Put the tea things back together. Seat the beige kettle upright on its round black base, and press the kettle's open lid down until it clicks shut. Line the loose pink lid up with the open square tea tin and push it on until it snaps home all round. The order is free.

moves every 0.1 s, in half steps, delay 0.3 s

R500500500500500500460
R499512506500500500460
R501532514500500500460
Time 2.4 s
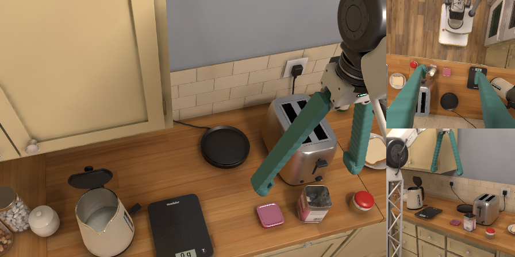C552 R563677354500600500403500474190e591635246

R500556526
R500576536500500500460
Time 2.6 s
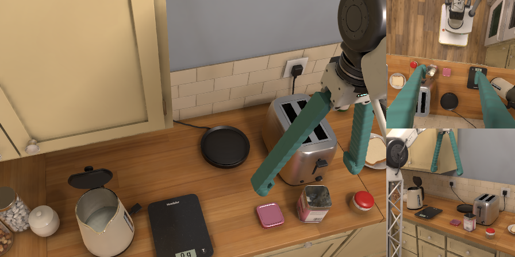C552 R563678354500600500403500474190e591635246

R503590542500500500460
R504596543503500500460
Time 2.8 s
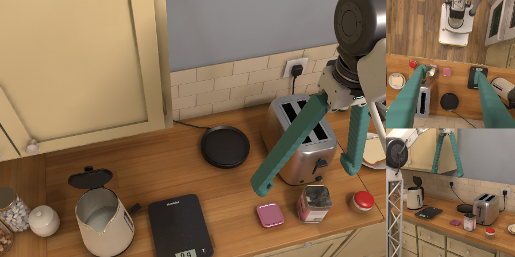C552 R563684357500600499403500474181e592635246

R503598542503500500460
R501598540503500500460
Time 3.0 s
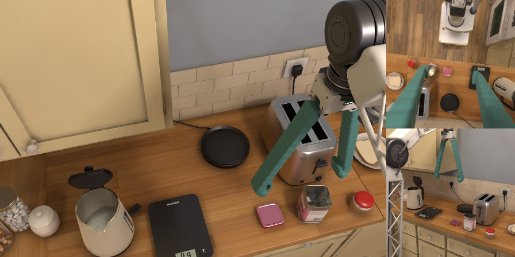C552 R563693361500600498403500474163e592635247

R501602540503500500460
R502600534504500499466
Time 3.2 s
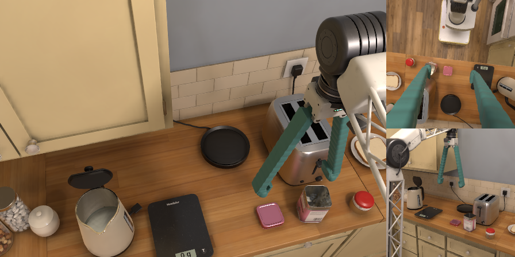C552 R564704366500600498403500474145e592635247

R501602533
R500602528
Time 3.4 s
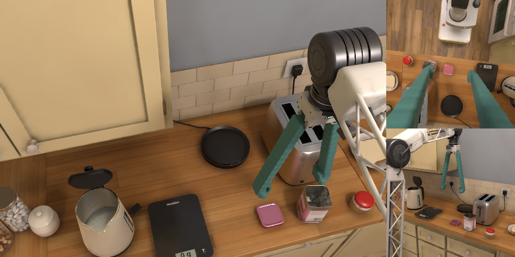C552 R564715370500600498403500474127e591635249

R500600523
R503596516
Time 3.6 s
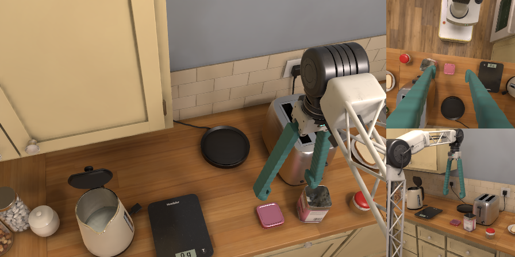C552 R564726374501600499403500474109e591636250

R502582509
R501560504
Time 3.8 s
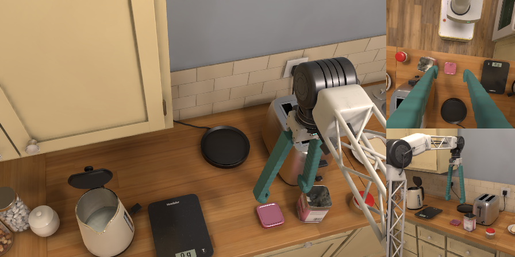C552 R564737376501600499403500474102e591636252

R500534500
R500512500501500502500
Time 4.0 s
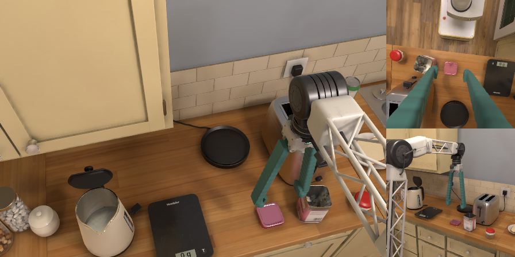C552 R564746377501600499403500474102e591636253

hold
hold
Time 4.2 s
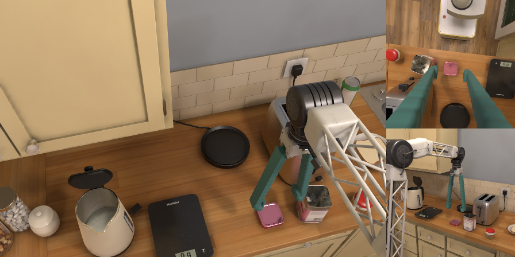C552 R564751378501600499403500474102e591636253

R500502500
R500522500
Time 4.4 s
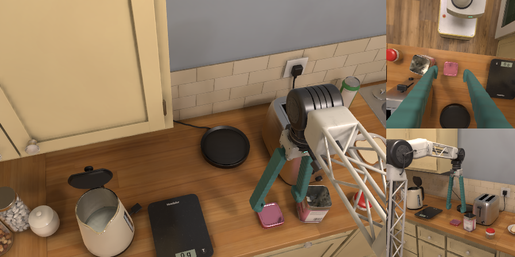C552 R564751378500600500403500474102e591636252

R498544501
R498572501
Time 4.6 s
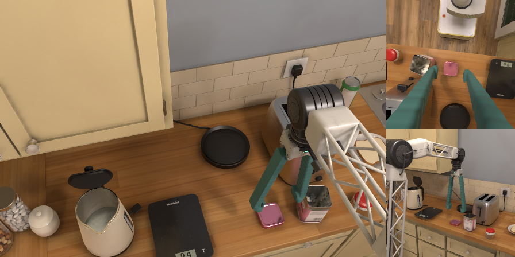C552 R564751378500600500403500474102e591636252

R498588501
R500586500
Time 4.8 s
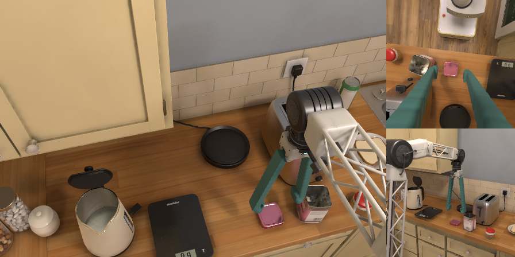C552 R564756378500600500403500474102e591636253

R500572500
R500556500
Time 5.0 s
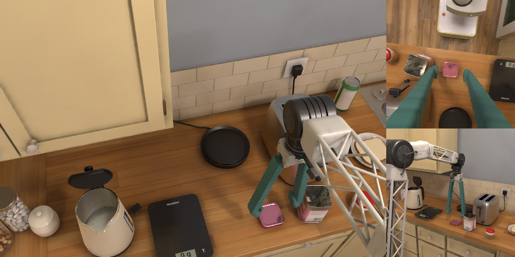C552 R564765378500600499403500474102e590636255

R500542500
R500522500
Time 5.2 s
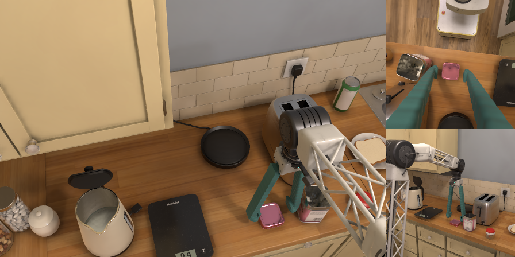C552 R564773378500600499403500474102e590637257

hold
hold
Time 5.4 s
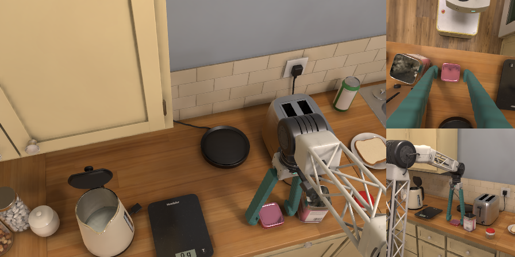C552 R564778378500600499403500474102e590637258

hold
hold
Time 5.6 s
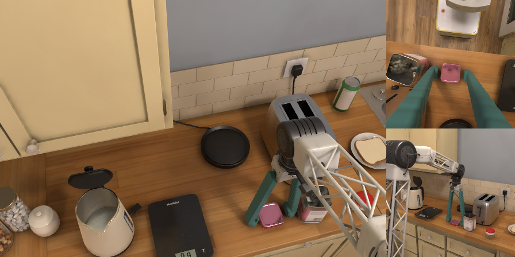C552 R564779378500600500403500474102e590637258

R500500500500498500460
R500500500500498500460
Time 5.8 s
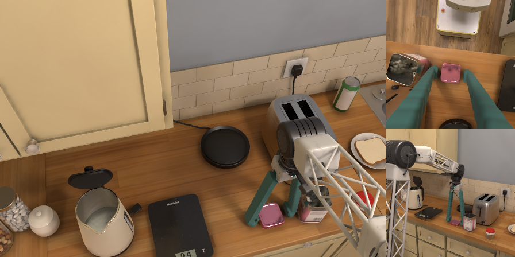C552 R564779378500600500403500474102e590637258

R500500500500500500460
R500500500500500500460
hold
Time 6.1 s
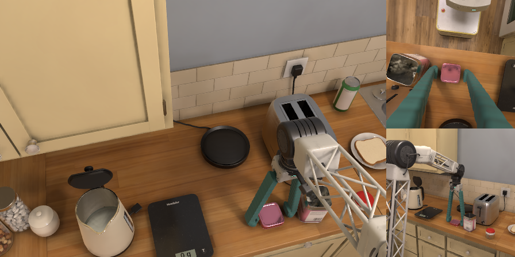C552 R564779378500600500404500473102e590637258

hold
hold
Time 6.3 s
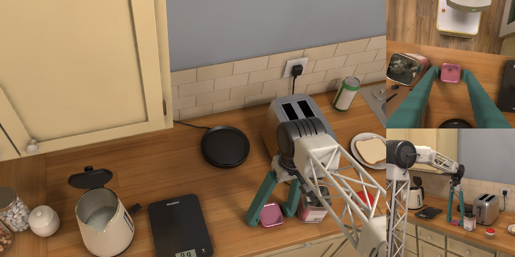C552 R564779378500600500404500474089e590637258

hold
hold
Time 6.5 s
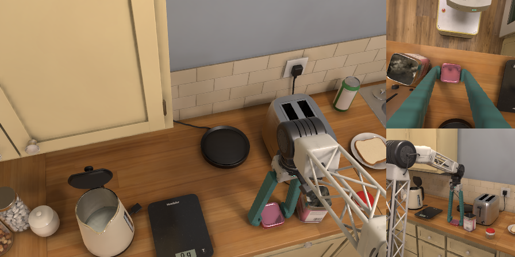C552 R564779378500600500404500473081e590637258

hold
hold
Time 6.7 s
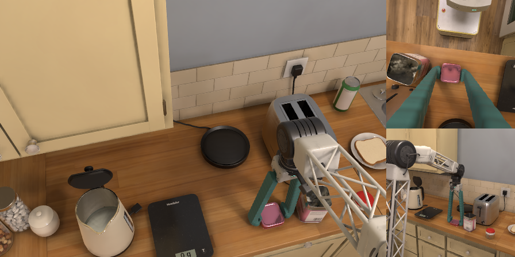C552 R564779378500600500404500473080e590637258

hold
R500480500500502500500
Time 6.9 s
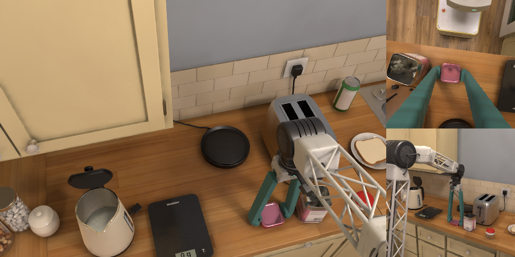C552 R564779378500600500404500473080e590637257

R500458500500504500500
R500432500500506500500
R501414502500508500500
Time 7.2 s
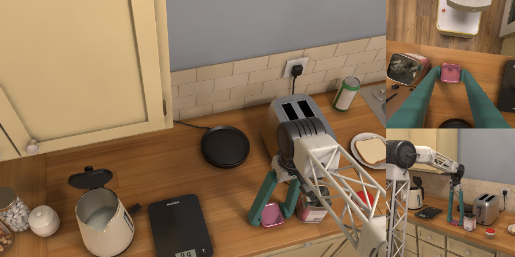C552 R564778378500600500404500473080e590637257

R506402501500508500500
R513402500500508500500
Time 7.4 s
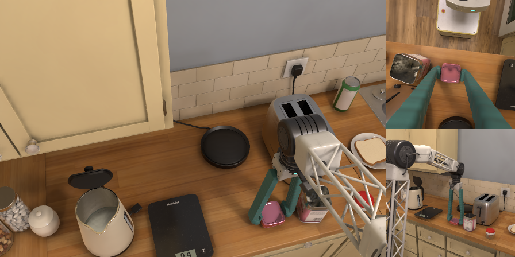C552 R564773378500600500403500475080e590636255

R535410502497512500500
R560426508497514500500
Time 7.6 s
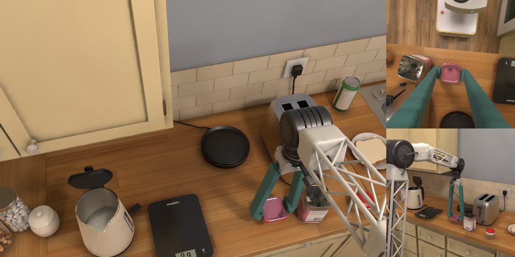C552 R564763378500600500402500478080e591636253

R582456513499516498500
R595482513500516497500
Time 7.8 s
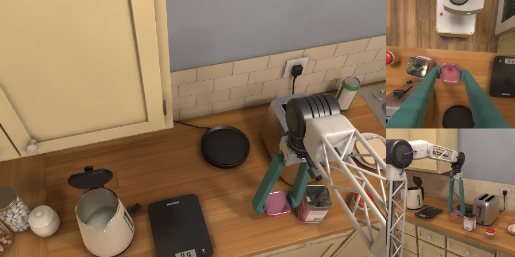C552 R566752378500600501402500481080e592636252

R595500513499514496500
R590508513499512496500
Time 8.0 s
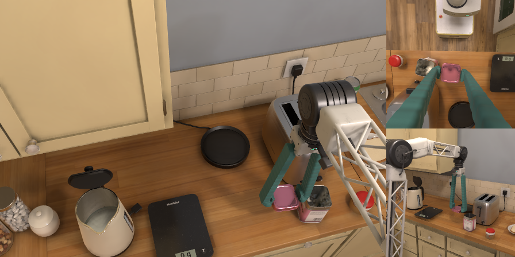C552 R573745379499600500401499487080e593636252

R570512510501508494500
R548508505502506496500
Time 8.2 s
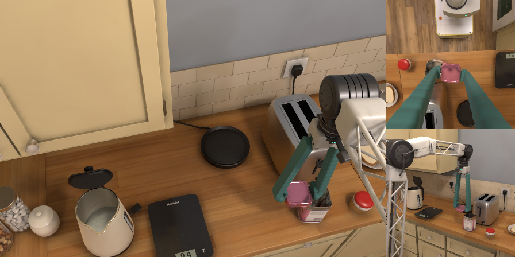C552 R583744380498600500400498493080e595636253

R522504502
hold
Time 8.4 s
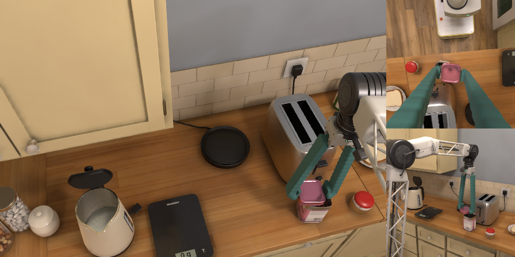C552 R592745382498600499400498497080e596636254

hold
R500500500499500498500
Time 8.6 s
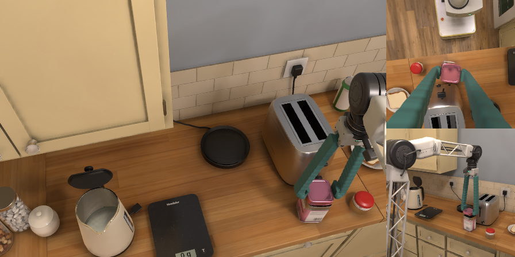C552 R596746382499600500400499499080e597636253

hold
hold
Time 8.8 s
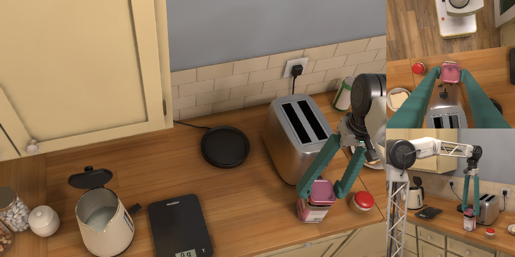C552 R597746382500600500400500498080e597636253

R503500495510500512500
R508500491520498522500
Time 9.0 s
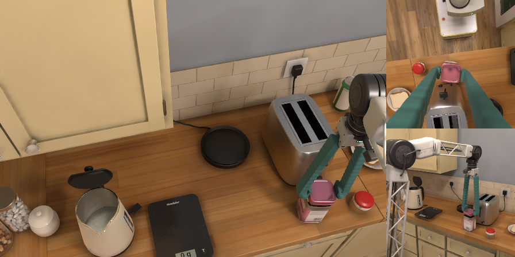C552 R597746382500600500400500498080e597636254

R511504491519498518500
R503516497
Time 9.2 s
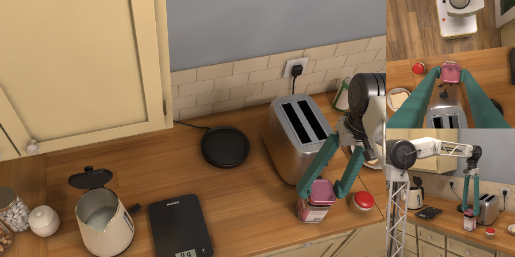C552 R596746383500600500400500498080e597636252

R498520501
R498516501
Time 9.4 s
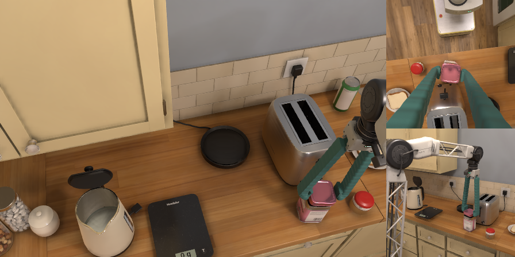C552 R598746381490599508401490497080e598635243

R494508505
R489504509
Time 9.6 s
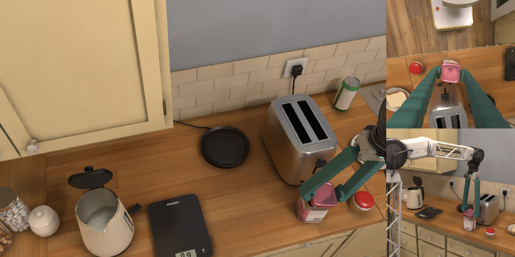C552 R598748381489599510401489497080e598635243

R492504509495500494500
R495506507490500490500
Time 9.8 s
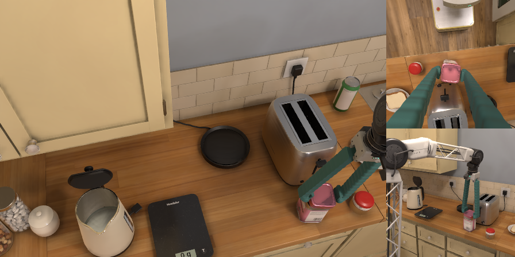C552 R597750381490599510401490497080e598635244

R495508504487500487500
R497510503488500489500
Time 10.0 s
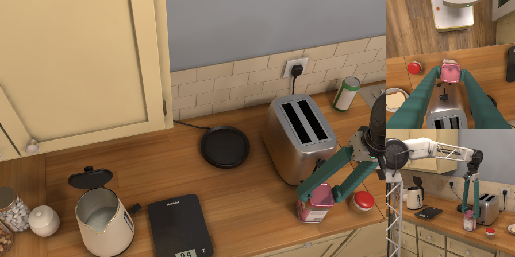C552 R596750382491599509400491497080e598635245

R500512500492500493500
R502514499
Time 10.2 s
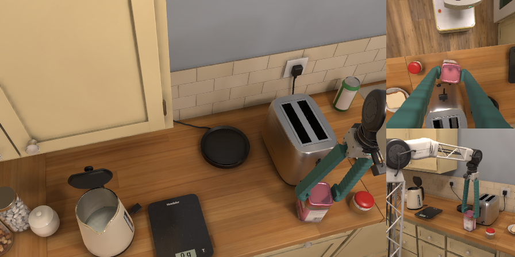C552 R596751383495600505400496498080e597636251

R502514499
R500518500
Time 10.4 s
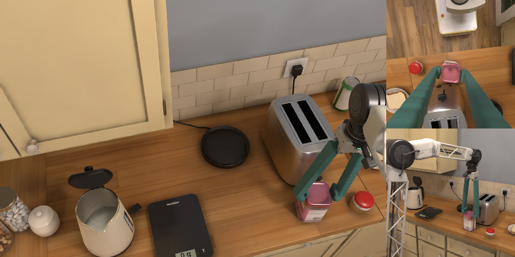C552 R596752383500600501400500498080e596636254

R500520500
R500528500
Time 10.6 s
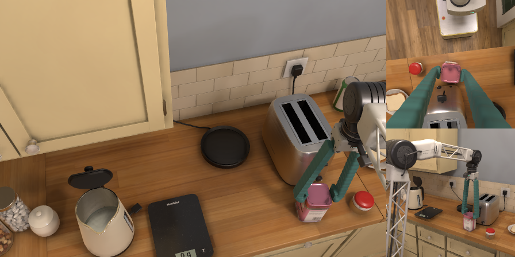C552 R596753383500600500400500498080e597636255

R500528500
R500522500
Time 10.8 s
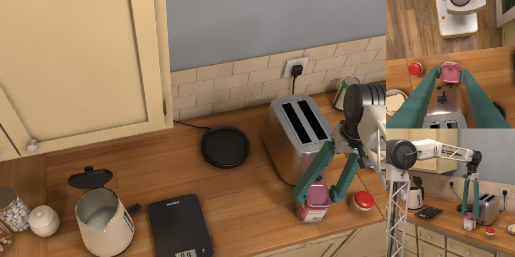C552 R596754383500600500400500498080e596636255

R500506500
R500494500
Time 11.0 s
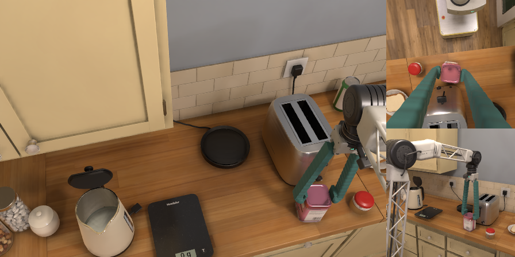C552 R596755383500600501400500498081e597636254

R500482500
R499474498
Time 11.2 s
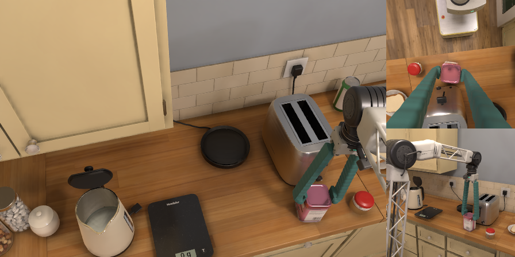C552 R596755383500600501400500498080e597636254

R499480498
hold
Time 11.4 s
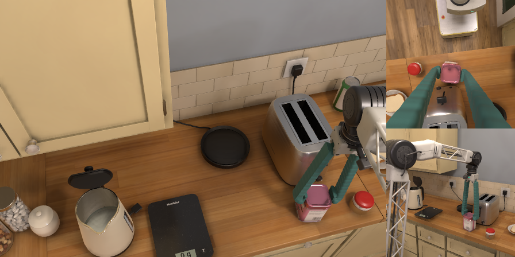C552 R596755383500600500400500498080e597636255

R501496502
hold
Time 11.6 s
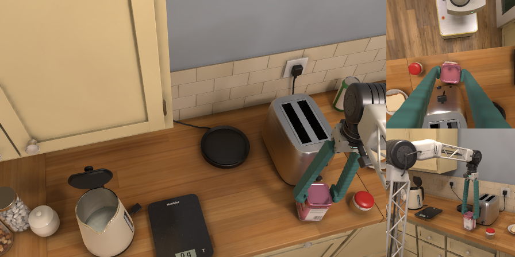C552 R596752383500600500400500498080e596636254

hold
hold
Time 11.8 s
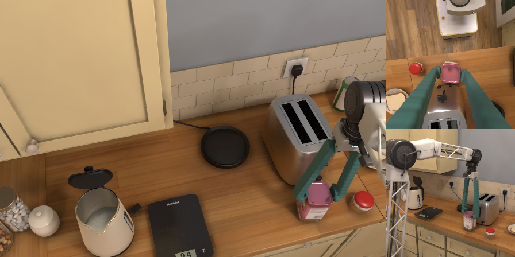C552 R596752383500600500400500498080e597636254

R499512498
R499524498
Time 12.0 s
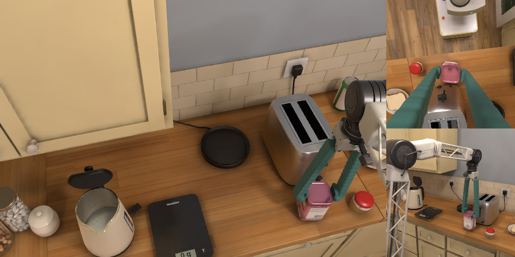C552 R596751383500600500400500498080e597636255

R500522500
R500512500
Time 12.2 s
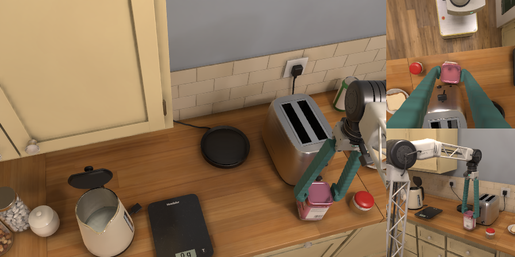C552 R596752383500600500400500498080e596636254

hold
R500504500
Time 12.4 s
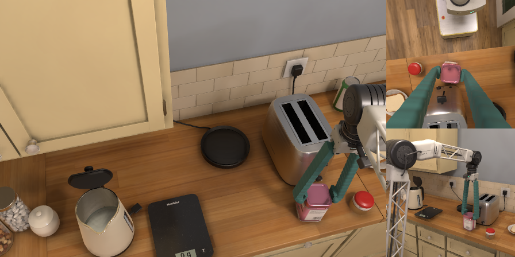C552 R596755383500600500400500498080e596636255

hold
hold
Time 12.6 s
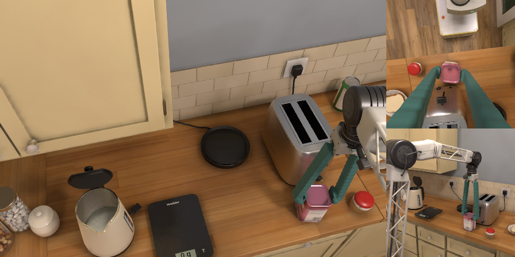C552 R596755383500600500400500498080e597636254

R500504500499500498540
R500504500499500498540
R500502500500500500540
R500502500500500500540
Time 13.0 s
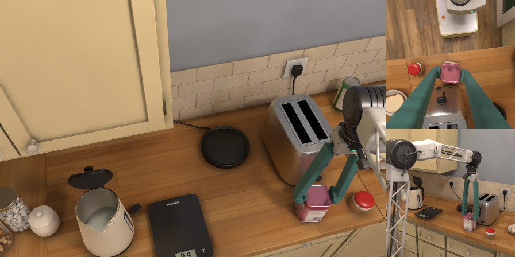C552 R596755383500600500400500498080e596636255

R500500500499500498540
R500494500499500498540
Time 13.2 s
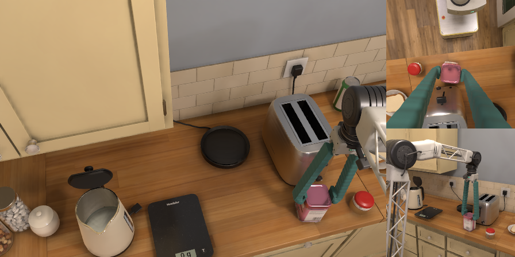C552 R596755383500600500400500497080e596636254

R500476500501500502540
R497454500504498502540
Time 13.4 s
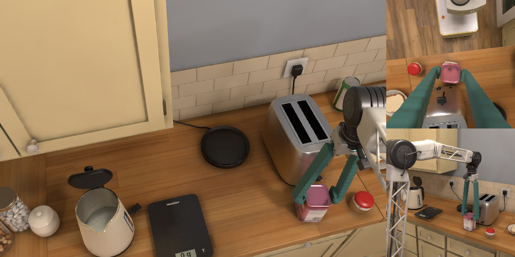C552 R596755383500600500400500497090e596636255

R482430494507496502540
R463420489510494502540
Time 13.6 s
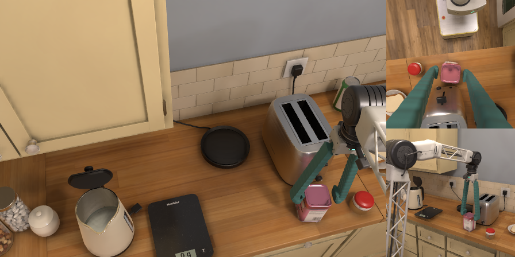C552 R596754383500600500400500497107e596636254

R435434480512494503540
R410456475515492503540
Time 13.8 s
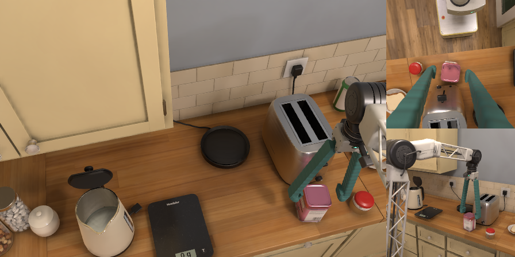C552 R595749383499600502400499497125e596636251

R397474470514492504540
R395480469515492506533
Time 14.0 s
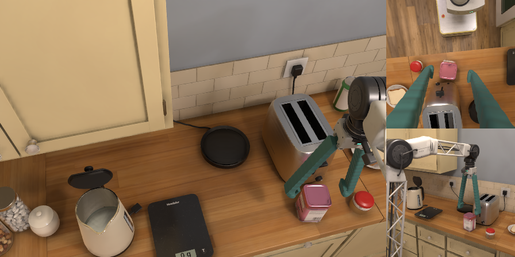C552 R590740381499600506400499494143e596635244

R395484469515490509500
R394482467515490509500
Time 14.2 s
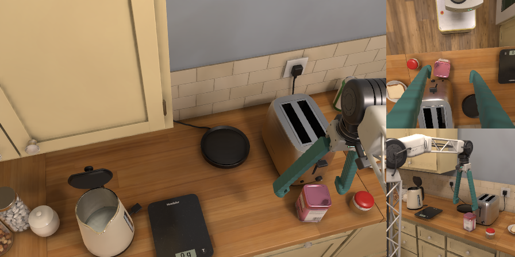C552 R580736378498599512400499491161e595634236

R394486470515492509500
R392486468515492509500
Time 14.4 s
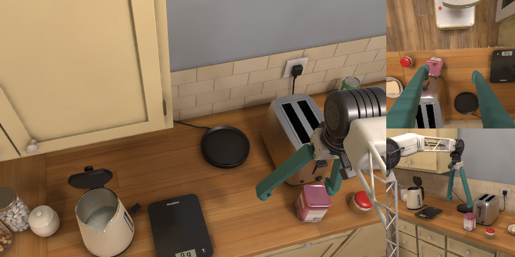C552 R569734375497599517401499489179e596634229

R392484468513490510500
R394484470513490510500
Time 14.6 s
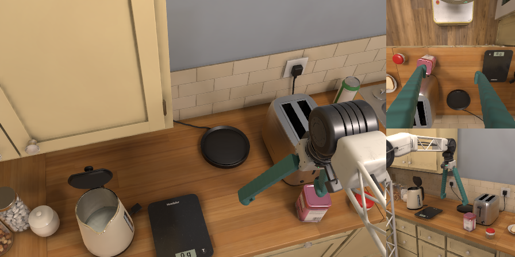C552 R558732372495597522401499485190e598634223

R397486470513490510500
R398486469513490510500
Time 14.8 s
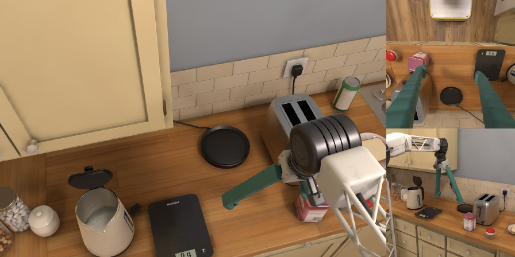C552 R546731368494596528402499483190e600634218

R398486469512490508500
R397486470512490508500
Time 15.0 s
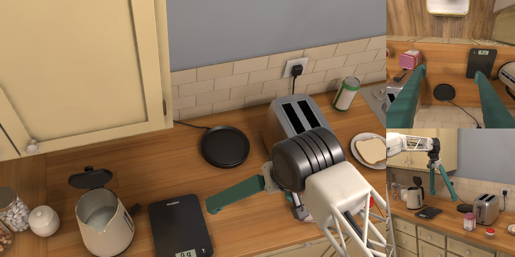C552 R535729365491594533402498479190e602634215

R397486470512490508500
R399486471513488510500
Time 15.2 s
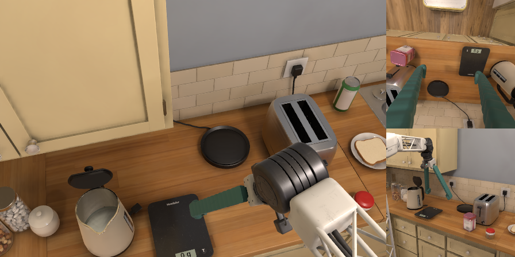C552 R524727362489592537403498476190e605634213

R398486472513488510500
R399486471512490508500
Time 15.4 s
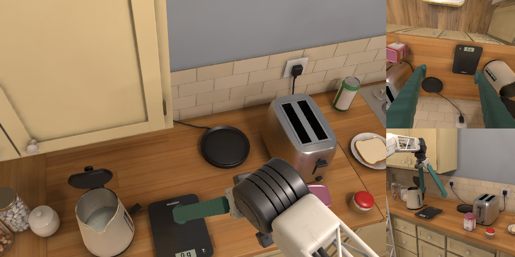C552 R513726359487590542404498473190e607635213

R397486470512490508500
R394486470512490508500
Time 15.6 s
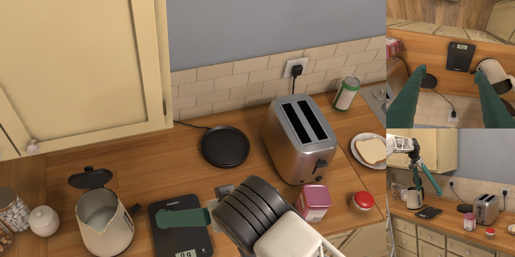C552 R503724356484587546405498470190e609635214

R394486470513488507500
R391488472513488507500
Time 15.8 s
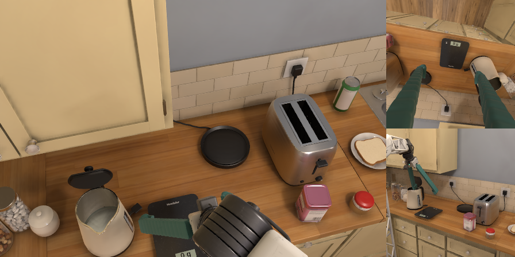C552 R492722353481585550405498467190e609635216

R392492474512488508500
R388496479512488508500
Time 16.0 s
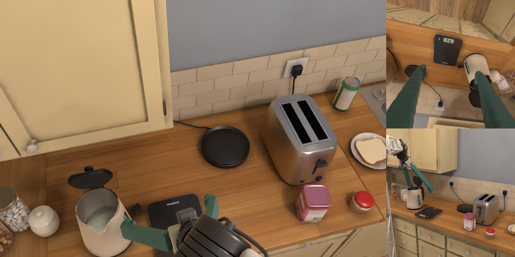C552 R481720349479581554406499465190e608634218

R393504488513490507500
R398516500512490506500
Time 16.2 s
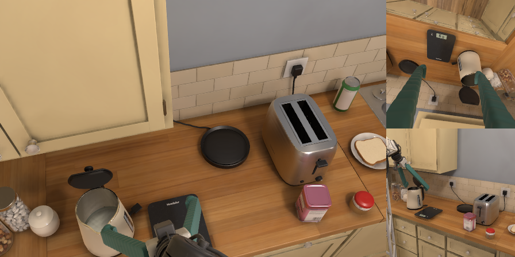C552 R470719346476578558408500461190e605634221

R420526513507492505500
R452528520504494505500
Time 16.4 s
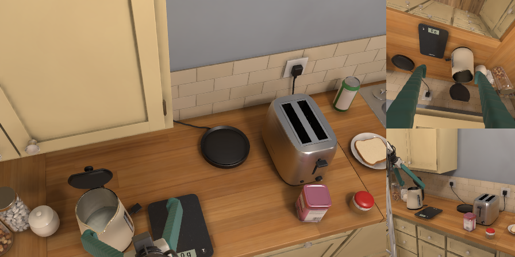C552 R458718344472575560409500458190e601634224

R479520519
hold
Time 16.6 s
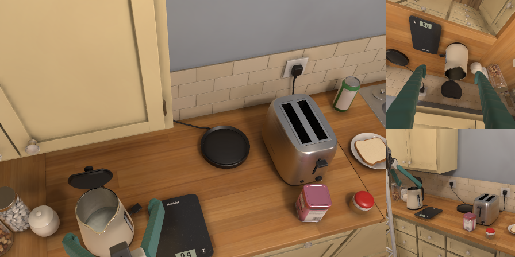C552 R447721344470572563410501456190e595634227

hold
R502500499
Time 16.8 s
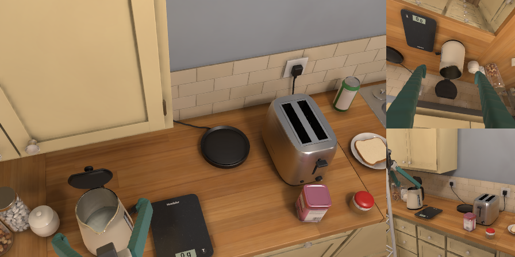C552 R443724347469571563411501455190e593634228

hold
R498504504
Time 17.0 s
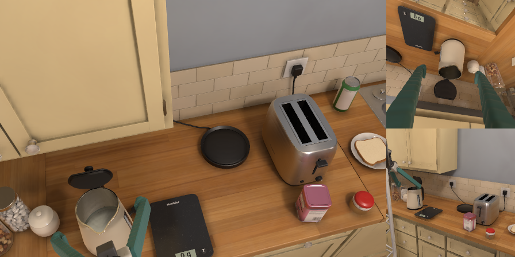C552 R443724347468571563411500455190e593634228

R493518516
R484536531
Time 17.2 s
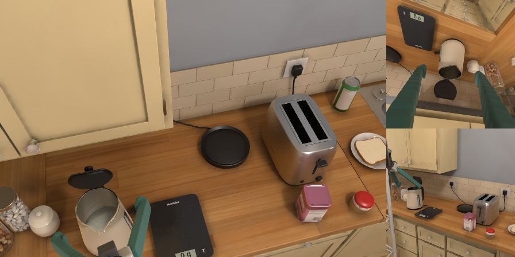C552 R443724347468571563411500454190e593634228

R475554548
R470566562
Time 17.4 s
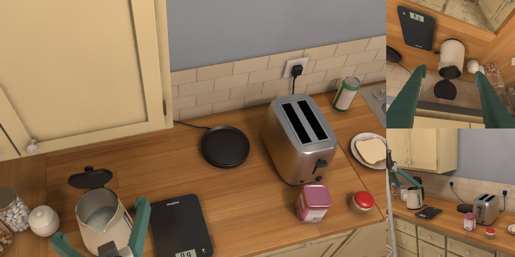C552 R443725348468571563411500454190e592634228

R465576569
R467576568
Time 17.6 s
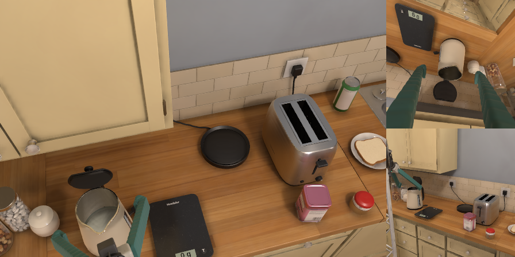C552 R441729352468571563411500454190e587634231

R468572562
R473562555
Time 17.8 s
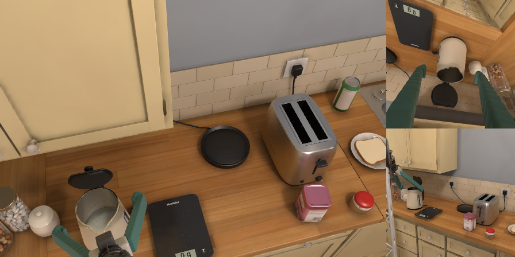C552 R437737359468571562411500454190e580635235

R480546542
R487530528
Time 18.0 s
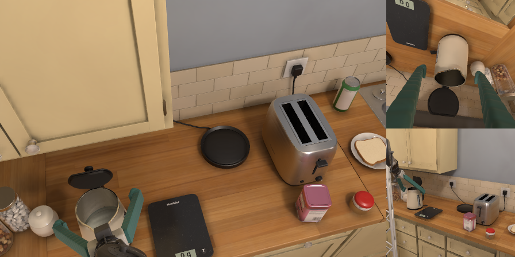C552 R434745366468571562411500454190e573636240

R494514512
R498504504
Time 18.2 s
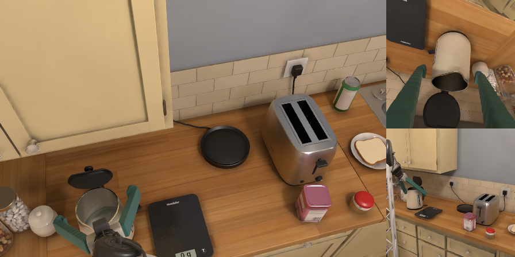C552 R431752372468571562411500454190e569637243

hold
hold
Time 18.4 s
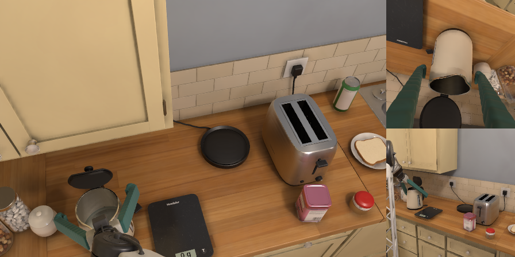C552 R430754374468571562411500454190e567637244

R500498500500498500460
R500498500500498500460
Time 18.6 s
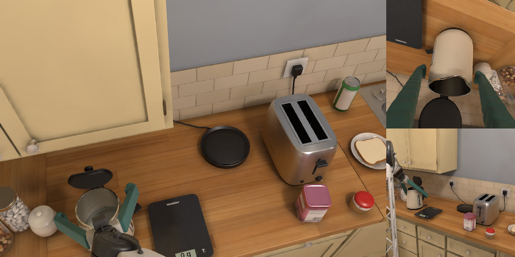C552 R429755374468571563411500454190e567637244

R502498499500500500460
hold
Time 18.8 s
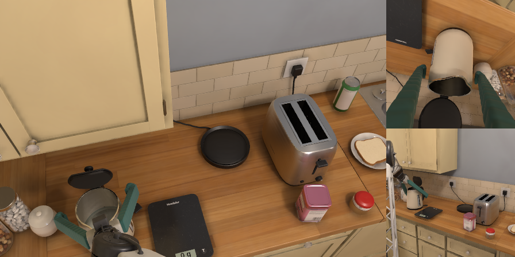C552 R429755374468571563411500454190e567637244

R500500500500500500460
R500500500500500500460
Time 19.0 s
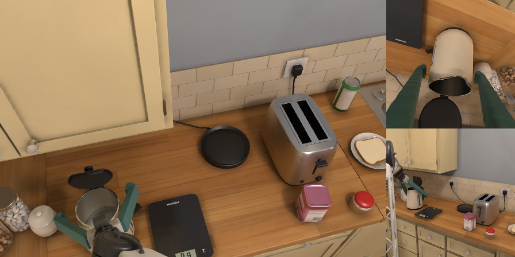C552 R429754374467571563411500454188e567637244

R500500500500500500460
R500500500500500500460
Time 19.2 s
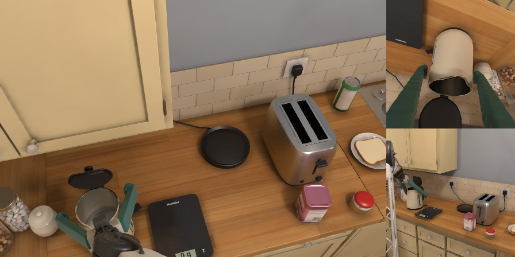C552 R429754374467571563411500454173e567637244

R501500502500500500460
R500500500500500500460
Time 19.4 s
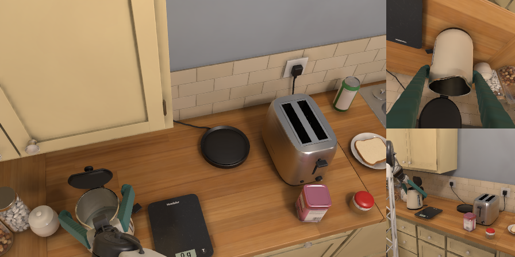C552 R429754374467571563411500454155e567637244

R500498500500500500460
R500498500500500500490
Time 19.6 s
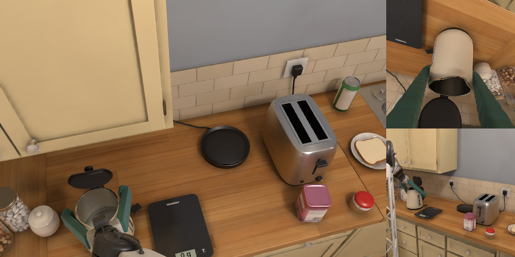C552 R429755374467571563411500454137e567637244

R500498500500500500490
R500498500500500500490
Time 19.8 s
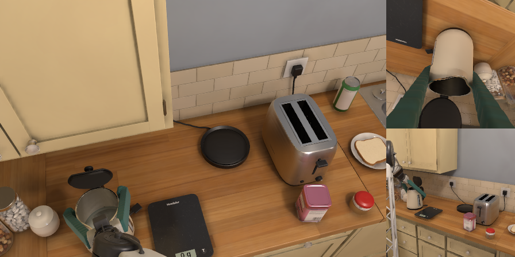C552 R430755374468571563411500454134e567637244

hold
hold
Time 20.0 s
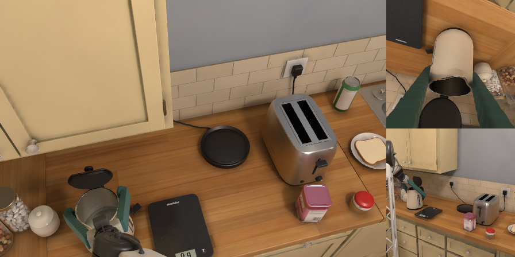C552 R430755374467571563411500454133e567637244

hold
hold
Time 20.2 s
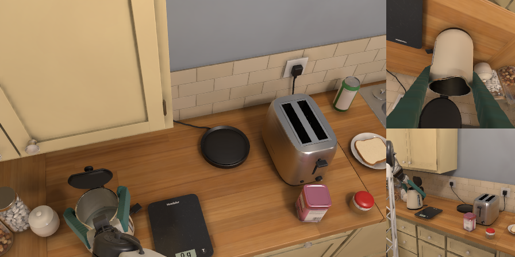C552 R430755374467571563411500454133e567637244

R500482500
R500466500
R500454497
R502450496
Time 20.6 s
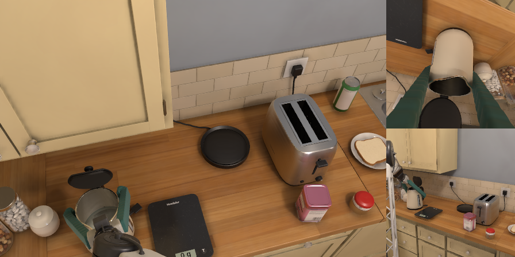C552 R429754374467571563411500454133e567637244

R502464496497500500500
hold
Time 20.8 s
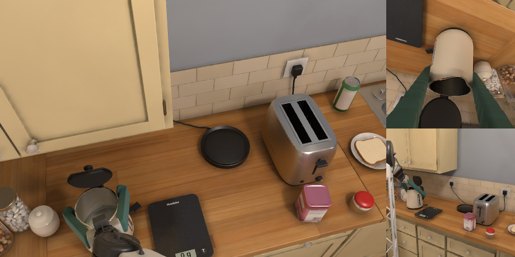C552 R429751374467570564411500454133e569637243

hold
R502496499
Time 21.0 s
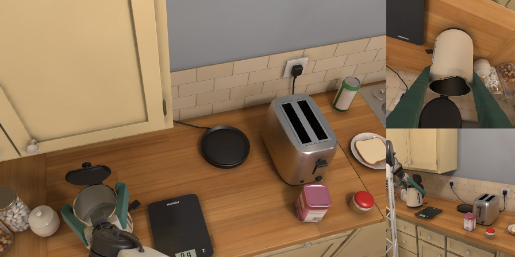C552 R429747374467570563411500454133e570637243

hold
R509494505
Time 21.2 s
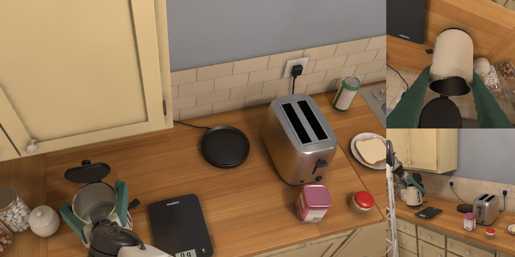C552 R429746374467570563411500454133e570637243

R523494515
R537494527
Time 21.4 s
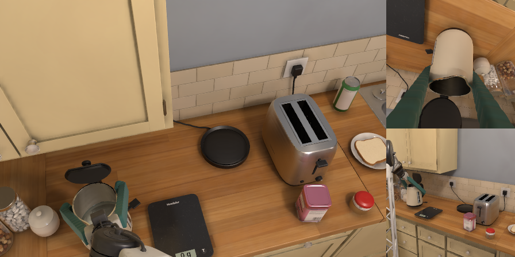C552 R429746374467570563411500454133e570637243

R550492540497502497500
R563492552496502495500
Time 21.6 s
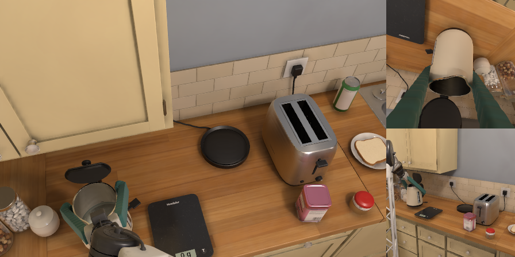C552 R430747375467570563411500454133e571637243

R574494564496504495500
R581494569
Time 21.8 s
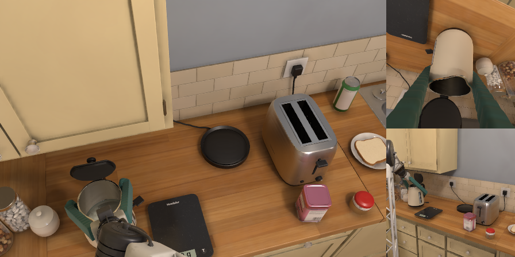C552 R434747379466570563412499453133e573636243

R584494569499504496500
R584494569
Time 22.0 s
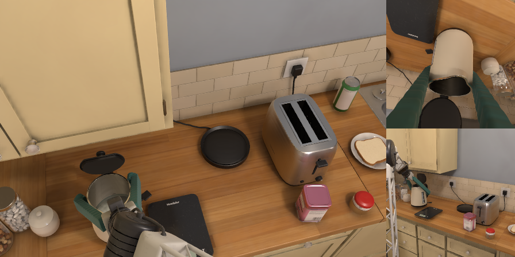C552 R441747385467571562411500453133e575636244

R582494567498504494500
R582494567
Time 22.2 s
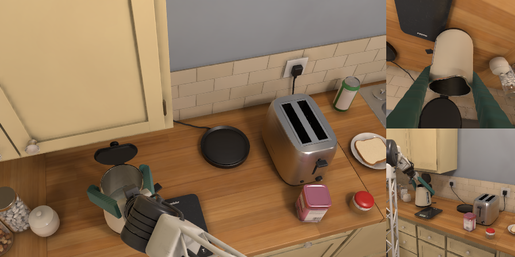C552 R450747393467571562411499454133e577636244

R582494567
R582494570
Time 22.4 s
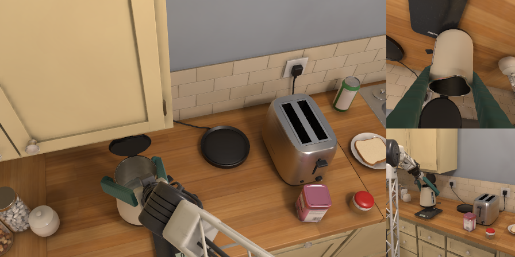C552 R459747400468572562411500454133e578636246

R584494569499504496500
R582494567499506496500
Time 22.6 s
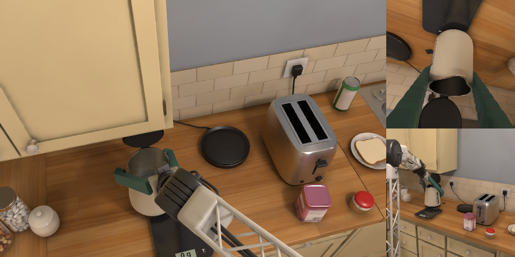C552 R467747408468572562411500454133e580636247

R581492566
R582492567
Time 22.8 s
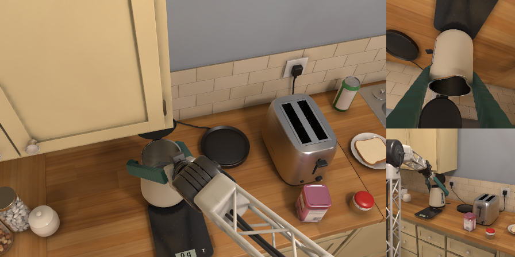C552 R476747416468572562411500454133e581636249

R582492567
R582494567
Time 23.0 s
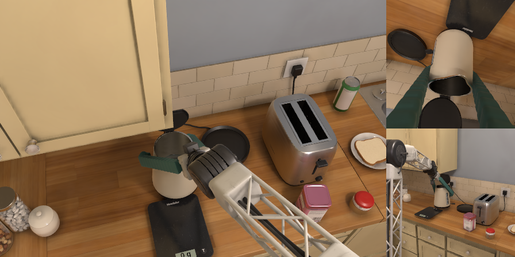C552 R485747423469572562410501456133e582636252

R584494569
R582492567500504497500
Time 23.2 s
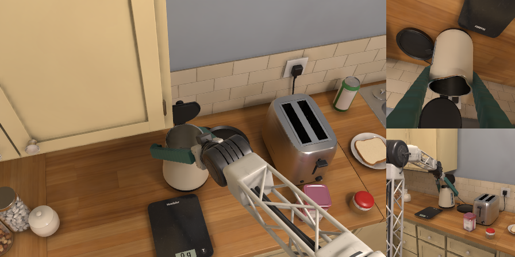C552 R493747431469572562410500456133e582637255

R581494566
R573494559
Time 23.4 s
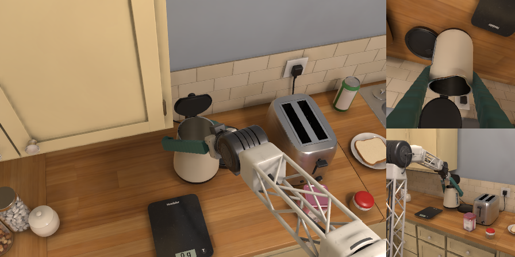C552 R502747438469572562410500456133e583637259

R564494551497504497500
R548492538
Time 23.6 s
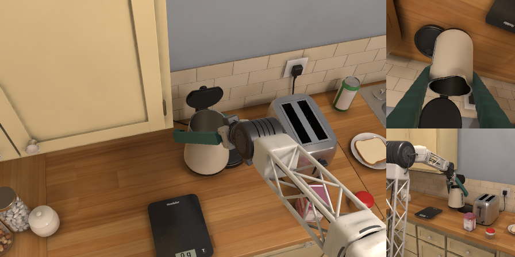C552 R511747446470572563410500456133e584638263

R535494528
R521494514500502497500
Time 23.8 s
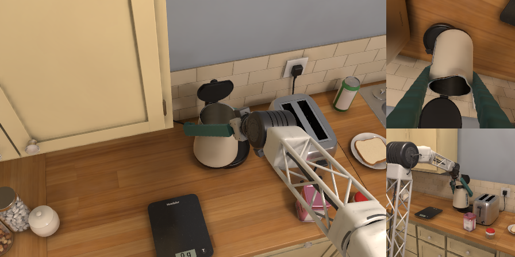C552 R518747452470572563410500456133e585639267

R510492502
hold
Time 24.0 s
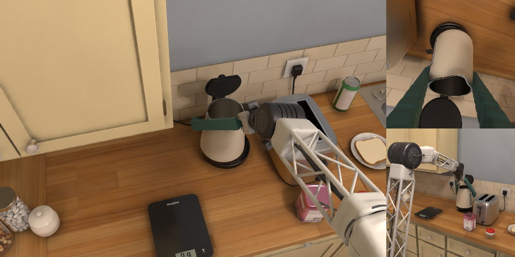C552 R523747456471572563410500457133e585640270

hold
hold
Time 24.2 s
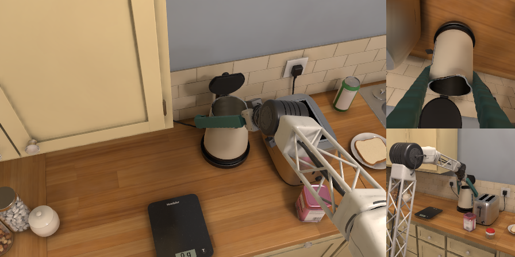C552 R525747458471572564409501458133e586640270

R500498497497500500500
R500504497496500501500
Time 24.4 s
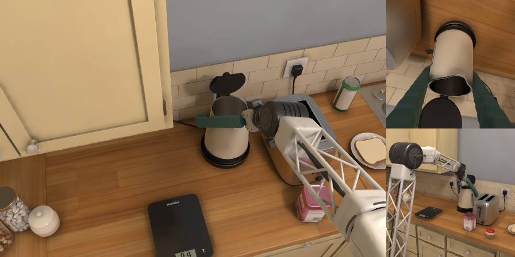C552 R525747458472572564409501458133e585640270

R500508497
R500508497
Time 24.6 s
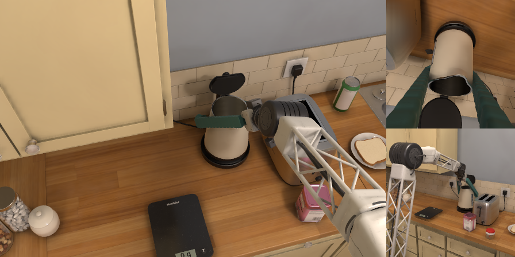C552 R524747458471572564409501458133e586640270

R500508497
R500508497496500498500
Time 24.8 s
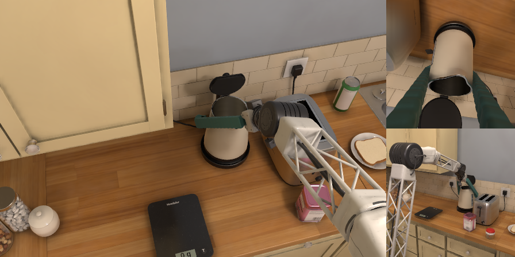C552 R524749458471572563409500458133e586640270

hold
hold
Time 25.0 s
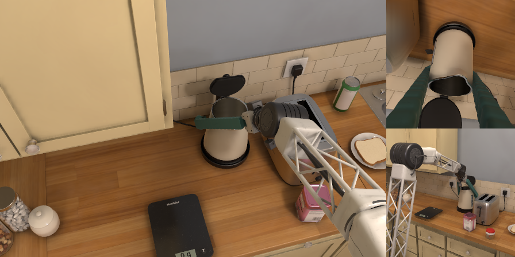C552 R524750458471572563409500458133e585640271

R500506500501500502539
hold
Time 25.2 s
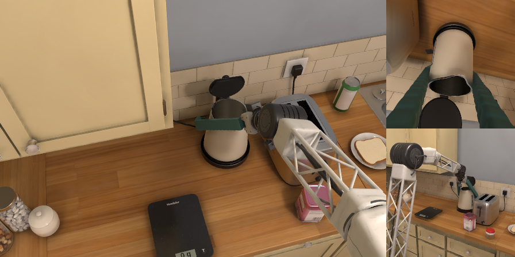C552 R524751458471572563409500458133e585640271

R500504500
hold
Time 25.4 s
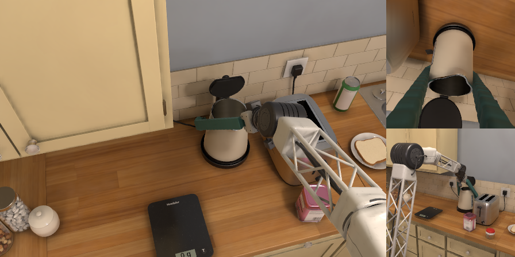C552 R524751458471573563409500458133e585640271

R502496499
R503496497
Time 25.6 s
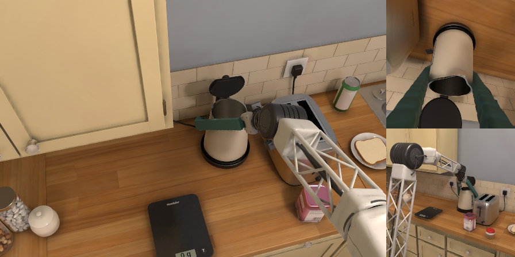C552 R524751458471572563409500458139e585640271

R507482487
R515466470
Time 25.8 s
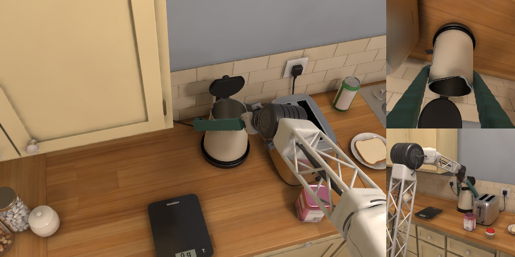C552 R524751458471572563409500458156e585640271

R524444450
R530430438
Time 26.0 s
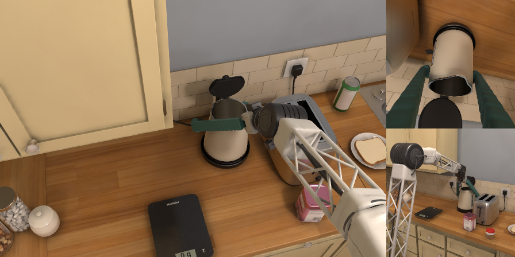C552 R525750457471572563409500458172e586640270

R530424432
R528428436
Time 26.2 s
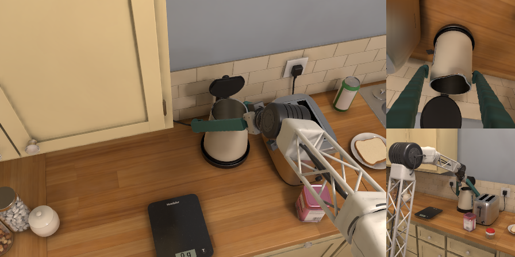C552 R526746453471572563409500458172e588638264

R524444450
R516462466
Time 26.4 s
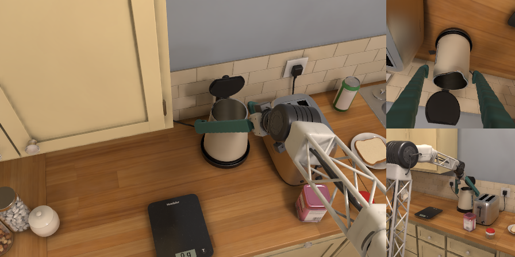C552 R530738446471572563409500458172e590636254

R507482484
hold
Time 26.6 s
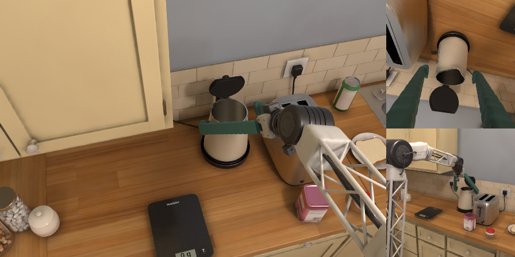C552 R533731440471572563409500458172e592635248

hold
hold
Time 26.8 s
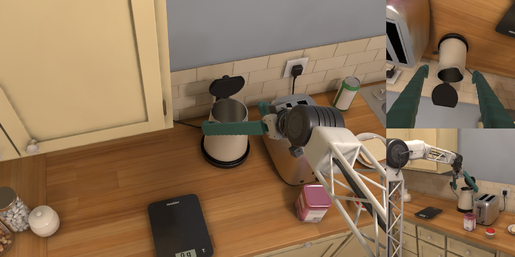C552 R534728437471572563409500458172e592635245

hold
R500478500497500500460
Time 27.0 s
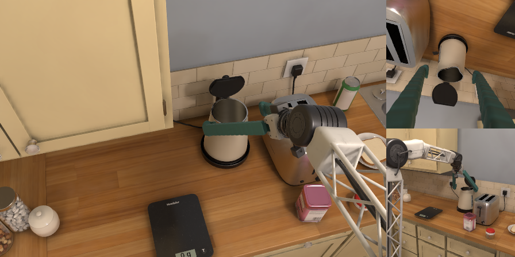C552 R534727436471572563409500458172e592635245

R500454500497502500460
R502438499496504498460
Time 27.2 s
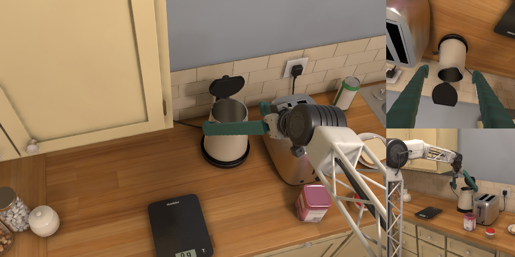C552 R534727437471572563409500458172e592635246

R500432500496504498500
R500428500496504498460
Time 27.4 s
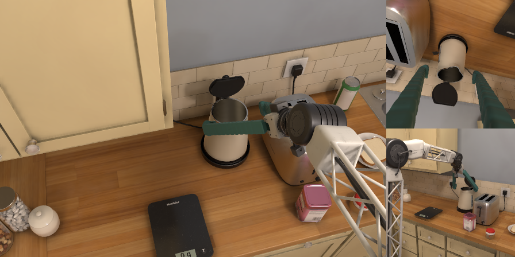C552 R534724437471573562409500458172e592635246

R500428500496504498460
R500428500496504498460
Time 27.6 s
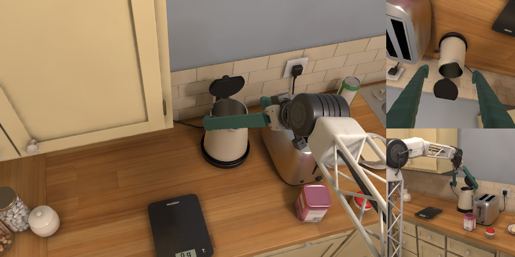C552 R534717436473574562408500460167e592635246

R498428504494504499460
R496430514494504499460
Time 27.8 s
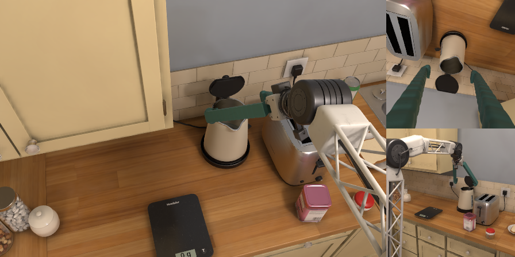C552 R534710436474575561408500461150e591635248

R493436526493506498460
R487450541493508498460
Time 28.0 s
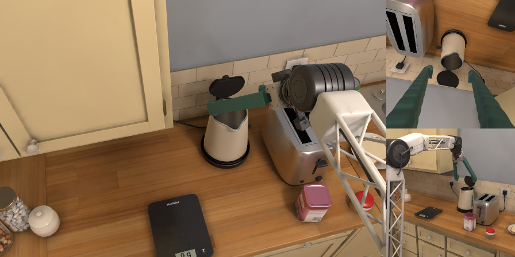C552 R534702436476577559407500463132e591636251

R483462555493508498460
R479478566493508498460
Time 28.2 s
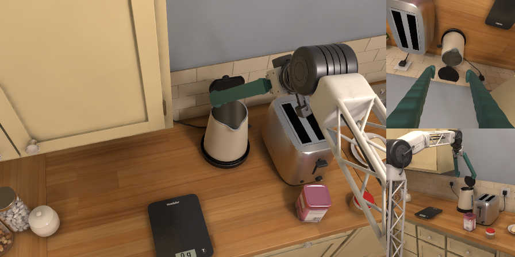C552 R534695438477578558407499464114e589637257

R478492569493506498460
R478500572495506497460
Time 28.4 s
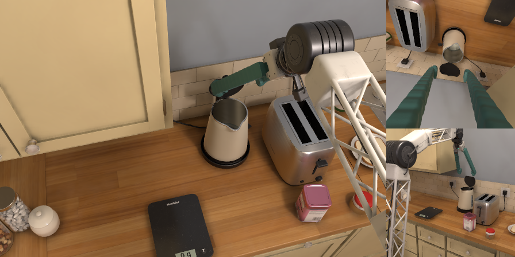C552 R533689443480580556406499467096e585639267

R479504573495508497460
R477512570496508498460
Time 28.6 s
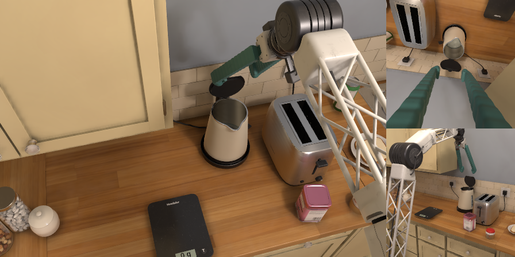C552 R530687450482583553405499470078e581643279

R479524566496506498460
R484540554497504500460
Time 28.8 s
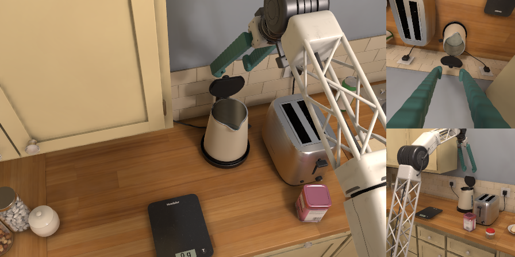C552 R528687457485584552404500472060e577647291

R487558541497502500463
R493564523
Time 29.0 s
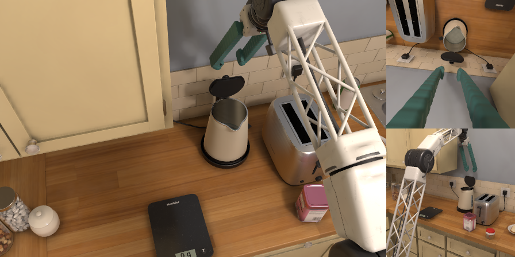C552 R526689464487586550403500475042e573653302

R498568510
R506548482
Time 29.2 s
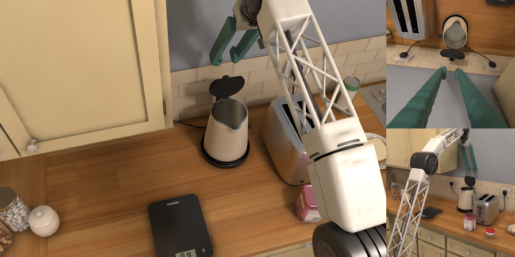C552 R524694469488587548403500476024e571655307

R511526456
R514506440
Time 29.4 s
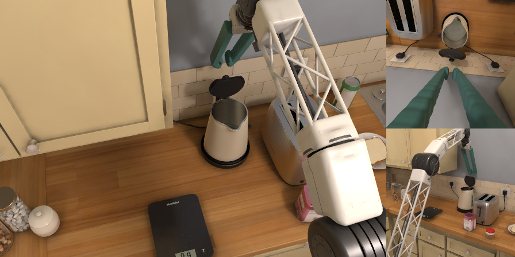C552 R524701472488587548403500476006e572654305

R514500438
R515504439
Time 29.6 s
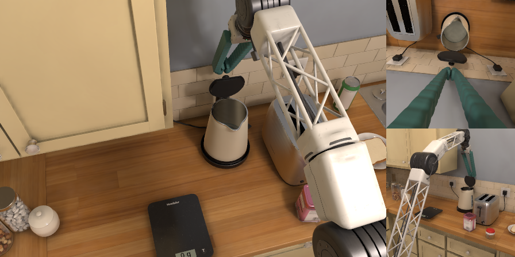C552 R524706469488587548403500476000e574651298

R515510439
R515520442
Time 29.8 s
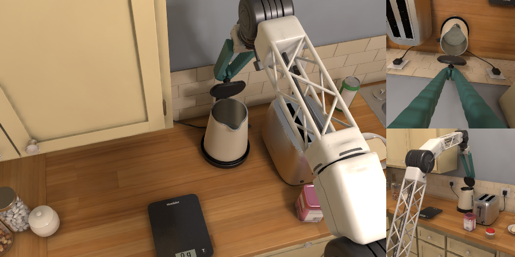C552 R526706463488586549403500476000e576647290

R513526446
R512534452
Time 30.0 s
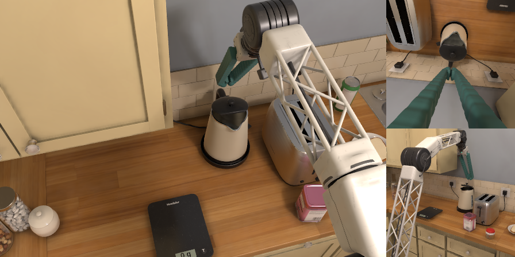C552 R527707456488586549403500476000e579644283

R511536456
R507534471
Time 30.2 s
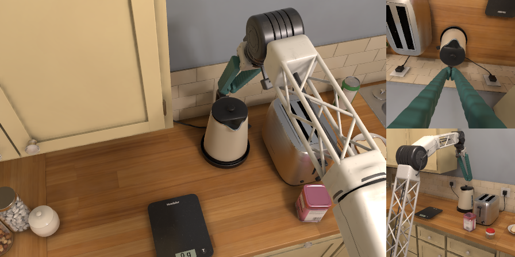C552 R529709450488586549403500476000e581642276

R503530488
R500528497
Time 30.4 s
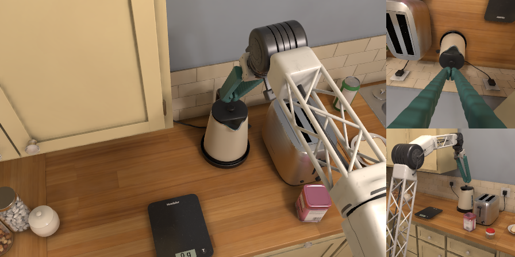C552 R530713445488586549403500476000e582640270

R500530500
R500528500
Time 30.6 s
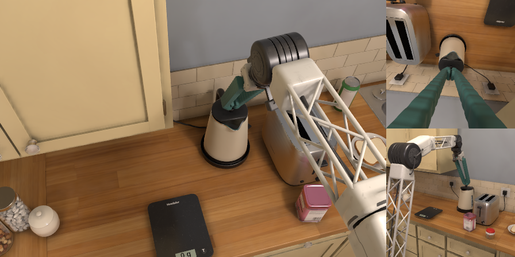C552 R531716442488586549403500476000e583639268

hold
hold
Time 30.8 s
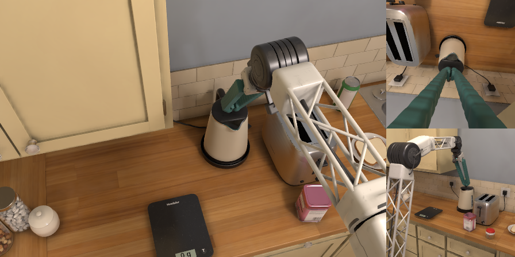C552 R531717442488586550403500476000e583639268

R500508500497502500540
R500486497497502500540
R505458481499500498540
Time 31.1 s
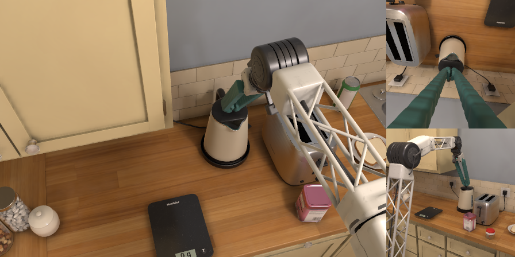C552 R531717442488586550403500476000e583639268

R511434456500500500540
R518436429500500500540
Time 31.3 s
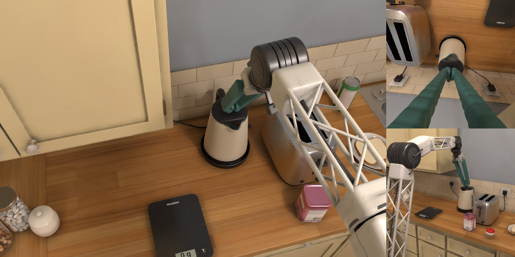C552 R531717442488587549403500477000e583640269

R521450414500500500540
R522456406500500500540
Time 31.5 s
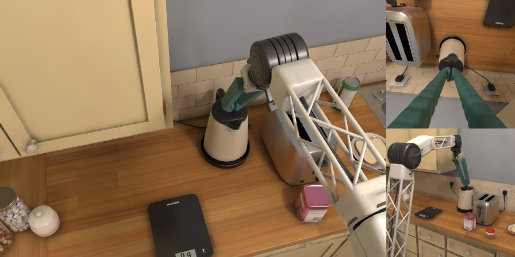C552 R532712439489587549403500477000e584639265

R522456406498500501540
R523456407497500500540
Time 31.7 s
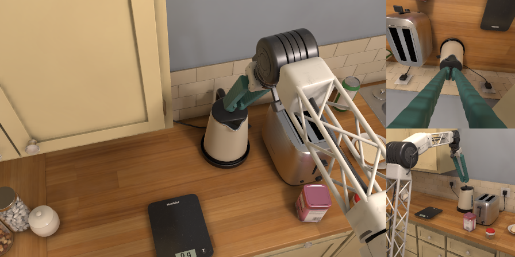C552 R533705431489586549403500477015e586637257

R523456407497500500540
R523458410497500500540
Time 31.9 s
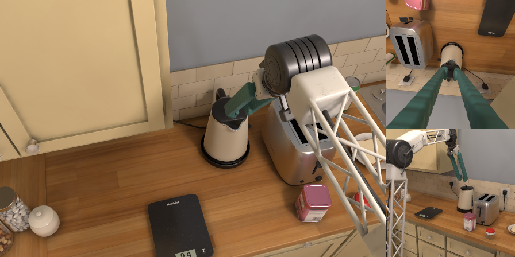C552 R536701421488586550403500477033e590635247

R522464418497500500540
R515472436496500498540
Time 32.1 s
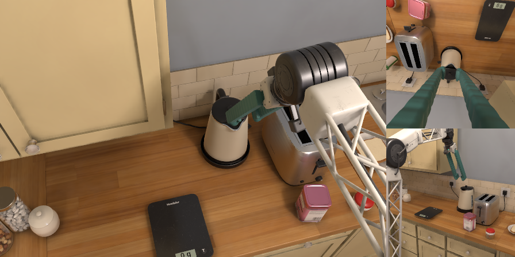C552 R538696411488586550403500477051e593634238

R509480457497500500540
R504492479497500500540
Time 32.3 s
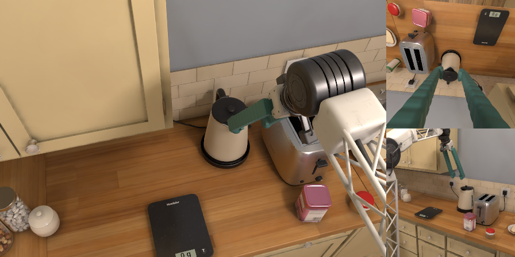C552 R541692402488586550403500477069e595634230

R502494493497500500540
R500502503497500500540
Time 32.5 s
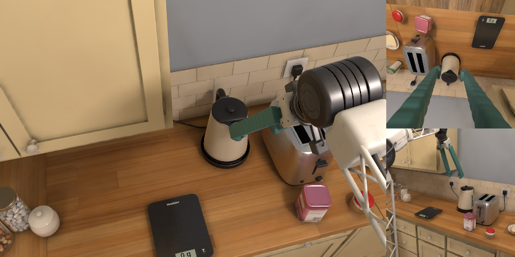C552 R542689395488586550403500477087e597634226

R500502503497500500540
R500498500500500500540
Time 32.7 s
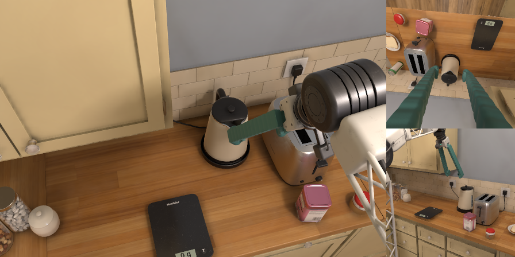C552 R543688393488586550403500477105e597634226

R500500500500500500540
R500500497500500500540
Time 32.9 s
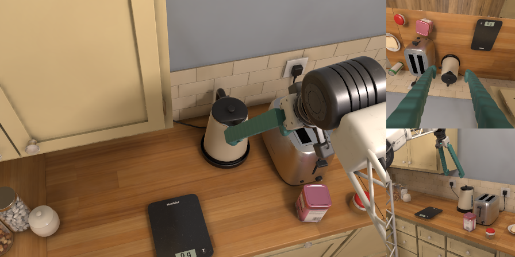C552 R542688394488587549403500477123e596634227

R500500500500500500540
R500500500500500500536
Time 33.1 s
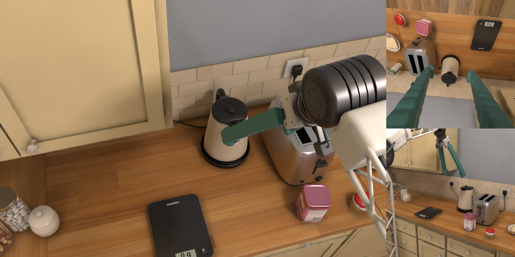C552 R542688394488587549403500477141e596634227

hold
hold
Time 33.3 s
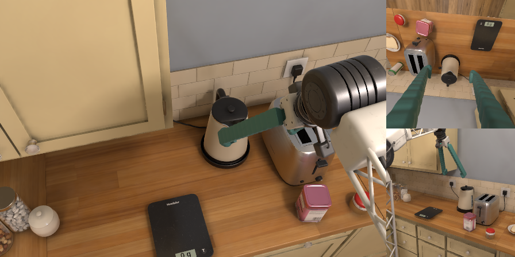C552 R542688394488587549403500477159e596634227

hold
hold
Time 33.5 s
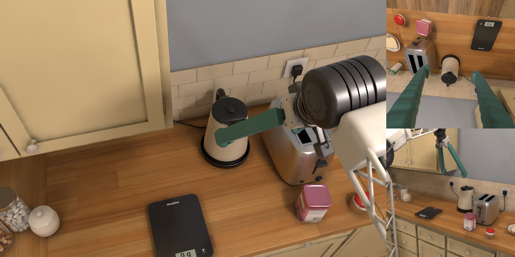C552 R542688394488587549403500477177e596634227

hold
hold
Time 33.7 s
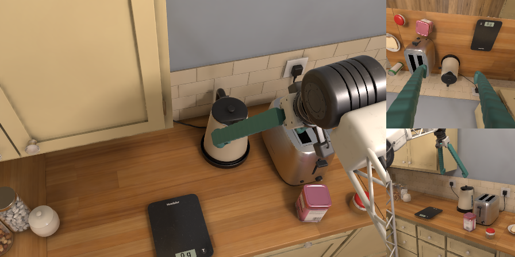C552 R542688394488587549403500477190e596634227

hold
hold
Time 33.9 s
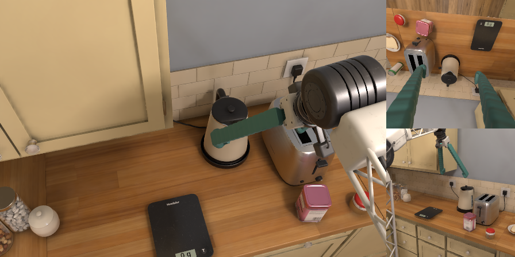C552 R542688394488587549403500477190e596634227

hold
hold
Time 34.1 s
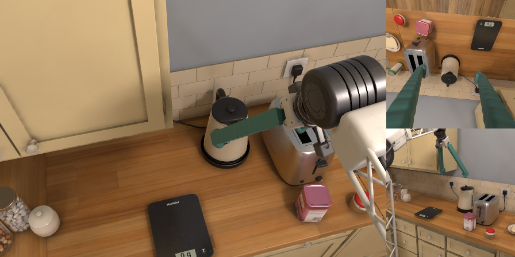C552 R542688394488587549403500477190e596634227

hold
hold
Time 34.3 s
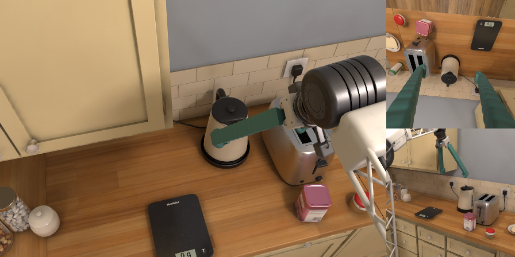C552 R542688394488587549403500477190e596634227

hold
hold
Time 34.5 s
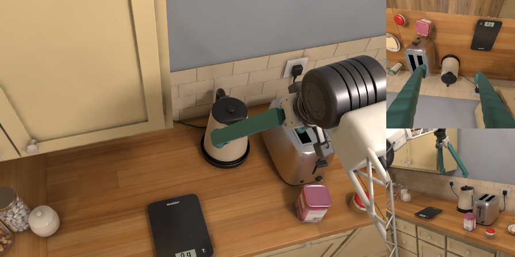C552 R542688394488587549403500477190e596634227

done
